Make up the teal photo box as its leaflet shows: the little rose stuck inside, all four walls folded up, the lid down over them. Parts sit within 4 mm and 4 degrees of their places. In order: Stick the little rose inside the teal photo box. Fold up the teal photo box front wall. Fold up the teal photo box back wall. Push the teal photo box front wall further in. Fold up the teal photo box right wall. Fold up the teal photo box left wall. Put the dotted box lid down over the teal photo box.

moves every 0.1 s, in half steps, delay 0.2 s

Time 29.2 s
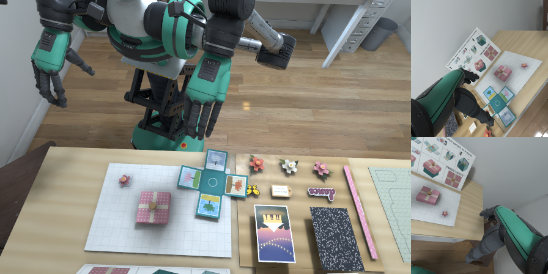C560 R418603345500600500463500407096t515488623i521606624m504606625r487607622l472604602e351572405 L498597322501600500539500592096t515512623i521394624m504394625r487393622l472396602e555605385

hold
R501492502 L501492502
R502476504e503486501 L502476504e500482500
R502458504498500501500e504474505 L500460504498500501500e502464504
R499450503e505464506 L499452503e502452505
R499462503e504468505 L498460501e502452505
R499476498502500499500e502472504 L497474497e504458509
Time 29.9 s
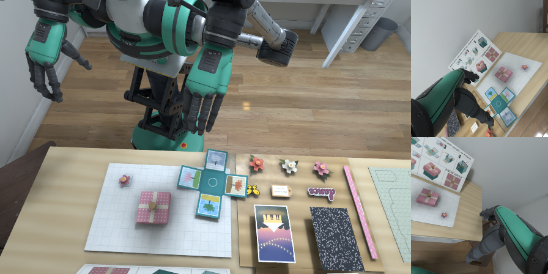C560 R419596345500600499463499407096t515488623i521606624m504606625r487607622l472604602e352567406 L498590322500600499539501592096t515512623i521394624m504394625r487393622l472396602e555599385

R498494495 L498494495502500499500e502480505
Le501496502
hold
hold
hold
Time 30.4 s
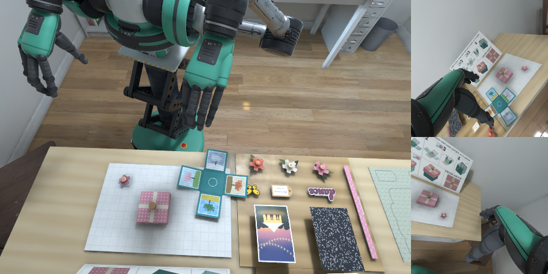C560 R418593344500600500463500407096t515488623i521606624m504606625r487607622l472604602e353564406 L498587322501600500539500592096t515512623i521394624m504394625r487393622l472396602e556594386

B500500502
R501498502 B500502509
B499506521
L502500499 B499509535
B499512548
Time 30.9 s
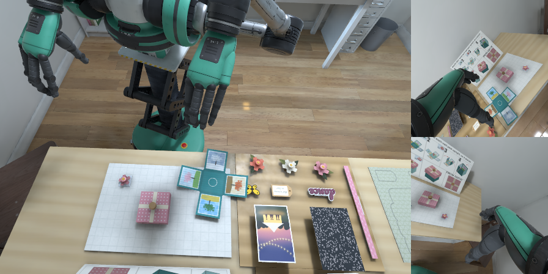C560 R421593344500600500465500406096t515488623i521606624m504606625r487607622l472604602e355564403 L501587323501600500536500593096t515512623i521394624m504394625r487393622l472396602e558594389

B499515559
B498517568
B497518574
B497519577
B497520578
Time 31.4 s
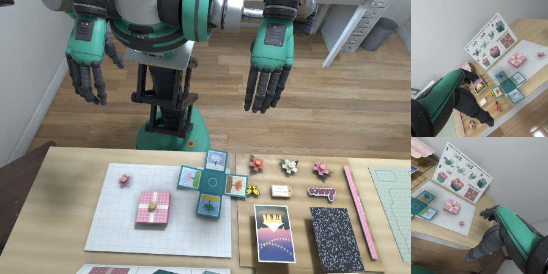C560 R453593340500600500487500401096t515488623i521606624m504606625r487607622l472604602e375564384 L536587337501600500515500599096t515512623i521394624m504394625r487393622l472396602e576594414

B498519576
B498518571
B498516564
B498513554
B499510542
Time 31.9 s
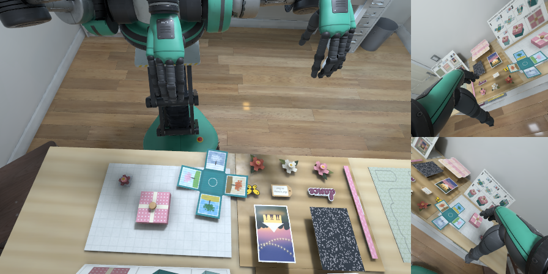C560 R492593345500600500513500401096t515488623i521606624m504606625r487607622l472604602e404564366 L572587364501600500488500599096t515512623i521394624m504394625r487393622l472396602e590594448

B499507529
B500504515
hold
hold
hold
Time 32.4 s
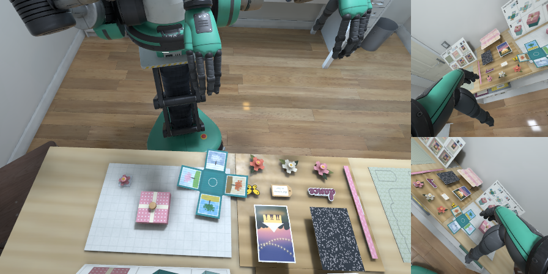C560 R504593349500600500522500402096t515488623i521606624m504606625r487607622l472604602e415564362 L582587375501600500479500598096t515512623i521394624m504394625r487393622l472396602e593594461

hold
hold
R483512490498502501500t500504501i500497501m500496500r500496500l500497502
R462528478497506499500t500509501i500491501m500491500r500491500l500493504
R438544464497508499500t500511501i500489501m500488500r500488500l500491504
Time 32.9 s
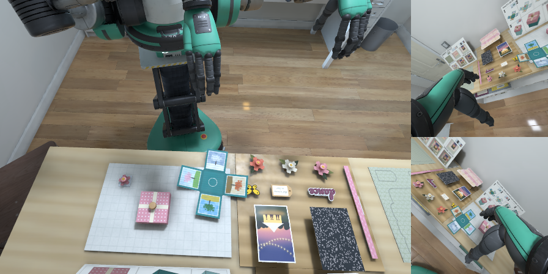C560 R503594348500600499522500402096t515489623i521605624m504606625r487606622l472604602e413564362 L582587375501600500479500598096t515512623i521394624m504394625r487393622l472396602e593594461

R427552458497506499500t500512500i500488500m500488500r500488500l501491504
R423558455498504501500t500512500i500489500m500488500r500488500l501492503
R423558455498504501500t500512500i500489500m500488500r500488500l500491502
R424560457498504501500t500503500i500499500m500499500r500494500l500494502
R424560457498504501500t500512500i500496500m500498500r500495500l500494501
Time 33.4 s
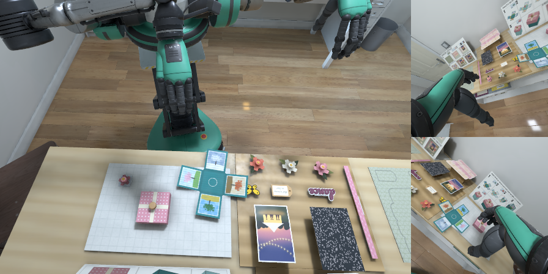C560 R485608337500600497517497401065t515507624i521587626m504587625r488587622l473590609e395573360 L581587375501600500479500598096t515512623i521394624m504394625r487393622l472396602e593594461

R424562457498504501500t500502500i500498500m500498500r500498500l500497500
R425562455497504499500t500504500i500496500m500495500r500497500l500496500
R426562456497504499500i500496500m500495500r500498500
R427562458t500510499i500495500m500498500
R427564460498504501500t501522496i500490499m500496499
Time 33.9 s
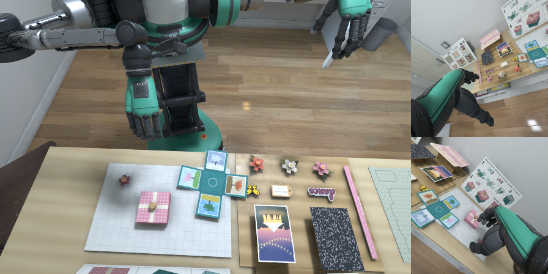C560 R465624325501600495513495401055t515513624i521583626m504583625r488582622l472583609e376584365 L581587375501600500479500598096t515512623i521394624m504394625r487393622l472396602e593594461

R428566458t500502500i500498500m500498500
R429568459497504499500t500492501i500502500m500499500
R429570459497504499500
R433572462497504499500
R436572465498504501500e471520528
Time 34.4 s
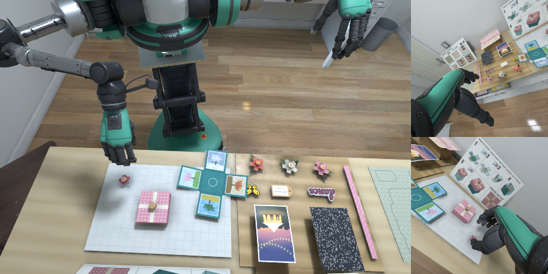C560 R446642314501600494510494401049t515516624i521579625m504580625r488581622l472583609e362594373 L581587375501600500479500598096t515512623i521394624m504394625r487393622l472396602e593594461

R448570471496506502500e479516521
R459562477496506500500t500499500
R474554485
R487536490497502499500
R495520498498502501500
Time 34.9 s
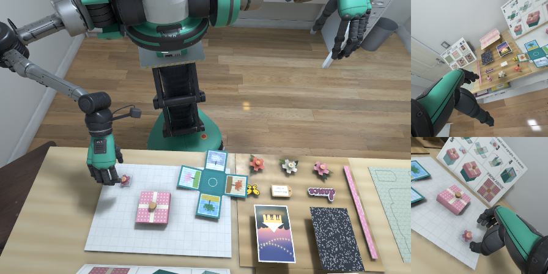C560 R434659307500600492507492401052t515514625i521580625m504580625r488581622l472583609e358599378 L581587375501600500479500598096t515512623i521394624m504394625r487393622l472396602e593594461

hold
R501500502
hold
hold
hold
R504512498t500506500i500494500m500495500r500494500l500495500
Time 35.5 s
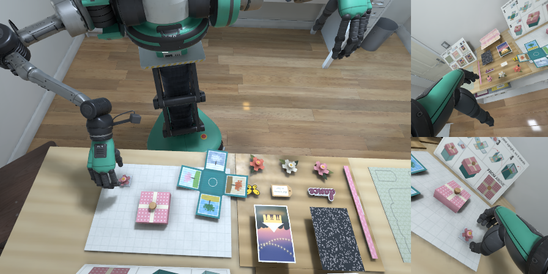C560 R433661307500600491506491401052t515513625i521580625m504580625r488581622l472583609e358600378 L581587375501600500479500598096t515512623i521394624m504394625r487393622l472396602e593594461

R505526496t500511500i500489500m500489500r500489500l500490500
R505534496t500512500i500488500m500488500r500488500l500489500
R504534498t500504500i500498500m500499500r500494500l500494500
R502530499t501514497i500493498m500497499r500496500l500495500
R500522500t500503500i500498500m500497500
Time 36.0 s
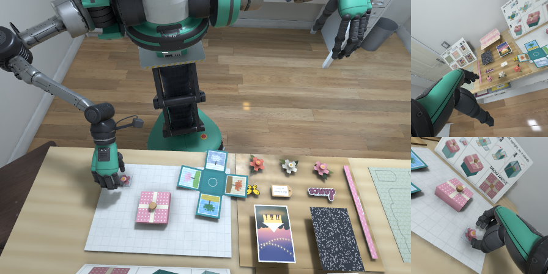C560 R435668306500600491506491401030t515524625i521569626m504570625r488569622l472572609e359602376 L581587375501600500479500598096t515512623i521394624m504394625r487393622l472396602e593594461

R500514500t500508498i500494499m500496499
R500508500t501516495i500490498m500494499
R500504500t500501500i500500501m500499500
Rt500493502m500500501
Rt499489503i500505501
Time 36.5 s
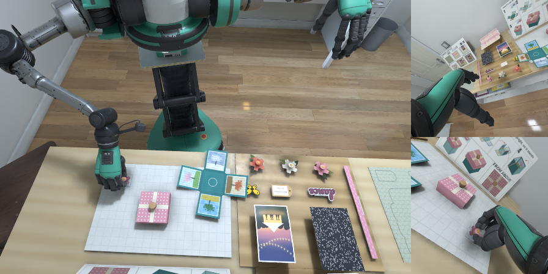C560 R435672306500600491506491401013t516536622i521562624m504565624r488568622l472569609e360603376 L581587375501600500479500598096t515512623i521394624m504394625r487393622l472396602e593594461

Rt499493501
Rt500502500i500495500m500498500r500497500l500497500
Rt500507500i500495500m500495500r500495500l500494500
Rt500506500i500494500r500495500
Rt500505500i500494500m500495500r500495500l500494500
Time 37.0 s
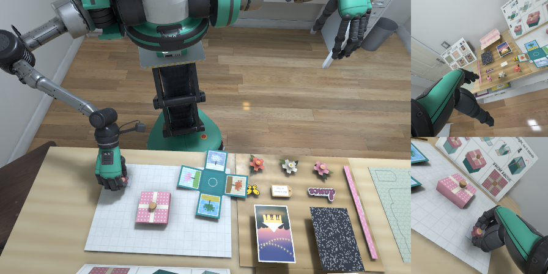C560 R435672306500600491506491401020t515529624i521563626m504565625r488565622l472567610e360603375 L581587375501600500479500598096t515512623i521394624m504394625r487393622l472396602e593594461

Rt500505500i500494500m500495500r500495500l500494500
Rt500500499i500499500m500497500r500495500l500494500
Rt501506498i500496498m500499499r500494500
Rt501512496i499495497m500499498
R500498500t502516495i499493497m500498498
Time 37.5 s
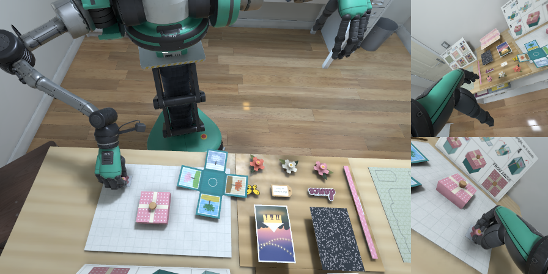C560 R435672306500600491506491401014t515531624i521559626m504560626r488558622l472558610e360603375 L581587375501600500479500598096t515512623i521394624m504394625r487393622l472396602e593594461

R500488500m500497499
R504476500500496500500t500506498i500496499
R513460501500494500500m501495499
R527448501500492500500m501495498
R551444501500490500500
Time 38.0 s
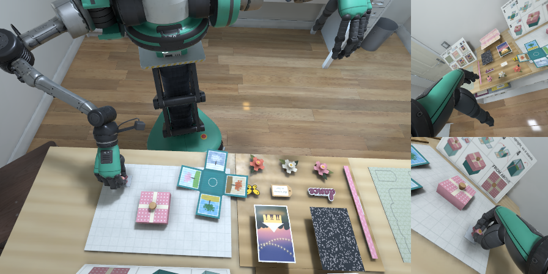C560 R436667306500600491508491401009t515535623i521558625m504561625r488555622l472557609e360602376 L581587375501600500479500598096t515512623i521394624m504394625r487393622l472396602e593594461

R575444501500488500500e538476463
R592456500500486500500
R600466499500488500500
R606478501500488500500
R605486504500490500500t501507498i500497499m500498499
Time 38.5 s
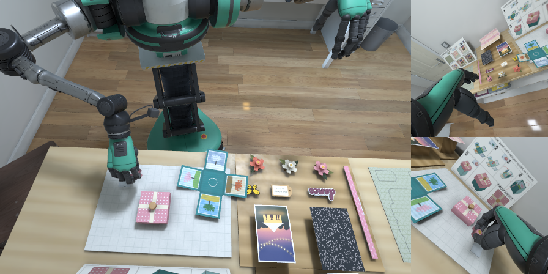C560 R455655306501600491518491402007t515536623i521556624m504560625r488555622l472557609e370597367 L582587375501600500479500598096t515512623i521394624m504394625r487393622l472396602e593594461

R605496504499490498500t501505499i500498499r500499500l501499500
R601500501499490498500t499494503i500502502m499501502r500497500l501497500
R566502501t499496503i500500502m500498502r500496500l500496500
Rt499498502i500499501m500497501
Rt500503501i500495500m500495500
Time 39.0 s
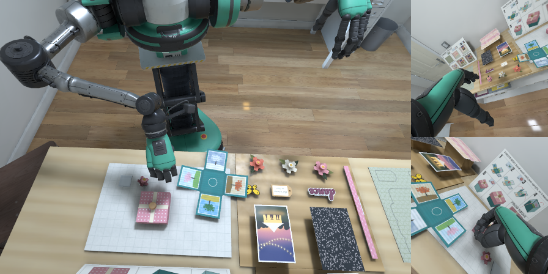C560 R480654307502600492526492404004t515538624i521556625m504558625r488552622l473555610e389597357 L582587375501600500479500598096t515512623i521394624m504394625r487393622l472396602e593594461

R498498501500500500500t500501500i500498500m500499500r500504500l500502500
R498500501500506500500t500492500i500509500m500507500r500507500l500510500
R493500499500514500500t500486500i500515500m500512500r500513500l500515500
R479504498500522500500t500482500i500518500m500516500r500515500l500519500
R463504497500528500500t500481500i500518500m500517500r500517500l500515501
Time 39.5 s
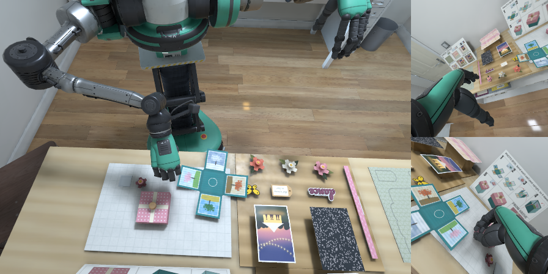C560 R480654307502600492522491403012t515533624i521560626m504561625r488558622l472561610e390597357 L581587375501600500479500598096t515512623i521394624m504394625r487393622l472396602e593594461

R446508496500532500500t500486500i500515500m500514500r500518500l500513500
R431510493500534500500m500510500r500511500l501510499
R424514492500532500500r500507500
R422516493500532500500m500502500
R427520493501534502500l500501500
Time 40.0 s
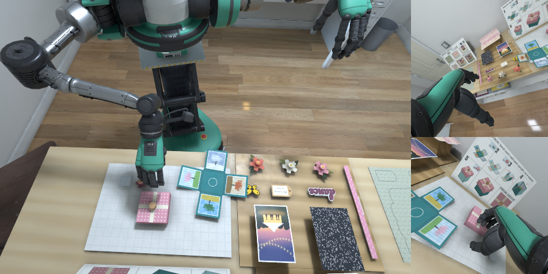C560 R465656306500600491494491401051t515514625i521580626m504580625r488579622l473582609e384598359 L581587375501600500479500598096t515512623i521394624m504394625r487393622l472396602e593594461

R433520493501534502500
R447520495501530502500
R463518497500526500500
R481514497500520500500
R490510498500514500500
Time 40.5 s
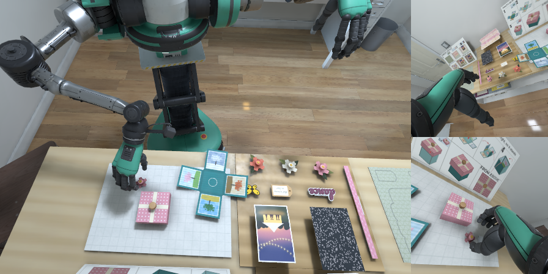C560 R450661304498600492467491406052t515514625i521580626m504580625r488581622l473583609e379601361 L581587375501600500479500598096t515512623i521394624m504394625r487393622l472396602e593594461

R497506499501508502500
hold
R501500502
hold
Rt500502500i500499500m500499500r500499500l500499500
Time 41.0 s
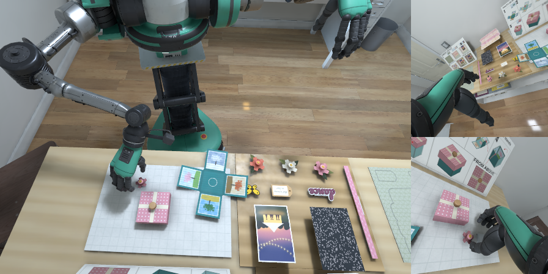C560 R449663304496600492460491409052t515514625i521580626m504580625r488581622l473583609e381601360 L581587375501600500479500598096t515512623i521394624m504394625r487393622l472396602e593594461

R501508502t500507500i500493500m500493500r500493500l500493500
R501522502t500512500i500488500m500488500r500488500l500488500
R501532502t500511500i500488500m500488500r500488500l500488500
R501534502t500505499i500498499m500499499r500494500l500494500
R499530503t500499500i500498500m500499500l500499500
R499522503t500500499i500498500m500499500r500499500l500499500
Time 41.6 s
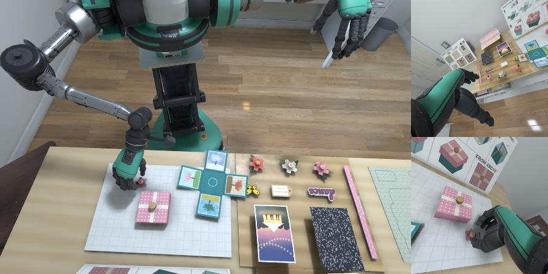C560 R449668304496600492460492409029t515525625i521569626m504569625r488568622l472570609e381604360 L581587375501600500479500598096t515512623i521394624m504394625r487393622l472396602e593594461

R500514500t501506499i500494500m500496500
R500510500t501500500i500499500m500499500l500499500
Rt500501500i500499500m500499500
Rt500505499i500497499m500498499
Rt499499500i500500499m499500500
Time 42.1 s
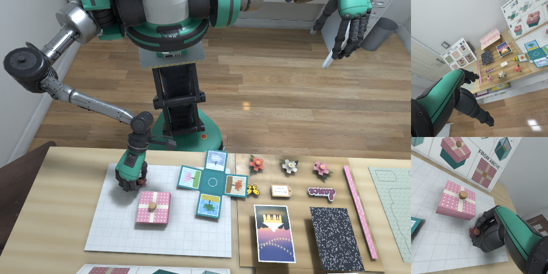C560 R449672304496600492460492409027t516526624i521567626m504568625r488567622l472570609e382605360 L581587375501600500479500598096t515512623i521394624m504394625r487393622l472396602e593594461

Rt500503500i500498500m500499500
Rt500497501i500501501r500498500l500499500
Rt500503501i500497501m500495501r500494500l500495500
Rt500503500i500495500m500495500
Rt500505500i500494500m500495500r500494500l500495500
Rt500505500i500494500m500494500r500494500l500495500
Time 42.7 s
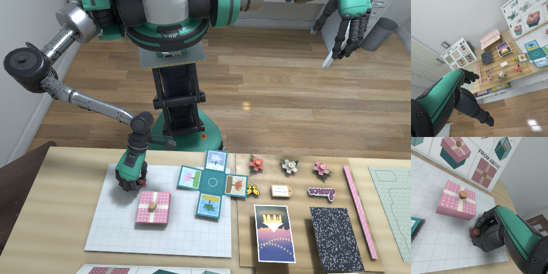C560 R449672304496600492460492409021t515528624i521564626m504565626r488564622l472567609e382605360 L581587375501600500479500598096t515512623i521394624m504394625r487393622l472396602e593594461

Ri500494500m500495500r500494500l500495500
Rt500499500i500499500m500494500r500494500l500494500
Ri500500499m500494500r500494500l500494500
Rm500494500l500494500
Rt500503499i500496499m500499499r500496499l500494500
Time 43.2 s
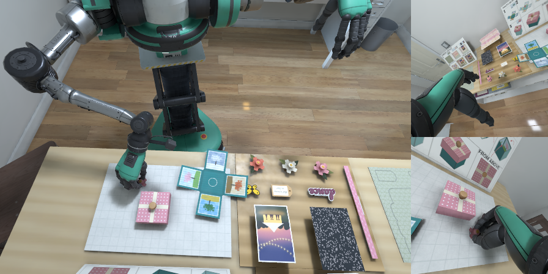C560 R449672304496600492460491409013t515531625i521560626m504556626r488555622l472559609e382605360 L581587375501600500479500598096t515512623i521394624m504394625r487393622l472396602e593594461

Rt501510498i500493499m500500499
Rt501515496i499491498m500499498
hold
R500492500t501511497i499492497
R503482501500498500500t501510497m501497498
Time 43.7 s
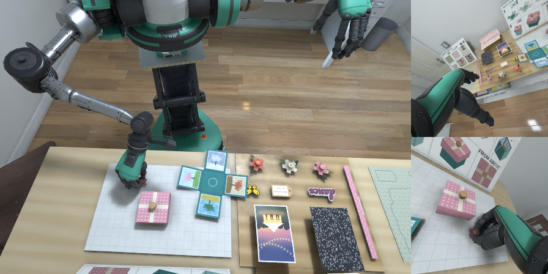C560 R449672304496600492460492409010t515532624i521559626m504555625r488550621l472552609e382605360 L581587375501600500479500598096t515512623i521394624m504394625r487393622l472396602e593594461

R509466500500494500500
R518452501500492500500
R538440501500490500500
R561438504500488500500
R580446502500486500500
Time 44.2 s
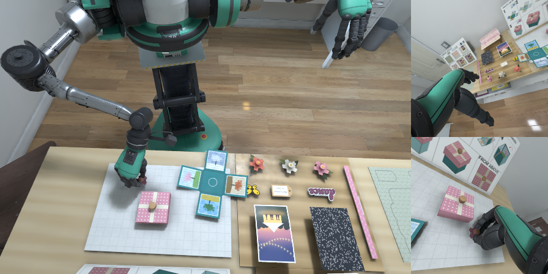C560 R451665304497600492464492407009t515532624i521559626m504555625r488550621l472552609e382602360 L581587375501600500479500598096t515512623i521394624m504394625r487393622l472396602e593594461

R593460502500486500500
R600474503499486498500
R600486503499486498500t502510497m500499500
R600498503500488500500
R600506503500488500500
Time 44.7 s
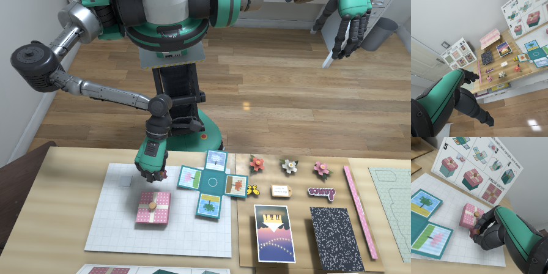C560 R474654305498600492476492403009t515532624i521559626m504554625r488550621l472552609e399598354 L582587375501600500479500598096t515512623i521394624m504394625r487393622l472396602e593594461

R600516503497486499500t502512497i499490497m500498499
R597524502497486499500t502513496i499489496m500497499
R585532504499486498500t502514496
R569538502499486498500
R547540501499488498500m500498499
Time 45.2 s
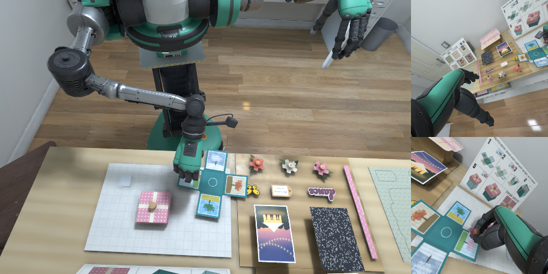C560 R500657306499600492487492401009t515533624i521559626m504554625r488550621l472552609e421601354 L582587375501600500479500598096t515512623i521394624m504394625r487393622l472396602e593594461

R526536499498490501500
R509526500
R502514499499496498500t502510497i500491497m500499500
hold
hold
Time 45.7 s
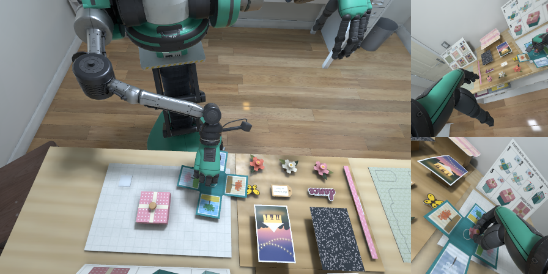C560 R509666307499600491496491400009t515533624i521559626m504554625r488550621l472552609e427605355 L582587375501600500479500598096t515512623i521394624m504394625r487393622l472396602e593594461

Ri499491497
hold
hold
R502504499499502503500
R504510498500504504500
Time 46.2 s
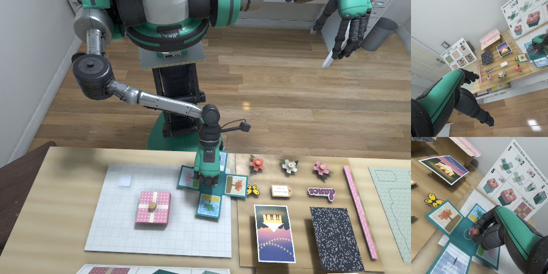C560 R509666307500600491497491400009t515532624i522558626m504554625r488550621l472552609e426605355 L582587375501600500479500598096t515512623i521394624m504394625r487393622l472396602e593594461

R504518498500504504500
R502522499499502503500
R502520499499502503500
R500514500
R500508500
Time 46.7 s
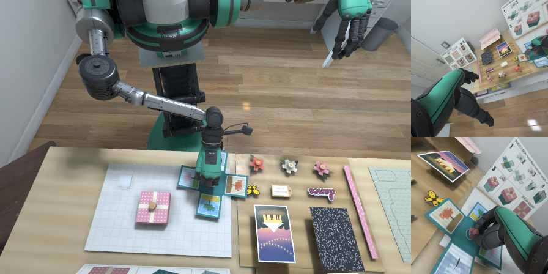C560 R510670306497600491494491401009t515532624i522558626m504554625r488550621l472552609e430607356 L582587375501600500479500598096t515512623i521394624m504394625r487393622l472396602e593594461

R500506500
R500504500
hold
Rt503510498m500501500
R500504500
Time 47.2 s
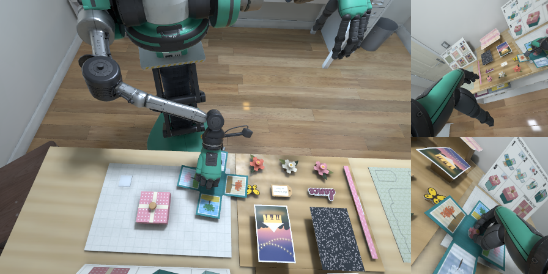C560 R510672306496600491494491401009t515532624i522559626m504554625r488550621l472552609e431608356 L581587375501600500479500598096t515512623i521394624m504394625r487393622l472396602e593594461

Rt503512497i499489496m500499500
Rt503513496
Rt503514496i499488496 Lt507499501i500497499m500502500r500503500l500502501
Lt518491501m500515501r500510502l500510505
Lt516481502r499515503l496513506
Lt509467503m498512502r496515502l496513505
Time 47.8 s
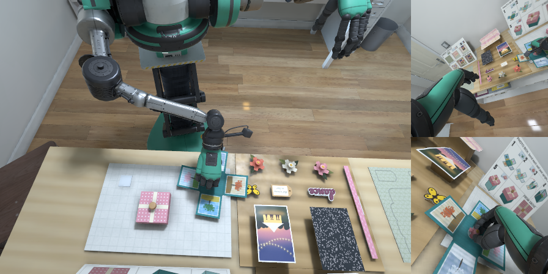C560 R510672306496599491494490401009t515532624i522558626m504554625r488550621l472552609e431608356 L581587375501600500479500598096t522510624i521392623m504398626r488397622l472399604e593594461

Lt501465500m499515499r496515501l497514504
Lt500463495m500515499r498515500l498514503
Lt501464490m502515498r501515499l499514502
Lt501467486m501514497r502514498l501513501
Lt500470481m501514496r502514497l503513500
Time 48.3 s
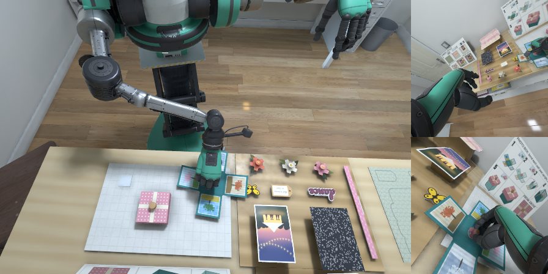C560 R510672306496599491494490401009t515532624i522558626m504554625r488550621l472552609e431608356 L581587375501600500479500598039t531460622i521392623m504422625r484421624l467421611e593594461

Lt500473478m500513495r502514497l504512499
Lt500478478m500513495r502513496l504512498
Rt504514495i498488495 Lt500486484m500512494r502513495l505511498
Lm501512493r502513494l505511497
Lm501511493r501512494l504511496
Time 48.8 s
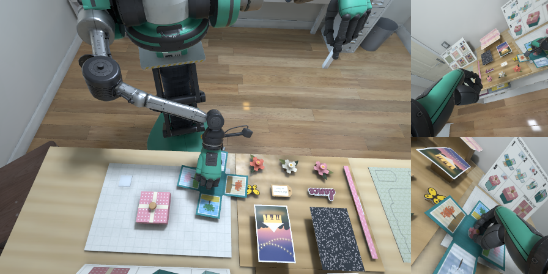C560 R510672306496599491494490401009t515532624i522558626m504554625r488550621l472552609e431608356 L581587375501600500479500598000t532420593i521392623m504443618r487442619l472440609e593594461

R498500501 Lm500511492r501512493l504511496
R499498503m500501501 Lt503500499m500510492r501511492l503511495
R500492500 Lm500509491r502510492l505510495
R500486500t503511497i499489496 Lt504500498m500509490r502510491l506509494
R489484500500498500500t503509498i499490497 Lt504500499m500508490r501509491l507509494
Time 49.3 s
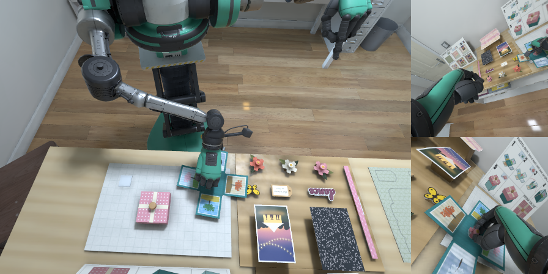C560 R510672306496600491494491401009t516533624i521559626m504554626r488550621l472552609e431607356 L582587375501600500479500598000t535418589i521391623m505459606r490461607l474456604e593594461

R475488502500494500500m500500499 Lt504500499m500507490r501508490l507509493
R465494500500492500500t502507499i500492498m500498499 Lt504500499m500506490r501508490l508508493
R462498499500492500500t501507499i500493498 Lt504500498m500506489r501507490l508503495
R463500501500492500500m500499499 Lt503500498m500504490r501506490l507501496
R463500501500490500500t501508498 Lt495501502m500502493r500503492l505501496
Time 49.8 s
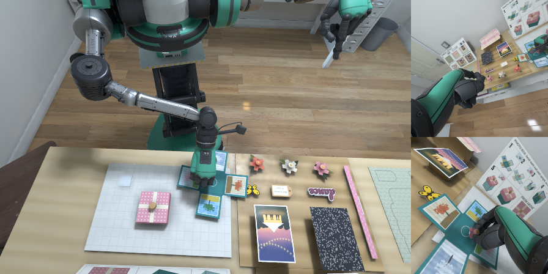C560 R503669306497599490499490400010t516531625i521559626m504554625r488550621l472552609e422605354 L581587375501600500479500598000t540417587i521391623m505470590r492474593l480469595e593594461

R474500501t501509497i500492497 Lt491500503m500500495r500502493
R487500499t501511497i500491497m500499500 Lt490500503m500499496r500501494l505500496
Lm500499496r500500495
R498500501i499491497m500499499 Lt498500500m500498496r500500495l504500496
Lm500498496r500499495l505500496
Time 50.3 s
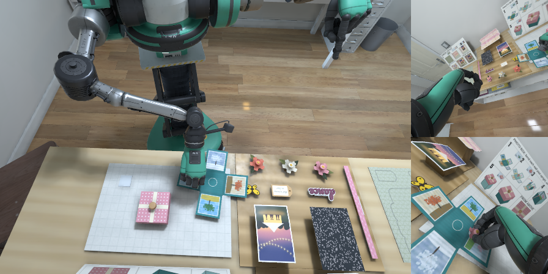C560 R498670306497599490503490401009t516532625i522558626m504554625r488550621l472552609e416605353 L581587375501600500479500598000t532418590i521391623m505472580r492476582l483471590e593594461

Lm500498496r500499495l505500496
Lm500498496r500499496l505500496
R520492500502502499500 Lm500498496r499499496l505500496
R548480498504504498500 Lm500498496r499499496l504500496
R559480500505506498500 Lm500498497r499499496l504500496
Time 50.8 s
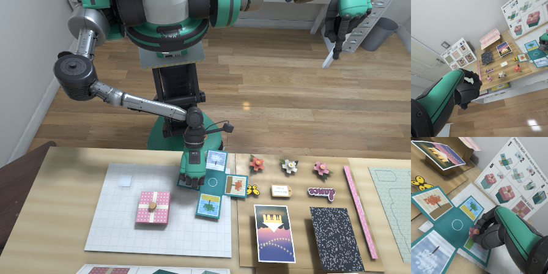C560 R499669306497600491503491400009t515532625i521559626m504554624r488550621l472552609e417605353 L581587375501600500479500598000t532418589i521391623m505468574r492475575l483471586e593594461

R550488499503506497500 Lm500498497r499498496l504500496
R530494500501504497500 Lm500497497r499498496l504500496
R513496499 Lm500497497r499498496l504500496
R502498499500502500500 Lm500497497r500498496l503500496
R500500500 Lm500497497r500498496l503500496
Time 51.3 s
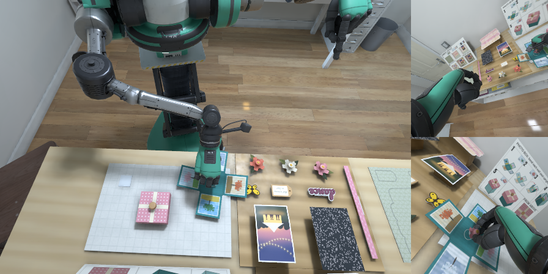C560 R510666306499600493498493400009t515532625i521559626m504554624r488550621l472552609e427604355 L582587375501600500479500598000t532418589i521391623m505464568r491471569l484472582e593594461

Rm500500501 Lm500497497r500498497l503500496
Lr499498497l502500496
Lr499497497l502500496
R498504501 Lm500499499r499497497l501500496
R498512501501498497500 Lr499497497l501500496
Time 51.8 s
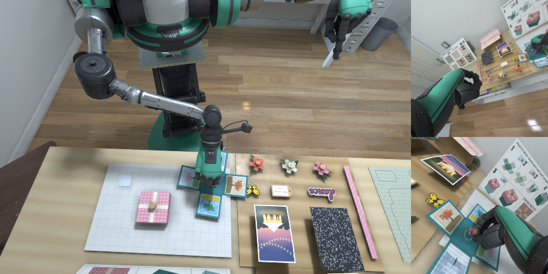C560 R510666306499600493498493400009t515532625i521559626m504554625r488550621l472552609e428604355 L582587375501600500479500598000t532418589i521391623m505461565r491468563l484473576e593594461

R500518500 Lr500497497
R500522500 Lr500497497l500499497
R500520500 Ll500499497
R500514500 Ll500499497
R500508500 Ll501499496
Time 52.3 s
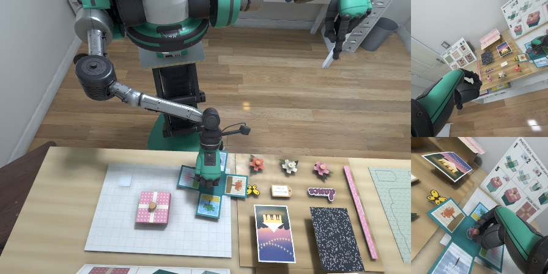C560 R510671306500600494499494400009t515532625i521559626m504554625r488550621l472552609e428607355 L582587375501600500479500598000t532418589i521391623m505460564r491463559l483472571e593594461

R500506500 Ll501499496
R500504500
R500504500 Ll500499497
Rt502512496i499489496 Ll500499497
Rt502514496m501499500 Ll500498497
Ri499488495m501499499 Ll500498497
Ll500498497
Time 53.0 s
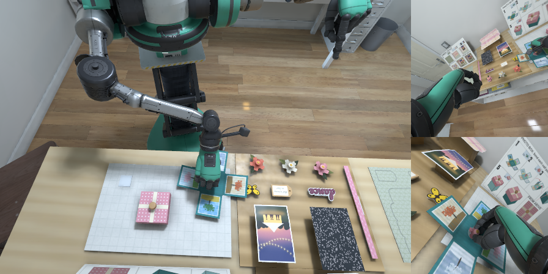C560 R510672306500600494499494400009t515532624i521558626m504554625r488550621l472552609e428607355 L581587375501600500479500598000t532418589i521391623m505460564r491463558l482470564e593594461

Ll500498497
R498502501m500499500 Ll500498497
R498498501 Ll500498497
R500492500 Ll500498497
R500486500t502511497i499490497m499500500 Ll500498497
R489486500500496500500t502510497 Ll500498497
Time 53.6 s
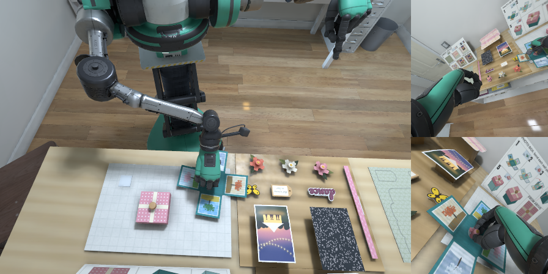C560 R510672306500600494499494400009t515532624i521558626m504554625r488550621l472552609e428607355 L582587375501600500479500598000t532418589i521391623m505460564r491462558l481467559e593594461

R474488501500494500500 Ll500498498
R463494501500492500500m501500500 Ll499498498
R463498501500492500500 Ll499498498
R463500501500492500500 Ll500498498
R465498500501492502500
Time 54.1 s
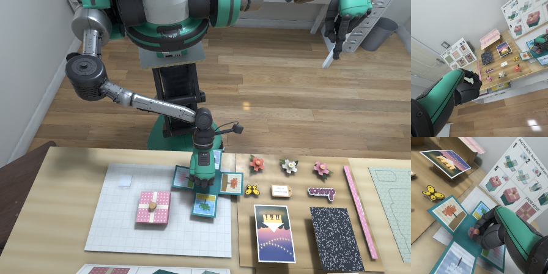C560 R503670306500600494504494400009t515532624i521559626m504555625r488550621l472552609e420605354 L581587375501600500479500598000t532418589i521391623m505460564r491463558l479464555e593594461

R473500499501494502500
R485502500
R495502502500498500500
hold
hold
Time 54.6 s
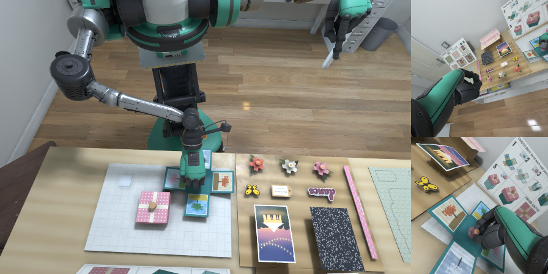C560 R498670306500600494508494401009t515532624i521559626m504555625r488550621l472552609e413604353 L581587375501600500479500598000t532418589i521391623m505460564r491463558l479462554e593594461

R500504500
R500510500
R500510500
R500506500
R500502500
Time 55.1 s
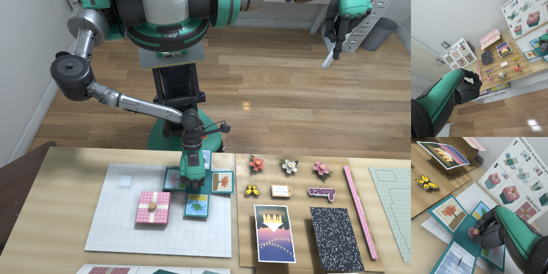C560 R498671306500600494508494401009t515532624i521559626m504555625r488550621l472552609e413605353 L581587375501600500479500598000t532418589i521391623m505460564r491463558l479462554e593594461

hold
hold
Rt501505499i500495499
R499500503t500499500i500499500
Ri500501500m500501500r500501500l500501500
Rt500498500i500502500m500502500r500502500l500502500
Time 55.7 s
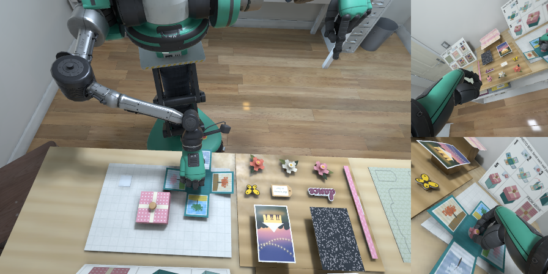C560 R498672306500600494508494401010t515532625i522559626m504555625r488550621l472552609e413605353 L581587375501600500479500598000t532418589i521391623m505460564r491463558l479462554e593594461

R500498500t500498500i500503500m500503500r500503500l500503500
R501496502t500498500i500503500m500504500r500504500l500504500
R501496506t500494500i500507499m500510500r500511500l500510500
R500498509t500497500l500514500
R498500510t500499500i499504499r500509500
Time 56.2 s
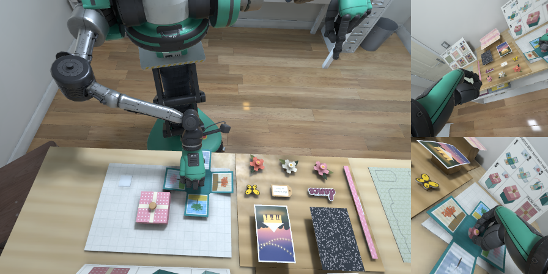C560 R498671307500600494508494401017t515529625i522562626m504559625r488554621l472556609e413605353 L581587375501600500479500598000t532418589i521391623m505460564r491463558l479462554e593594461

R498500510r500507500l501507500
R499500507
R500500504
hold
hold
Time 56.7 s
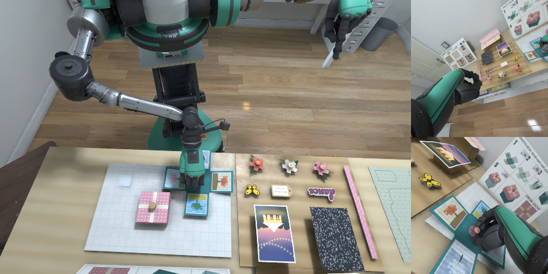C560 R498671309500600494508494401025t515527625i521567625m504566625r487567621l473569609e413605353 L581587375501600500479500598000t532418589i521391623m505460564r491463558l479462554e593594461

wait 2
L500500500
L502502499
L504504498
L504506500501498502500
L506508499
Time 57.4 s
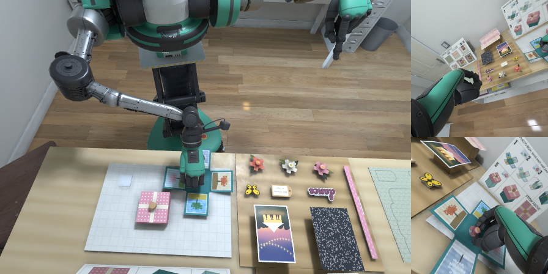C560 R498672309500600494508494401025t515527625i521567625m504566625r487567621l473569609e413605353 L582587375501600500479500598000t532418589i521391623m505460564r491463558l479462554e593594461

L507510497499498503500
L509512496500498504500
L509516496500498504500
L509518496500498504500
L511520495500498504500e500512504
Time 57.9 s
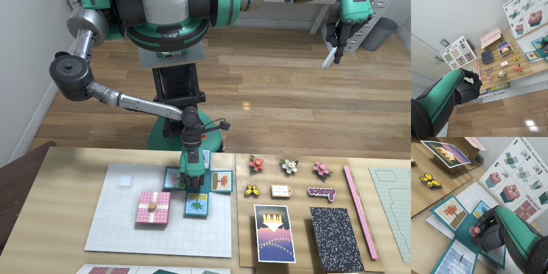C560 R498672309500600494508494401025t515527625i521567625m504566625r487567621l473569609e413605353 L584591374498600500478499597000t532418589i521391623m505460564r491463558l479462554e593595462

L510522493501498506500e500512504
Re500502500 L509524491499498507500e502520499
R500496500e501498502 L506524489499498507500e501520497
L505530487500498509500e499520498
L503536483500500509500e498522496
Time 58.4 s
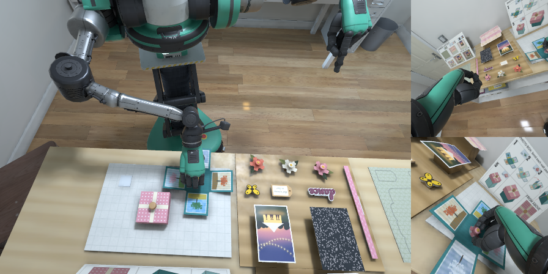C560 R498671309500600494508494401025t515527625i521567625m504567625r487567621l473569609e412605353 L586596372492600500476498597000t532418589i521391623m505460564r491463558l479462554e593599463

Re500504500 L501538482500502509500e500526496
L497536479498502510500e499526494
L493534475498502510500e500522489
L489540474500504511500e500524485
L483536472500506509500e500526480
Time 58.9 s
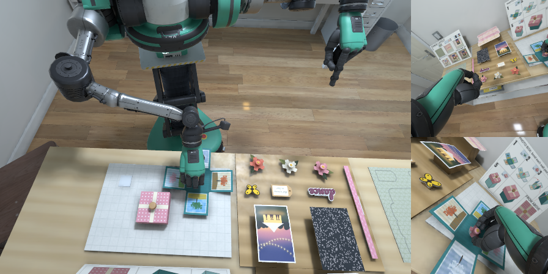C560 R498671309500600494508494401025t515527625i521567625m504567625r487567621l473569609e412606353 L586606367484599500477496597000t532418590i521391623m505460564r491463558l479462554e593605461

L479538468500506509500e500522480
L473538464500508509500e500524480
L468536462499510507500e499520474
L461534463499510507500e499520468
L459532462499510507500e499516468
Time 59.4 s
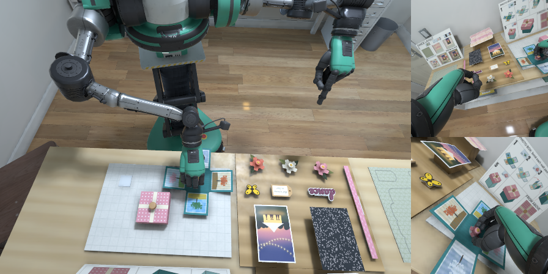C560 R498671309500600494508494401025t515527625i521567625m504567625r487567621l473569609e412606353 L580615358476597501484495599000t532418590i521391623m505460564r491463558l479462554e593610455

L453530459500512504500e499512463
L452528460499512503500e499506468
L450526461498514501500e498500466
L449524464500514500500e499498468
L448522466501514497500e499492463
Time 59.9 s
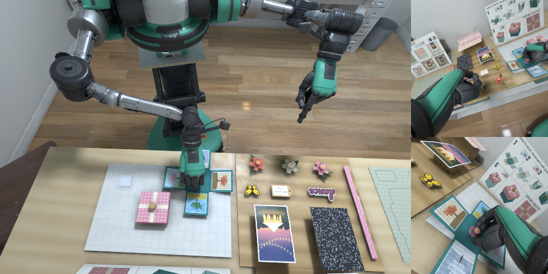C560 R498671309500600494508494401025t515527625i521567625m504567625r487567621l473569609e412606353 L568623348473596504495494600000t532418590i521391623m505460564r491463558l479462554e592612446

L449520468500512496500e498488466
L451518469500512496500e498486470
L455518474499512494500e497480469
L460518479501512493500e498480470
L464516479500510491500e498480475
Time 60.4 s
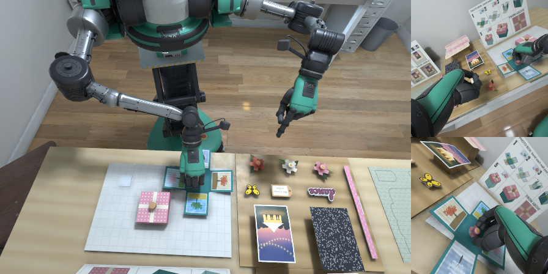C560 R498671309500600494508494401025t515527625i521567625m504567625r487567621l473569609e412606353 L555629340478597508507493600000t532418590i521391623m505460564r491463558l479462554e592609436

L470514481500510491500e498474475
L473514484500510489500e497472477
L479512487501508488500e496474482
L483510490501506488500e495474480
L488512492501506488500e497474488
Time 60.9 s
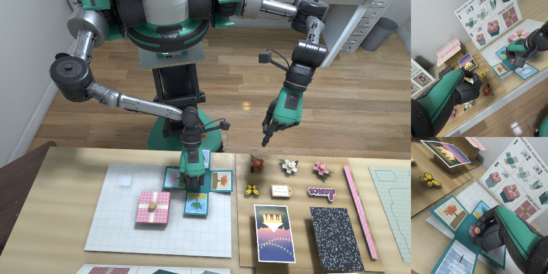C560 R498671309500600494508494401025t515527625i521567625m504567625r487567621l473569609e412606353 L548633335487599511515491598000t532418590i521391623m505460564r491463558l479462554e591603429

L492512493500504489500e497478488
L497506493500504489500e496472491
L500512496502502490500e496478491
L502502495500502491500e497478493
L503506497500502491500
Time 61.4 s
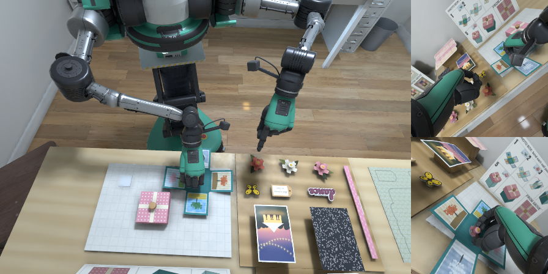C560 R498671309500600494508494401025t515527625i521567625m504567625r487567621l473569609e412605354 L547636333497599513518488598000t532418589i521391623m505460564r491463558l479462554e590596426

L503504497499502494500e498488496
L503502497499500494500e497480499
L504502500500500496500e497482499
hold
L501502502499500498500
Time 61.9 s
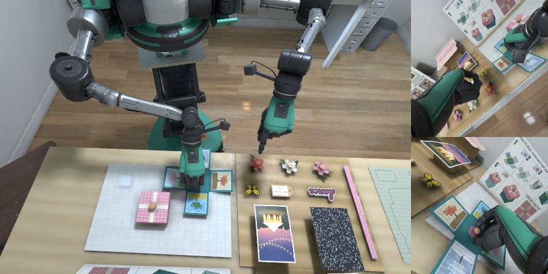C560 R498671309500600494508494401025t515527625i521567625m504567625r487567621l473569609e413605354 L548637332503599513518487597000t532418589i521391623m505460564r491463558l479462554e589592425

hold
hold
hold
L500498500
L499500498500502500500
R501496497 L491508491502506499500
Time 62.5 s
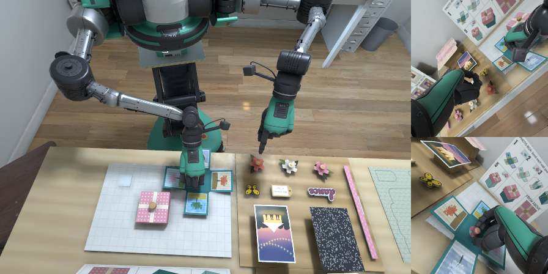C560 R498671309500600494508494401025t515527625i521567625m504567625r487567621l473569609e413605354 L548637332504599513518487598000t532418590i521391623m505460564r491463558l479462554e589592425

R500494496 L483520481504510500500
R500488496 L475538469506512499500
R498480496502500499500 L469552461504514500500
R489470500509496500500 L467562460504514498500
R476460504518492501500 L468566464502512499500
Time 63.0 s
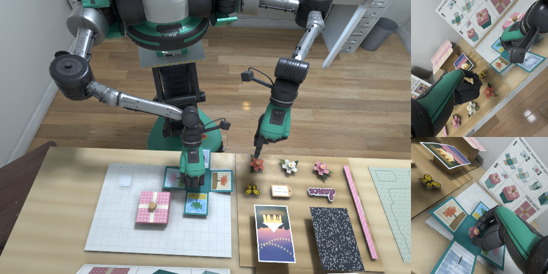C560 R498670309500600494508494401025t515527625i521567625m504567625r487567621l473569609e412604354 L544643328506599516525483595000t532418590i521391623m505460564r491463558l479462554e586593417

R451454513524488500500 L474562472502510499500e479516463
R425454523529488500500 L483556481502508499500e484512474
R407460528529488500500 L491544491
R403468528528488499500 L496532495500504500500
R402482531529488500500 L497518499
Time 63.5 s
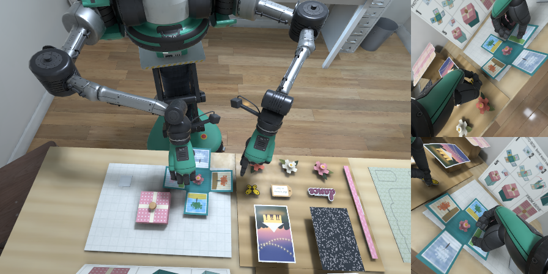C560 R485659312499599512516512402025t515527625i521567625m504567625r487567621l473569609e396599355 L538659320508598518534480592000t532418590i521391623m505460564r491463558l479462554e580598408

R404490530529488502500
R417500526529488500500
R437510517526488499500
R463516510522490501500
R482516504516494502500
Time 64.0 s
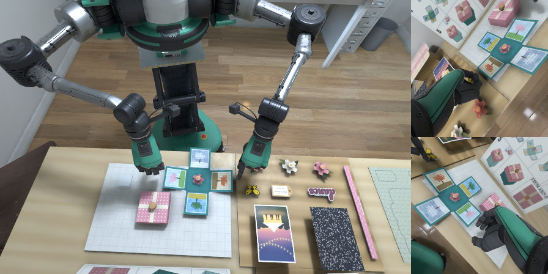C560 R462656320497594535527535410025t515527625i521567625m504567625r487567621l473569609e378599362 L538662320508598518535480591000t532418590i521391623m505460564r491463558l479462554e580599407

R495510502509496500500
R498502501503498501500
R500498500
hold
Rt506505500i500506500m500494500r500494500l500494500
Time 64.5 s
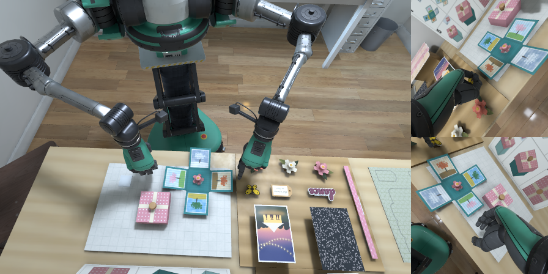C560 R458659321494590544530543415025t515527625i521567625m504567625r487567621l473569609e378600362 L538662319508598518535480592000t532418590i521391623m505460564r491463558l479462554e580599407

Rt514521496i500513501m500487494r500487495l501487498
R500500500t514531487i500515501m500487494r500487495
Rt511532484i500515500m500487493r501487494l503488497
Rt505529480i500514500m501488493r502488493l504489496
Rt502524478m501489492r502489493l504490495
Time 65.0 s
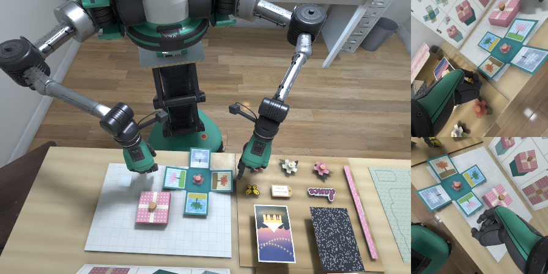C560 R458659321494590544530543415000t529555615i521583626m504553619r488553616l474556607e378600362 L538662319508598518535480592000t532418590i521391623m505460564r491463558l479462554e580599407

Rt501519481i500507500m500489491r501489492l504490495
Ri500506500m500490491r501490492l504490494
Rt500505495i500506499m500491490r501490491l503491493
Rt500502500i500506499m500491490r501491491l504491493
Rt500501502i500506499m500492489r501492490l504492492
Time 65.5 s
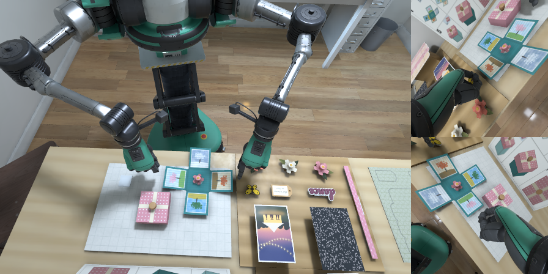C560 R458659321494590544530543415000t532581592i521597626m505535606r490536604l479539599e378600362 L538662319508598518535480592000t532418590i521391623m505460564r491463558l479462554e580599407

Rt499500500i500503500m500493489r501493490l505493492
Rt503500496i500503500m500496492r501493490l507497494
R500500500i500504499m500498494r501494490l507499495 L501500502
R498510501i501506498m500500495r501496491l506499495 L500510500
R497524503t498500499m500500495r500498493 L498520501
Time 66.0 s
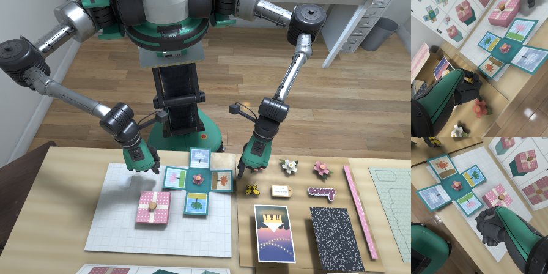C560 R458659321494590544530543415000t535582590i521604625m505526591r492525589l482529589e378600362 L538662320508598518535480592000t532418590i521391623m505460564r491463558l479462554e580599407

R497534503t496500500m500501496r500500494l505500496 L496530502
R499536503m500501496r500500495l505500496 L496532500
R501532502i500502499m500501495r500500495l504500496 L494530501
R505524502m500501496r499501495l504500496 L492522501
R512514501m500501496r499501496l504500496 L487514501
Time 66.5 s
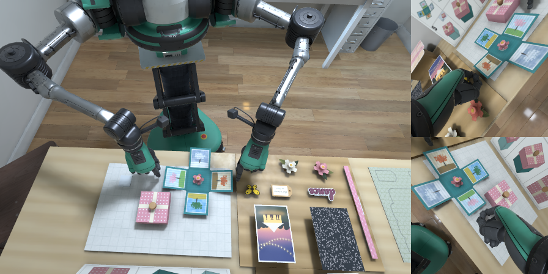C560 R458667321494590544530543415000t532582590i521607624m505527584r493524580l483528584e378603362 L537669319508598518535480592000t532418590i521391623m505460564r491463558l479462554e579602407

R515504500m500502496r499501496l503500496 L483504501
R515490500m500502496r499501496l503500496 L483490501
R512478501m500502496r499501496l503500496 L489478500
R512470501i501504498m500502496r499502496l503500496 L489470500i501500500
R515464500i502506498m500502496r500502497l502500496 L486466502i502499500
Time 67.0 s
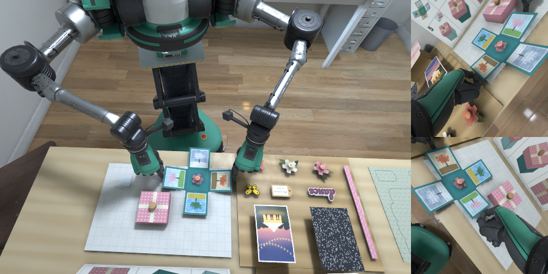C560 R461666321494590544530543415000t532582590i520606624m505530577r492525574l483527579e380603361 L534669320508598518535480592000t532418590i520392623m505460564r491463558l479462554e579602406

R523460498i503506498m500502496r500502497l502500496 L477460502i503499500e498478495
R530458500i504506498m500502497r500502497l502500496e523480488 L470458500i504499500
R539462498i505506497m500502496r499502497l502501496 L461462502
R545464497i503503498m500502496r499502497 L452466502i502499500
R552478499501500497500i501503499m500503497r499502497l501501497 L447478504i500499500
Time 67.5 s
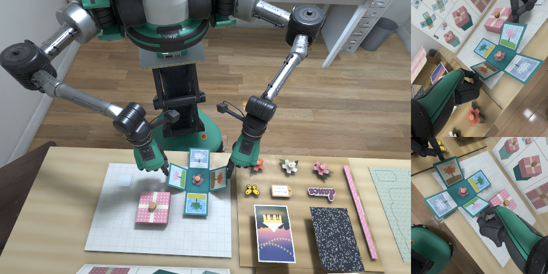C560 R468657321494590543530543415000t532582590i523611622m505533571r492528568l483527574e385599358 L527659320508598518535481592000t532418590i523391623m505460564r491463558l479462554e578597404

R556490499i498503498m500503497r499503497l501501496 L444488503501500502500i498499500
R554500498499500498500i495503498m500503497r499503497 L444498503i496500500
R549506498499500498500i493497501m500503497r499503497l501501496 L450506501i496501500
R539508498i494494502m500503497r499503497l501501496 L461508502i497501500
R529508500499500498500i498494503r500503497l501501497 L470508502i499502501
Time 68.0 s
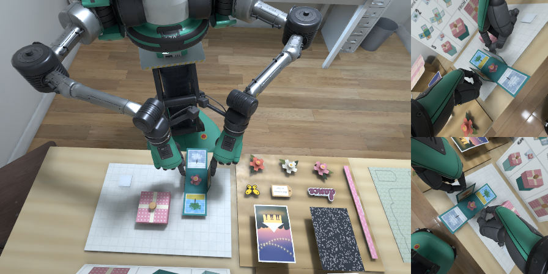C560 R481654321495590544531543415000t531582590i519613621m505538566r491533563l482528569e397599355 L513657320507598518535480592000t532418590i520391623m505460564r491463558l479462554e573596398

R515504500i503494503r500503498l501502497 L483504501i503500501
R507502501i508494503r500503498l501502497 L494502501i506502501
Rl500502497 Li508501501
Ri508499501l500502497 Li507499500
Ri507504499l500502497 Li505496498
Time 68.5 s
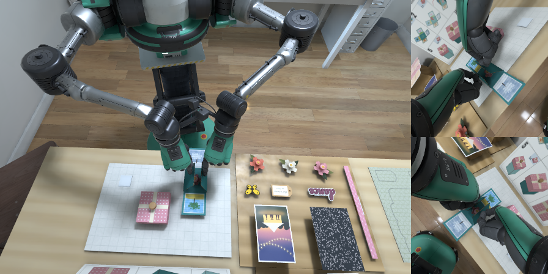C560 R485656321496590544531543415000t532581590i522604625m505540564r491537559l482531564e400599354 L509658320507598518535480592000t532419590i523394624m505460564r491463558l479462554e571597397

Ri505509497l500502497 Li501494497
Ri500511495l500502497 Li496494497
Ri494511495l500502497 Li492500500
Ri492506497l500502497 Li491506502
Ri496499501l500502497 Li494506502
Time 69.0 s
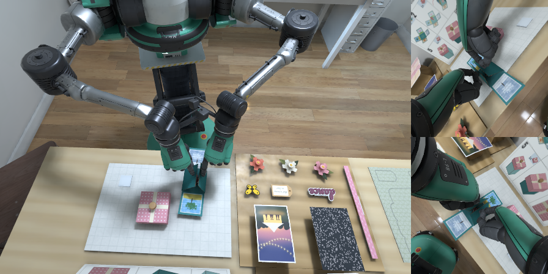C560 R485656321496590544531543415000t532582590i524613621m505540564r491538559l481534559e400599354 L509658321507598518535480592000t532418589i522388621m505460564r491463558l479462554e571597397

Ri499494503l500502497 Li501502501
Ri502494503l499502498 Li504500500
Rl499502498 Li504499500
R498498501i501498501 Li505500500
R489494500i501498501 L511494500i505504502
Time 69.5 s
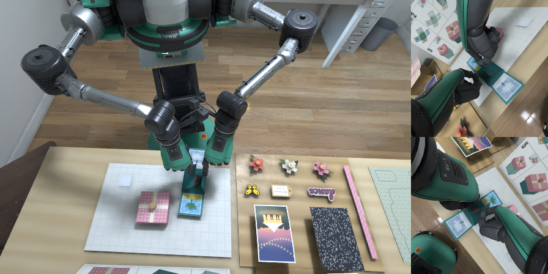C560 R485656321496590544531543415000t531582590i521610623m505540564r491538559l479537555e400599354 L509658320507598518535480592000t532418589i520393623m505460564r491463558l479462554e571597397

R476490500 L524490500i505506503e513492514
R460490503 L539488500i500503501e517490519
R449492503i500501500 L550492499i498497499
R441502505 L560500497i497495498
R438508504 L562508496
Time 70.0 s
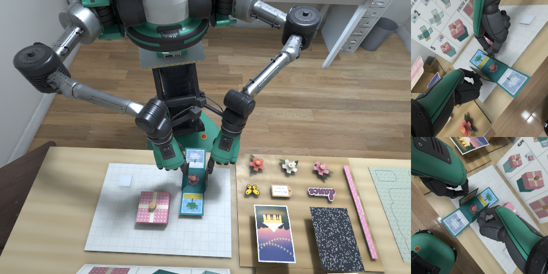C560 R478654321496590543531542415000t531582590i522609623m505540564r491538559l479537555e393598356 L517656320507598518535480592000t532419590i523395625m505460564r491463558l479462554e574596400

R451500498499498498500 L549500502501500508500
R469484490494498496500 L534484511505498515500
R495478465490498493500 L508476538507498525500
R516482438488496492500 L486476566509496531500
R539494421487496490500 L465488584510496533500e537504558
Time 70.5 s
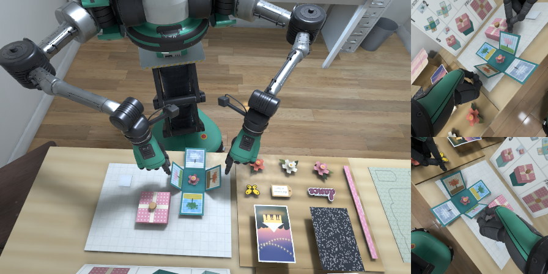C560 R468652317498592540533538414000t531582590i521608623m505540564r491538559l479537555e384599359 L527654323497598521536482591000t532419590i521393624m505460564r491463558l479462554e581598408

R554506415487498490500 L448500589511496530500
R562520413487498490500 L439514589511498530500
R564528417485496491500 L435522584511498530500
R555538432486498493500 L444532571509496529500
R544540447488498492500 L455536557508496527500
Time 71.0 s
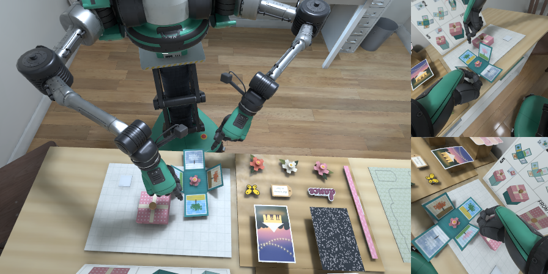C560 R481655296505595530539526412000t531582590i521608623m505540564r491538559l479537555e400602354 L513655346470591528538484591000t532419590i521393624m505460564r491463558l479462554e588601421

R529536467490498493500 L472534536507498521500
R515526485491500495500 L486526517507498515500
R505518496494500496500 L495516504504498509500
R499510498 L499510503502500505500
R500504500
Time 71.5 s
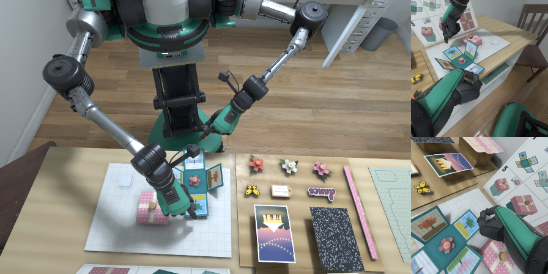C560 R488663288509597523541518411000t531582590i521608623m505540564r491538559l479537555e409606353 L506663354455583532538486591000t532419590i521393624m505460564r491463558l479462554e589606426

hold
hold
hold
R503492497501504493500 L475490498498492501500e494490487
R505486491503506483500 L452486495499486503500
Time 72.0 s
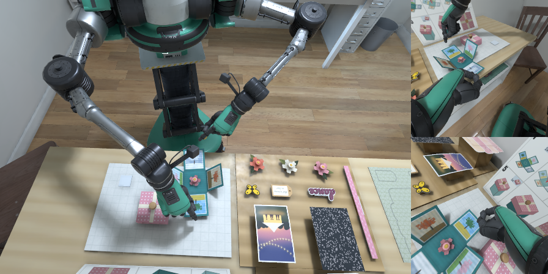C560 R489663288509597523541517411000t531582590i521608623m505540564r491538559l479537555e408607353 L506663354454583532539486591000t532419590i521393624m505460564r491463558l479462554e589606426

R503498492505506482500 L453496497499486503500
R499516494503504488500 L469514499501488502500
R501514497501502493500 L485514500
R502504499501502497500
hold
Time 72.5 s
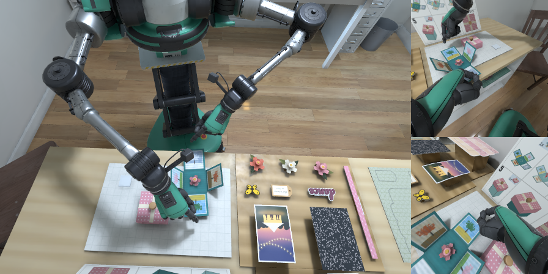C560 R490664286521594525539516409000t531582590i521608623m505540564r491538559l479537555e407609354 L497664353450582527530487595000t532419590i521393624m505460564r491463558l479462554e588606422

hold
hold
hold
R500512500 L501512502
R500522500 L501524502
R500532500 L499534503
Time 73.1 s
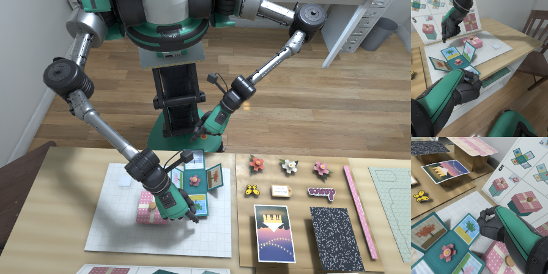C560 R490664286521594525539516409000t531582590i521608623m505540564r491538559l479537555e407609354 L497664353450582527530487595000t532419590i521393624m505460564r491463558l479462554e588606422

R501532502 L499534503
R500530504 L500532500
R499522507 L500524496
R497514512 L500514491
R497504517 L502504484
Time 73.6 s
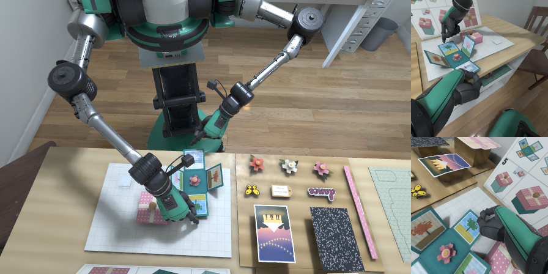C560 R490672286521594525539516409000t531582590i521608623m505540564r491538559l479537555e408613355 L497672353450582527530487595000t532419590i521393624m505460564r491463558l479462554e587609421

R498490516 L502490486
R499478512 L501478488
R499468513 L500468489
R498464516 L500464485i500496498e499482492
R499460522 L503460477i500494497
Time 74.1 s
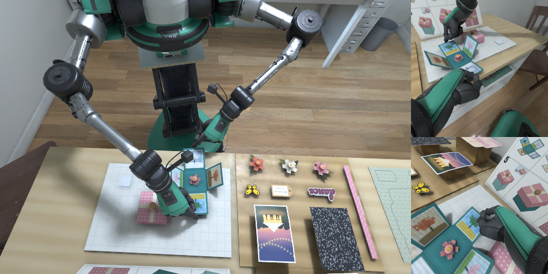C560 R490670290521594525539515409000t531582590i521609623m505540564r491538559l479537555e404611355 L497670350450582527530487595000t532419590i521394624m505460564r491463558l479462554e586609419

R499460531 L503458468502500499500
R496462539506500499500i500501499 L504458459511500500500i500494497
R496464545512498501500i500502499 L504458450520500500500i500494497
R496474550514498502500i501503498 L505466443523500503500i500494497
R497484552514500502500i501506497 L504478441523500503500i501494497
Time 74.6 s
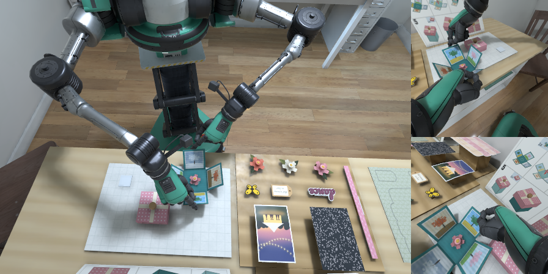C560 R489660298522594527539517409000t531582590i521609623m505540564r491538559l479537555e397607355 L498660342450581531530482594000t532419590i521392623m505460564r491463558l479462554e583605413

R498494549513500501500 L503490444523500503500i501497499
R497498543513500501500i501506497 L503496448522498501500
R496504535512500501500i501506497 L504502455518498501500i500501500
R498504525509500500500i500502499 L502504466513500501500i500502501e467498465
R499502513i500498501e497494499 L503504481509500500500
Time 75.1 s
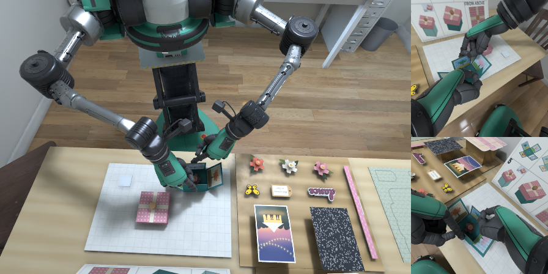C560 R488657310520590538538528412000t531582590i522611622m505540564r491538559l479537555e393606356 L499656329448571547530463588000t532418590i522389622m505460564r491463558l479462554e573606399

hold
R499498503i500498501
hold
hold
hold
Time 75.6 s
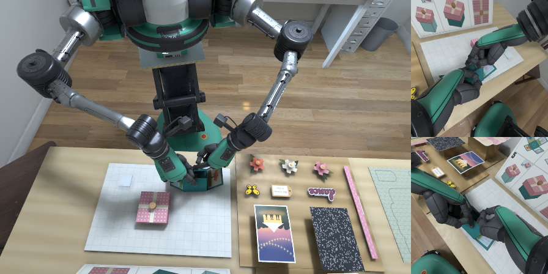C560 R487658313520589540538530413000t531582590i522610623m505540564r491538559l479537555e392605356 L499656325448568551530459586000t532418590i522391623m505460564r491463558l479462554e570606397

hold
hold
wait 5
R501498497 L499498503
R501494488 L498492514
R502490475 L498486529
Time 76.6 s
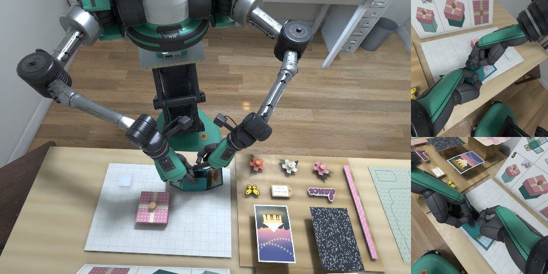C560 R487658313520589540538530413000t531582590i522610623m505540564r491538559l479537555e392605356 L499656325448568551530459586000t532418590i522391623m505460564r491463558l479462554e571606397

R503490462 L497486543
R505494452 L495490553
R506504445500500500500 L496500559
R504510441 L496508559
R503506448 L497504552
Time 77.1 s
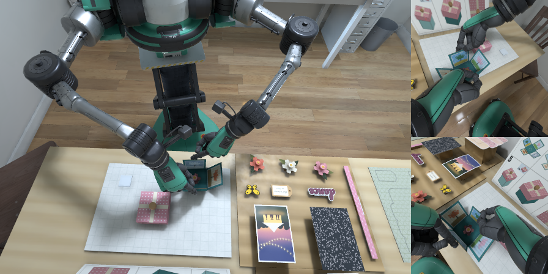C560 R489657302520589541539531413000t531582590i522610623m505540564r491538559l479537555e400605354 L498654337448569551530459586000t532418590i522391623m505460564r491463558l479462554e577605404

R502494460 L496494541e517488523
R502480471 L496478530
R501468478 L497468523
R501476488 L499478513
hold
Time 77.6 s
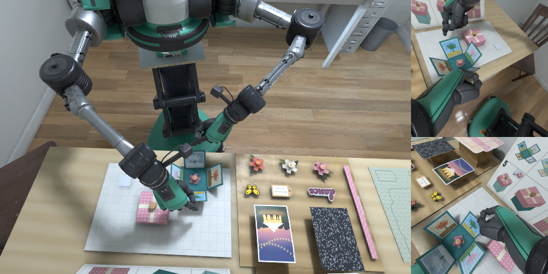C560 R489654292520589541539531413000t531582590i522610623m505540564r491538559l479537555e409604353 L497651347448568551530459586000t532418590i522391623m505460564r491463558l479462554e582602410

hold
hold
R498490495496502502500t498485516i500483504m500498517r499497516l502497512 L500496504496492500500t498515516i499517504m500502517r499503516l501504512
R496480491494504505500t487441534i499473503m499524554r498518552l500506540 L504496509493482499500t487559535i499524503m499476554r498481553l499495540
R492474486492508506500t489434532m499537556r497541560l495538553 L514500511488474499500t487568532i499517501m499456557r496450561l496470554
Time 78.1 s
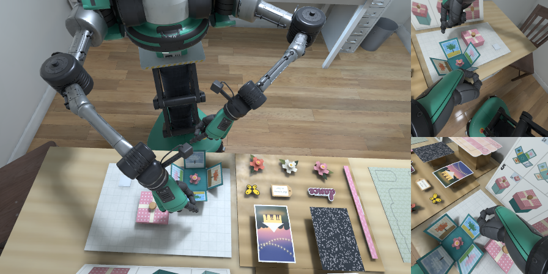C560 R489653291520590540538530413000t531580592i522606624m505539567r490536561l479536557e409603353 L497650347447569549528460587000t532420592i522394624m505461567r491464561l480464556e583602412

R487472486490510507500t489445519r498542542l494547541 L519506509487468499500t487560519r498452543l493446542
R478476486489512509500t492472503m499523511l497543515 L526512504487464499500t492534503m499471511l497455517
R470484487487510510500t494489500m500513504r500514503l497516501 L530516498486464498500m500486503r500485501l496472500
R466490489487510510500r500509502l499508499 L533520492486464498500l499489498
R463494490489510509500 L536524488486466498500l499493498
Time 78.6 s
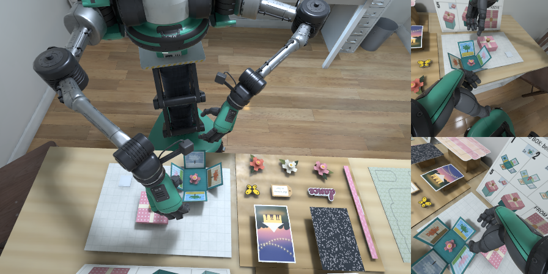C560 R485647287516594529528524407053t516512624i521583626m504577623r488577620l474582609e406599353 L502653347437574524501470595065t516493625i521411625m504416624r488417621l473415610e589601423

R462498493488510508500 L537528484487466499500
R461504496488510508500 L537530479487464499500
R459510496489510509500 L535530476486464498500
R460512498489512509500 L529532472486464498500
R462516499489512509500 L523530468488464497500
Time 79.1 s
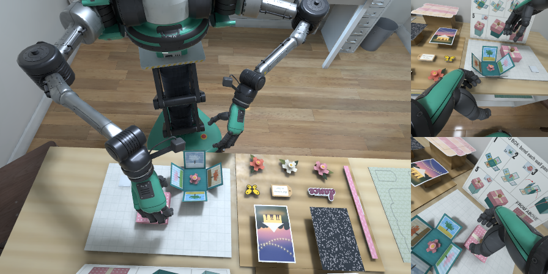C560 R474647284511598517518515403057t515511624i521583626m504582625r488583622l473585609e398597355 L512660341436576493470483594070t515495624i521411625m504411625r487411621l473410609e591604431

R467518499489510509500 L517528464486464498500e490524478
R469522499489510509500 L509524461486464498500e486526469
R474522501489510509500 L498522461486464498500e482532460
R483522501488508508500 L488514464488468499500
R490520502490506507500 L483510468488472499500
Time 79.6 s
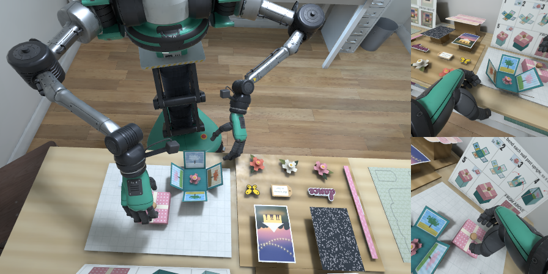C560 R466652284504600506507506400057t515511624i521583626m504582625r488583622l473585609e392597356 L516666331444575465442494581070t515495624i521411625m504411625r487411621l473410609e588611425

R495516502494506505500 L484504474491478500500
R498510501497506503500 L486502482493484499500
R501506502499502503500 L490500491
hold
hold
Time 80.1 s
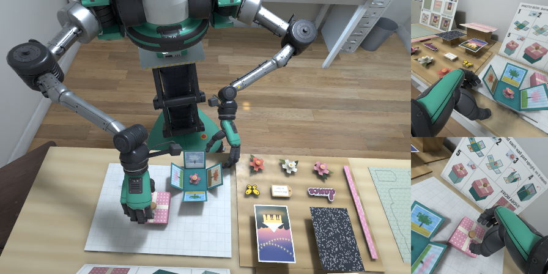C560 R464656284500600500502500400057t515511624i521583626m504582625r488583622l473585609e392598356 L513668324452572450428500570070t515495624i521411625m504411625r487411621l473410609e583617417

R500498500
L500500500
hold
R498506501t500507500i500495500m500495500r500494500l500493500
R497518499t500513500i500490500m500489500r500489500l500488500
R496528500i500489500m500489500r500489500l500494500
R497532499t500504500i500498500m500499500r500495500l500496500
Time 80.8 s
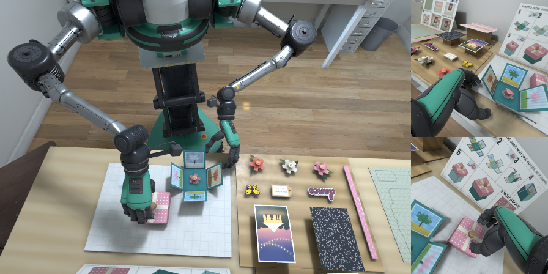C560 R464658284500600500503500400047t515516624i521578626m504578625r488578622l473579609e392599356 L513668324452572450429500570070t515495624i521411625m504411625r487411621l473410609e583617417

R497530499t501507499i500496499m500499500r500497500l500497500
R500524500t500501500m500498500l500497500
R501516502t500502500i500495500m500497500
R501510502t500498500i500499500
R500506500t500502500
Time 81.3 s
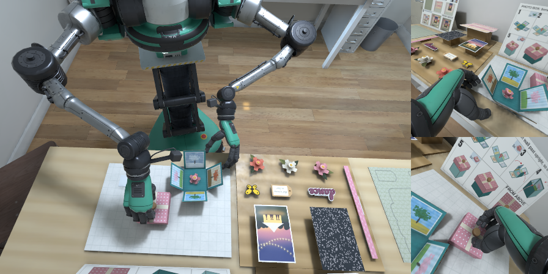C560 R463665283500600500503500400032t515524624i521570625m504571625r488571622l473573609e392602356 L513668324452572450429500570070t515495624i521411625m504411625r487411621l473410609e583617417

Rt500499500m500499500
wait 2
Rt500504500i500496500m500495500r500495500l500495500
hold
Ri500496500m500495500r500495500l500495500
Rt500504500i500496500m500495500r500495500l500495500
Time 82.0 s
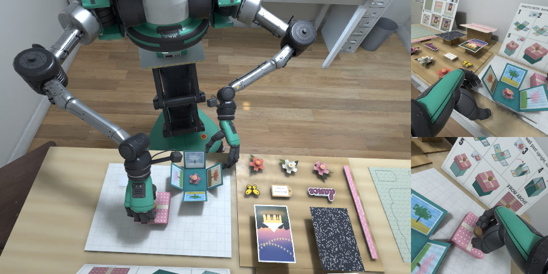C560 R463666283500600500503500400029t515525624i521569625m504568625r488569622l472571609e392602356 L513668324452572450429500570070t515495624i521411625m504411625r487411621l473410609e583617417

Ri500496500m500495500r500495500l500495500
Rt500503500i500496500m500495500r500495500l500495500
Rt500503500i500496500m500495500r500495500l500495500
Rt500501500i500495500m500495500r500495500l500495500
Rt500505499i500498499m500499499
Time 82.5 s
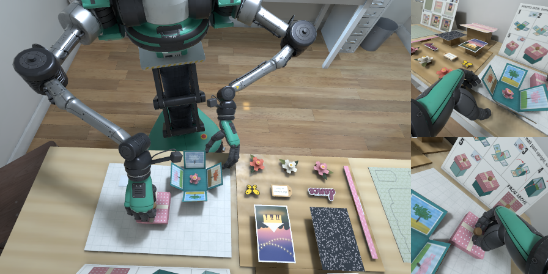C560 R463666283500600500503500400018t515530624i521563625m504561625r488561622l472563609e392602356 L513668324452572450429500570070t515495624i521411625m504411625r487411621l473410609e583617417

Rt501516495i500493498m500497498
Rt503527490i500489496m500495497
Rt503527489i500487495m500493497
R500494500i499484494m500491496r500498500l500498500
R497486497502500499500t502525490
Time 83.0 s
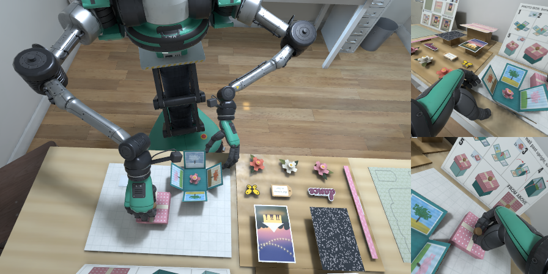C560 R463666283500600500503500400013t516533624i521562625m504560625r488557622l472559609e392602356 L513668324452572450429500570070t515495624i521411625m504411625r487411621l473410609e583617417

R496470495503500497500t502524491m501490496
R495454494504500494500i499483494
R498434495507498492500
R499418494512498488500
R512410497517498484500
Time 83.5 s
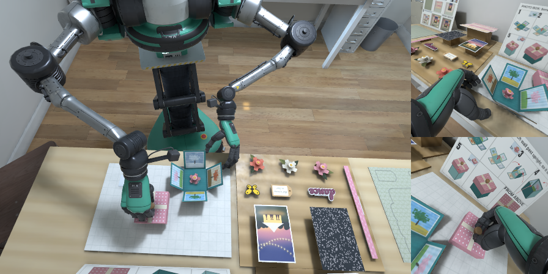C560 R463659282503600503503503400012t515534624i521563625m504560625r488555622l472557609e391599356 L513668324452572450429500570070t515495624i521411625m504411625r487411621l473410609e583617417

R530416504520498480500
R548436514521496479500
R559464520522496477500
R560492521521496478500
R549514522520496480500
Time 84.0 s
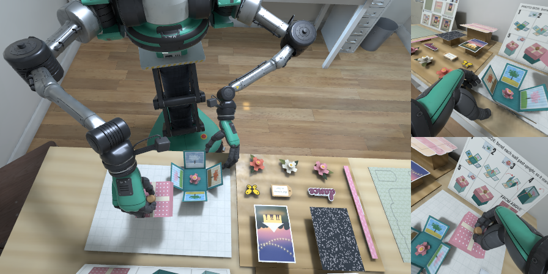C560 R470639284518596519507518402012t515534624i522563625m504560625r488555622l472557609e395594355 L513668324452572450429500570070t515495624i521411625m504411625r487411621l473410609e583617417

R535524519515498485500
R521524513512498488500
R512518508507498492500
R504510505
R502504504501500497500
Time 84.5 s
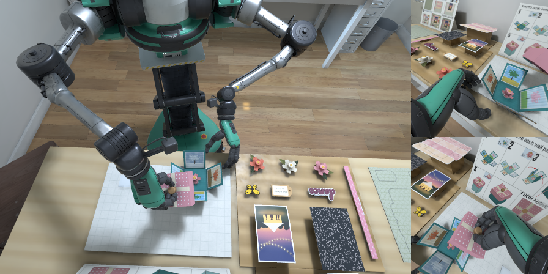C560 R481643289531589534513531406012t515534624i522563625m504560625r488555622l472557609e399599354 L513668324452572450429500570070t515495624i521411625m504411625r487411621l473410609e583617417

hold
hold
hold
R501500502498502501500 L495496494
R500502504498504501500 L490492487
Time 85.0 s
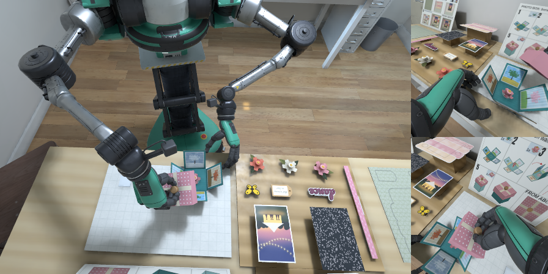C560 R481644290532588535514532406012t515534624i522563625m504560625r488555622l472557609e399599354 L513668324452572450429500570070t515495624i521411625m504411625r487411621l473410609e583617417

R500512504496504502500 L486488482
R497522503 L487488482
R499526503498502501500 L492492488500498500500
R502520504 L496494495
R508504512 L497488497
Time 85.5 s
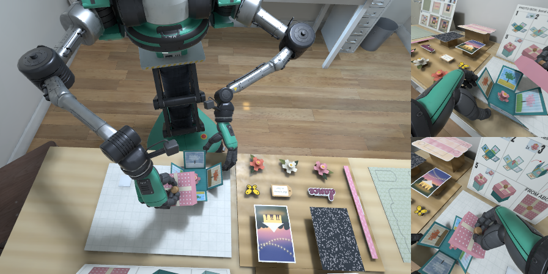C560 R481648291532589532511530405012t515534624i522563625m504560625r488555622l472557609e397601355 L510666320452572450428500570070t515495624i521411625m504411625r487411621l473410609e581617413

R516490521498500501500 L493480494
R521484528494500507500 L488480492
R522488530490500511500 L484484488e489490481
R522492530490500511500 L482488484
R519494529493500508500 L478490481
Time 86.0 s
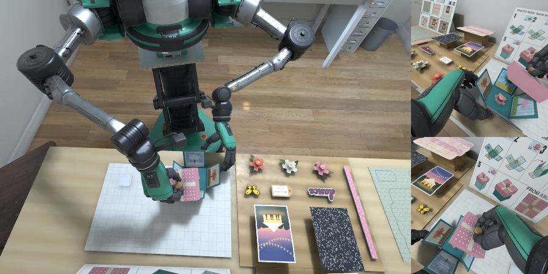C560 R485647296529592528510526404012t515534624i522562625m504560625r488555622l472557609e397599355 L507662319452572450428500569070t515495624i521411625m504411625r487411621l473410609e580616410

R519494529495500504500 L477496482
R516494526 L478496479
R512494523503500497500e498492501 L478496481
R507494516507500492500 L481498482
R505496511509500491500 L483500486
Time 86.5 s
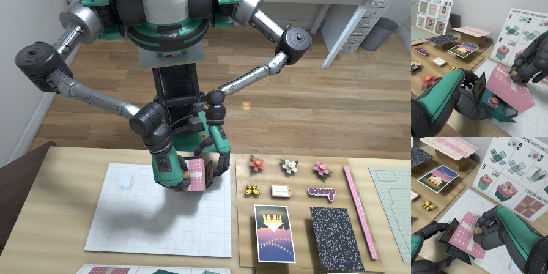C560 R489645302526593525509523403012t515534624i522562625m504560625r488555622l472557609e398597355 L502661313452572450428500570070t515495624i521411625m504411625r487411621l473410609e575616404

R503500507506500495500t503523491i498482494 L484502489
R509504511495500504500
R514510518483500516500
R519512522475498522500 L503498503i501501501
R519512522476498524500 L508498507
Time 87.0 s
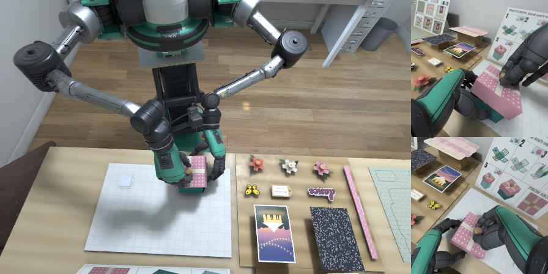C560 R491646305525594523508522403013t516533624i520562626m504559625r488555622l472557609e398596355 L499661311452572450428500569071t515496624i520410625m504411625r487411621l473410609e572617402

R517514519477500521500 L514498518i501502501
R515512515478500519500t501525490i500483493m501492497 L522500525i501503500
R509508509486500513500 L518500520i501503500
Li500501500
Li500499500
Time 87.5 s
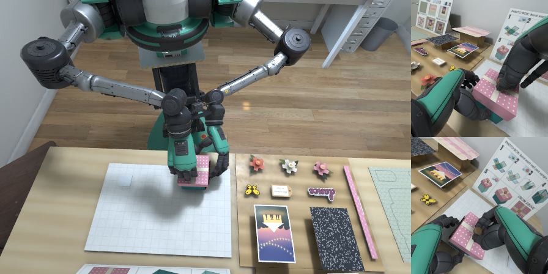C560 R494649309508600504506504400013t516533624i521562626m504559625r488555622l472557609e405593354 L503661315452572450428500569070t515496624i521412626m504411625r487411621l473410609e576616406

hold
R498498501501500497500 L500500500
R496492502507498490500 L501502497500504500500
R490486502512498484500 L499504494500506500500
R486484498517498479500 L499504492
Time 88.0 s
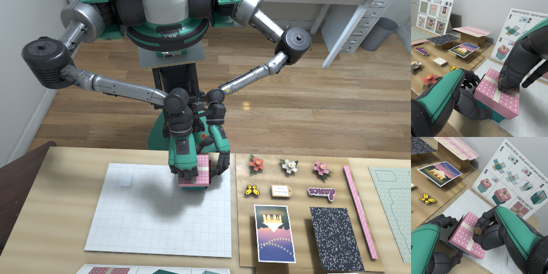C560 R494649309510599506507505400013t516533624i521562625m504559625r488555622l472557609e404593354 L503661315451572451429500570070t515496624i521411626m504411625r487411621l473410609e576616406

R483488492518500477500 L499502492500502500500
R484490488520500476500 Le500494496
R483490486520498476500 L498498496
R483490486520498476500
R483488486518500477500 L497496497
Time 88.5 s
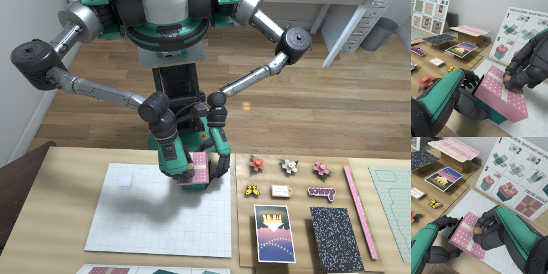C560 R491646307530593522510520403013t516533624i521562625m504559625r488555622l472557609e394597355 L503662313450572452430500572070t515496624i521411626m504411625r487411621l473410609e576616405

R488494492511500486500 L490496498
R497498497504500494500 L484496498
R500500500 L479496498
L481496497
hold
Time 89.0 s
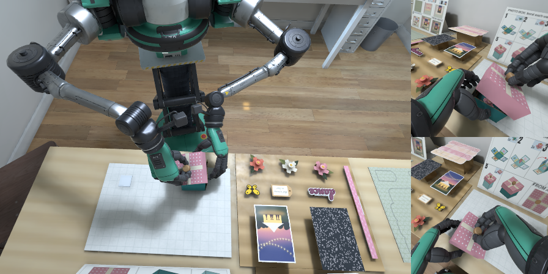C560 R489644306540587530513527405013t516533624i521562625m504559625r488555622l472557609e391600356 L500661313450572452430500572070t515496624i521411626m504411625r487411621l473410609e574616403

L496500500
R501500502 L498500501
hold
hold
hold
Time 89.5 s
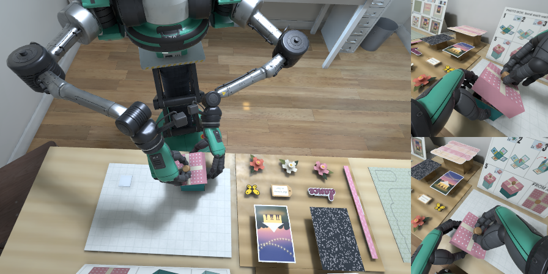C560 R489644306539587530513527405013t516533624i521562625m504559625r488555622l472557609e391600356 L498661313450572452430500572070t515496624i521411626m504411625r487411621l473410609e573616402

R505504502498504505500 Li499501499
R510506502496508511500
R511506506492506512500
R512506508489502514500 L501502502
R510506509488500516500 L501502502
R510506509489500516500 L502504504t500499501i501500501
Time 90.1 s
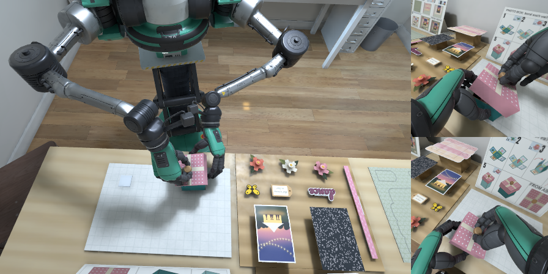C560 R490646306534591525508524403013t516533624i521562625m504559625r488555622l472557609e394598355 L498661312450572452430500572070t515496624i520411625m504411625r487411621l473410609e573617402

R510508509489500514500 L505504506
R511508510486500513500 L511504510t500499500
R509508511485500515500 L520500520t500500499
R509506509487500515500 L525498526t500499500i500502500m500501500
R505504506491500509500 L517496519t500501500i500501500m500499500
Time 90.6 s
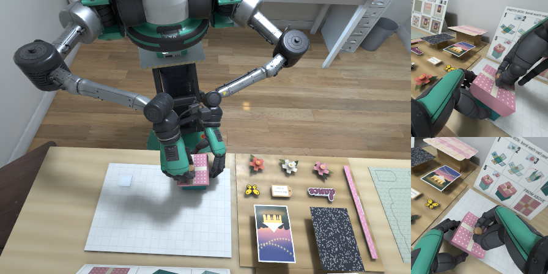C560 R492648308522597514505513401013t516533624i521562625m504559625r488555622l472557609e399595354 L500662314450572452430500572069t515495625i521411626m504411625r487411621l473410609e575617405

L508498507i500499500m500499500
Li500499500e499494498
hold
hold
hold
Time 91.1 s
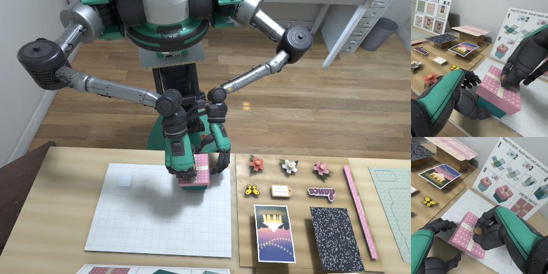C560 R493649309517598508505508400013t516533624i521562625m504559625r488555622l472557609e401595354 L503661317450572452430500572070t515495625i521411626m504410625r487411621l473410609e578616407

hold
R505500502497500508500 L509492509t500505500i500495500m500496500r500495500l500495498
R512500503493500514500 L518482520t500507500i500493500m500494500r500493500l500493497
R522500501489500516500 L526472528
R525500498490500513500 L528464529
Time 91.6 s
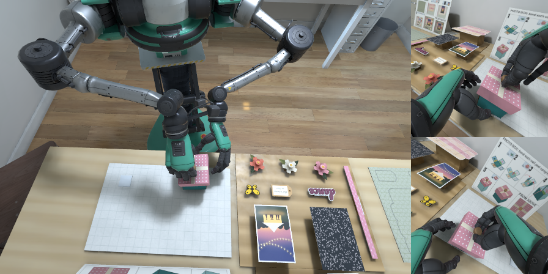C560 R494649309512599506504506400013t515533624i521562625m504559625r488555622l472557609e404594354 L505660319450572452430500572077t515499625i521407626m504407625r487407621l473407608e579615409

R526500495491498510500 L526458528l499497499
R522502495493498510500 L523456527
R514504498496500506500 L521454523e520472530
R504506500497500503500 L521454521e519470529
R499508503499500503500 L517460519
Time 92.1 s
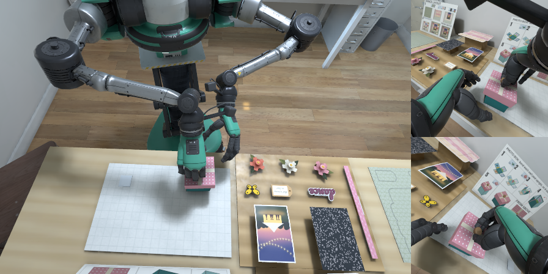C560 R499650308502600500505500400013t515533624i521562625m504559625r488555622l472557609e413593353 L511649326450572451430500572083t515503625i521404626m504405625r487404621l472403606e586609418

R498510501 L513470514
R500508500 L510476509
R500508500 L508484507
R500506500 L504490505
R500506500
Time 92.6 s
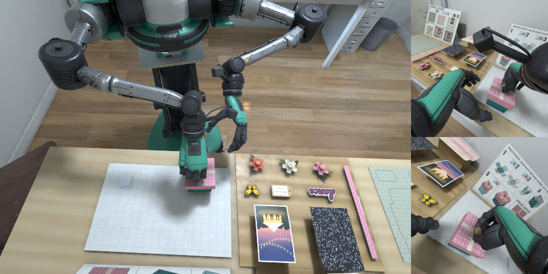C560 R499652308501600499505499400013t515533624i521562625m504559625r488555622l472557609e414594353 L515642330450572452430500572083t515502625i521404626m504404625r487404621l472403606e588605423

R498506501t503524491i498482493
hold
hold
R500500500
hold
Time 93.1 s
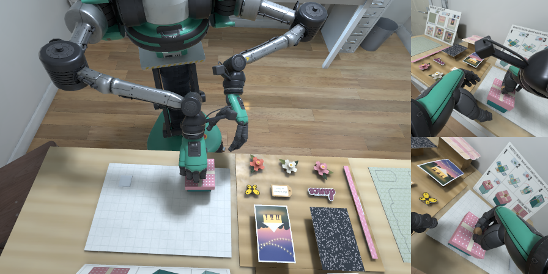C560 R499653308501600499505499400013t516533624i520562625m504559625r488555622l472557609e414594353 L515641330450572452430500572083t515502625i521404626m504404625r487404621l472403606e589605423

hold
R500502500
R500504500
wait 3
R496504502
R495504504
R493504503
R493504503
hold
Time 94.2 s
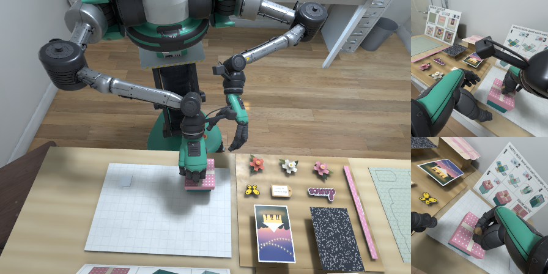C560 R499653308501600499505499400013t516533624i520562625m504559625r488555622l472557609e413594353 L515642330450572452430500572083t515502625i521404626m504404625r487404621l472403606e589605423

R496504502t501525490i500483493
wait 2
R498502501t501519493i499487495m500494497
R498500501t500506498i500495499m500498499
Rt500499500i500501500m500501500r500501500
R498498501t500499500i500501500r500502500l500502500
Rt500498500i499502500m500502500r500503500l500503500
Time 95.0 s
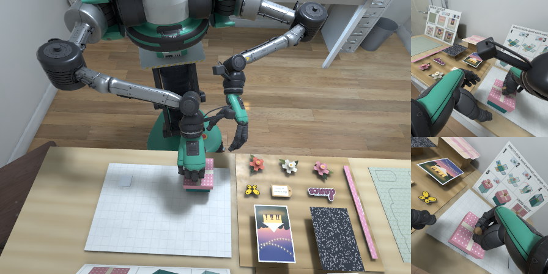C560 R498653308501600499505499400014t516532624i521563625m504560625r488555622l472557609e412594353 L515642330450572452430500572083t515502625i521404626m504404625r487404621l472403606e588605423

R500494500t500498500i499502500m500502500r500503500l500504500
R500482500t500494500i500505500m500507500r500507500l500507500
R500464500t500490500i501510500m500512500r500511500l500512500
R500436500t499489500i501510500m500512500r500516500l500512501
R501416502t499493500i501506500l500512500
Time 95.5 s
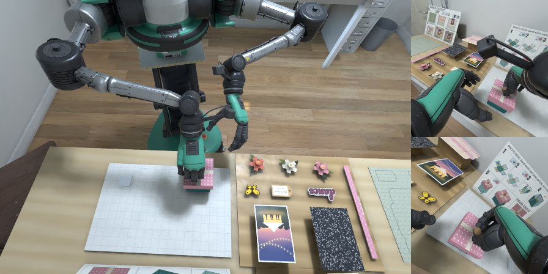C560 R498651308501600500505499400024t516527624i520567626m504565625r488561622l472563609e412592353 L515642330450572452430500572083t515502625i521404626m504404625r487404621l472403606e588605423

R501408502
R501416502
R500436500
R500456500
R500478500
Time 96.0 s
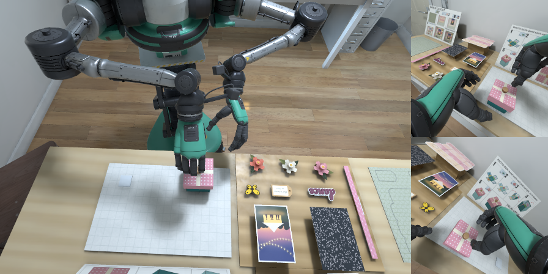C560 R498630308501600499505499400042t515519624i521575626m504575625r488575622l472577609e412584355 L515641330450572452430500572083t515502625i521404626m504404625r487404621l472403606e589605423

hold
hold
hold
hold
hold
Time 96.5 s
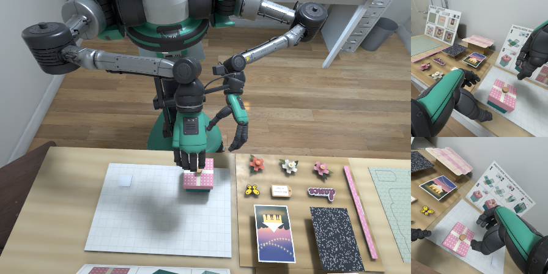C560 R498627308501600499505499400042t515519624i521575626m504575625r488575622l472577609e412582355 L515642330450572452430500572083t515502625i521404626m504404625r487404621l472403606e589605423

hold
hold
hold
hold
hold
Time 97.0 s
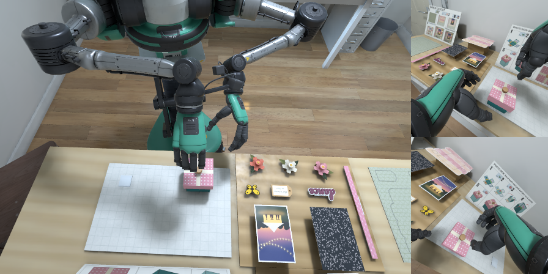C560 R498627308501600499505499400042t515519624i521575626m504575625r488575622l472577609e412582355 L515641330450572452430500572083t515502625i521404626m504404625r487404621l472403606e588605423

done
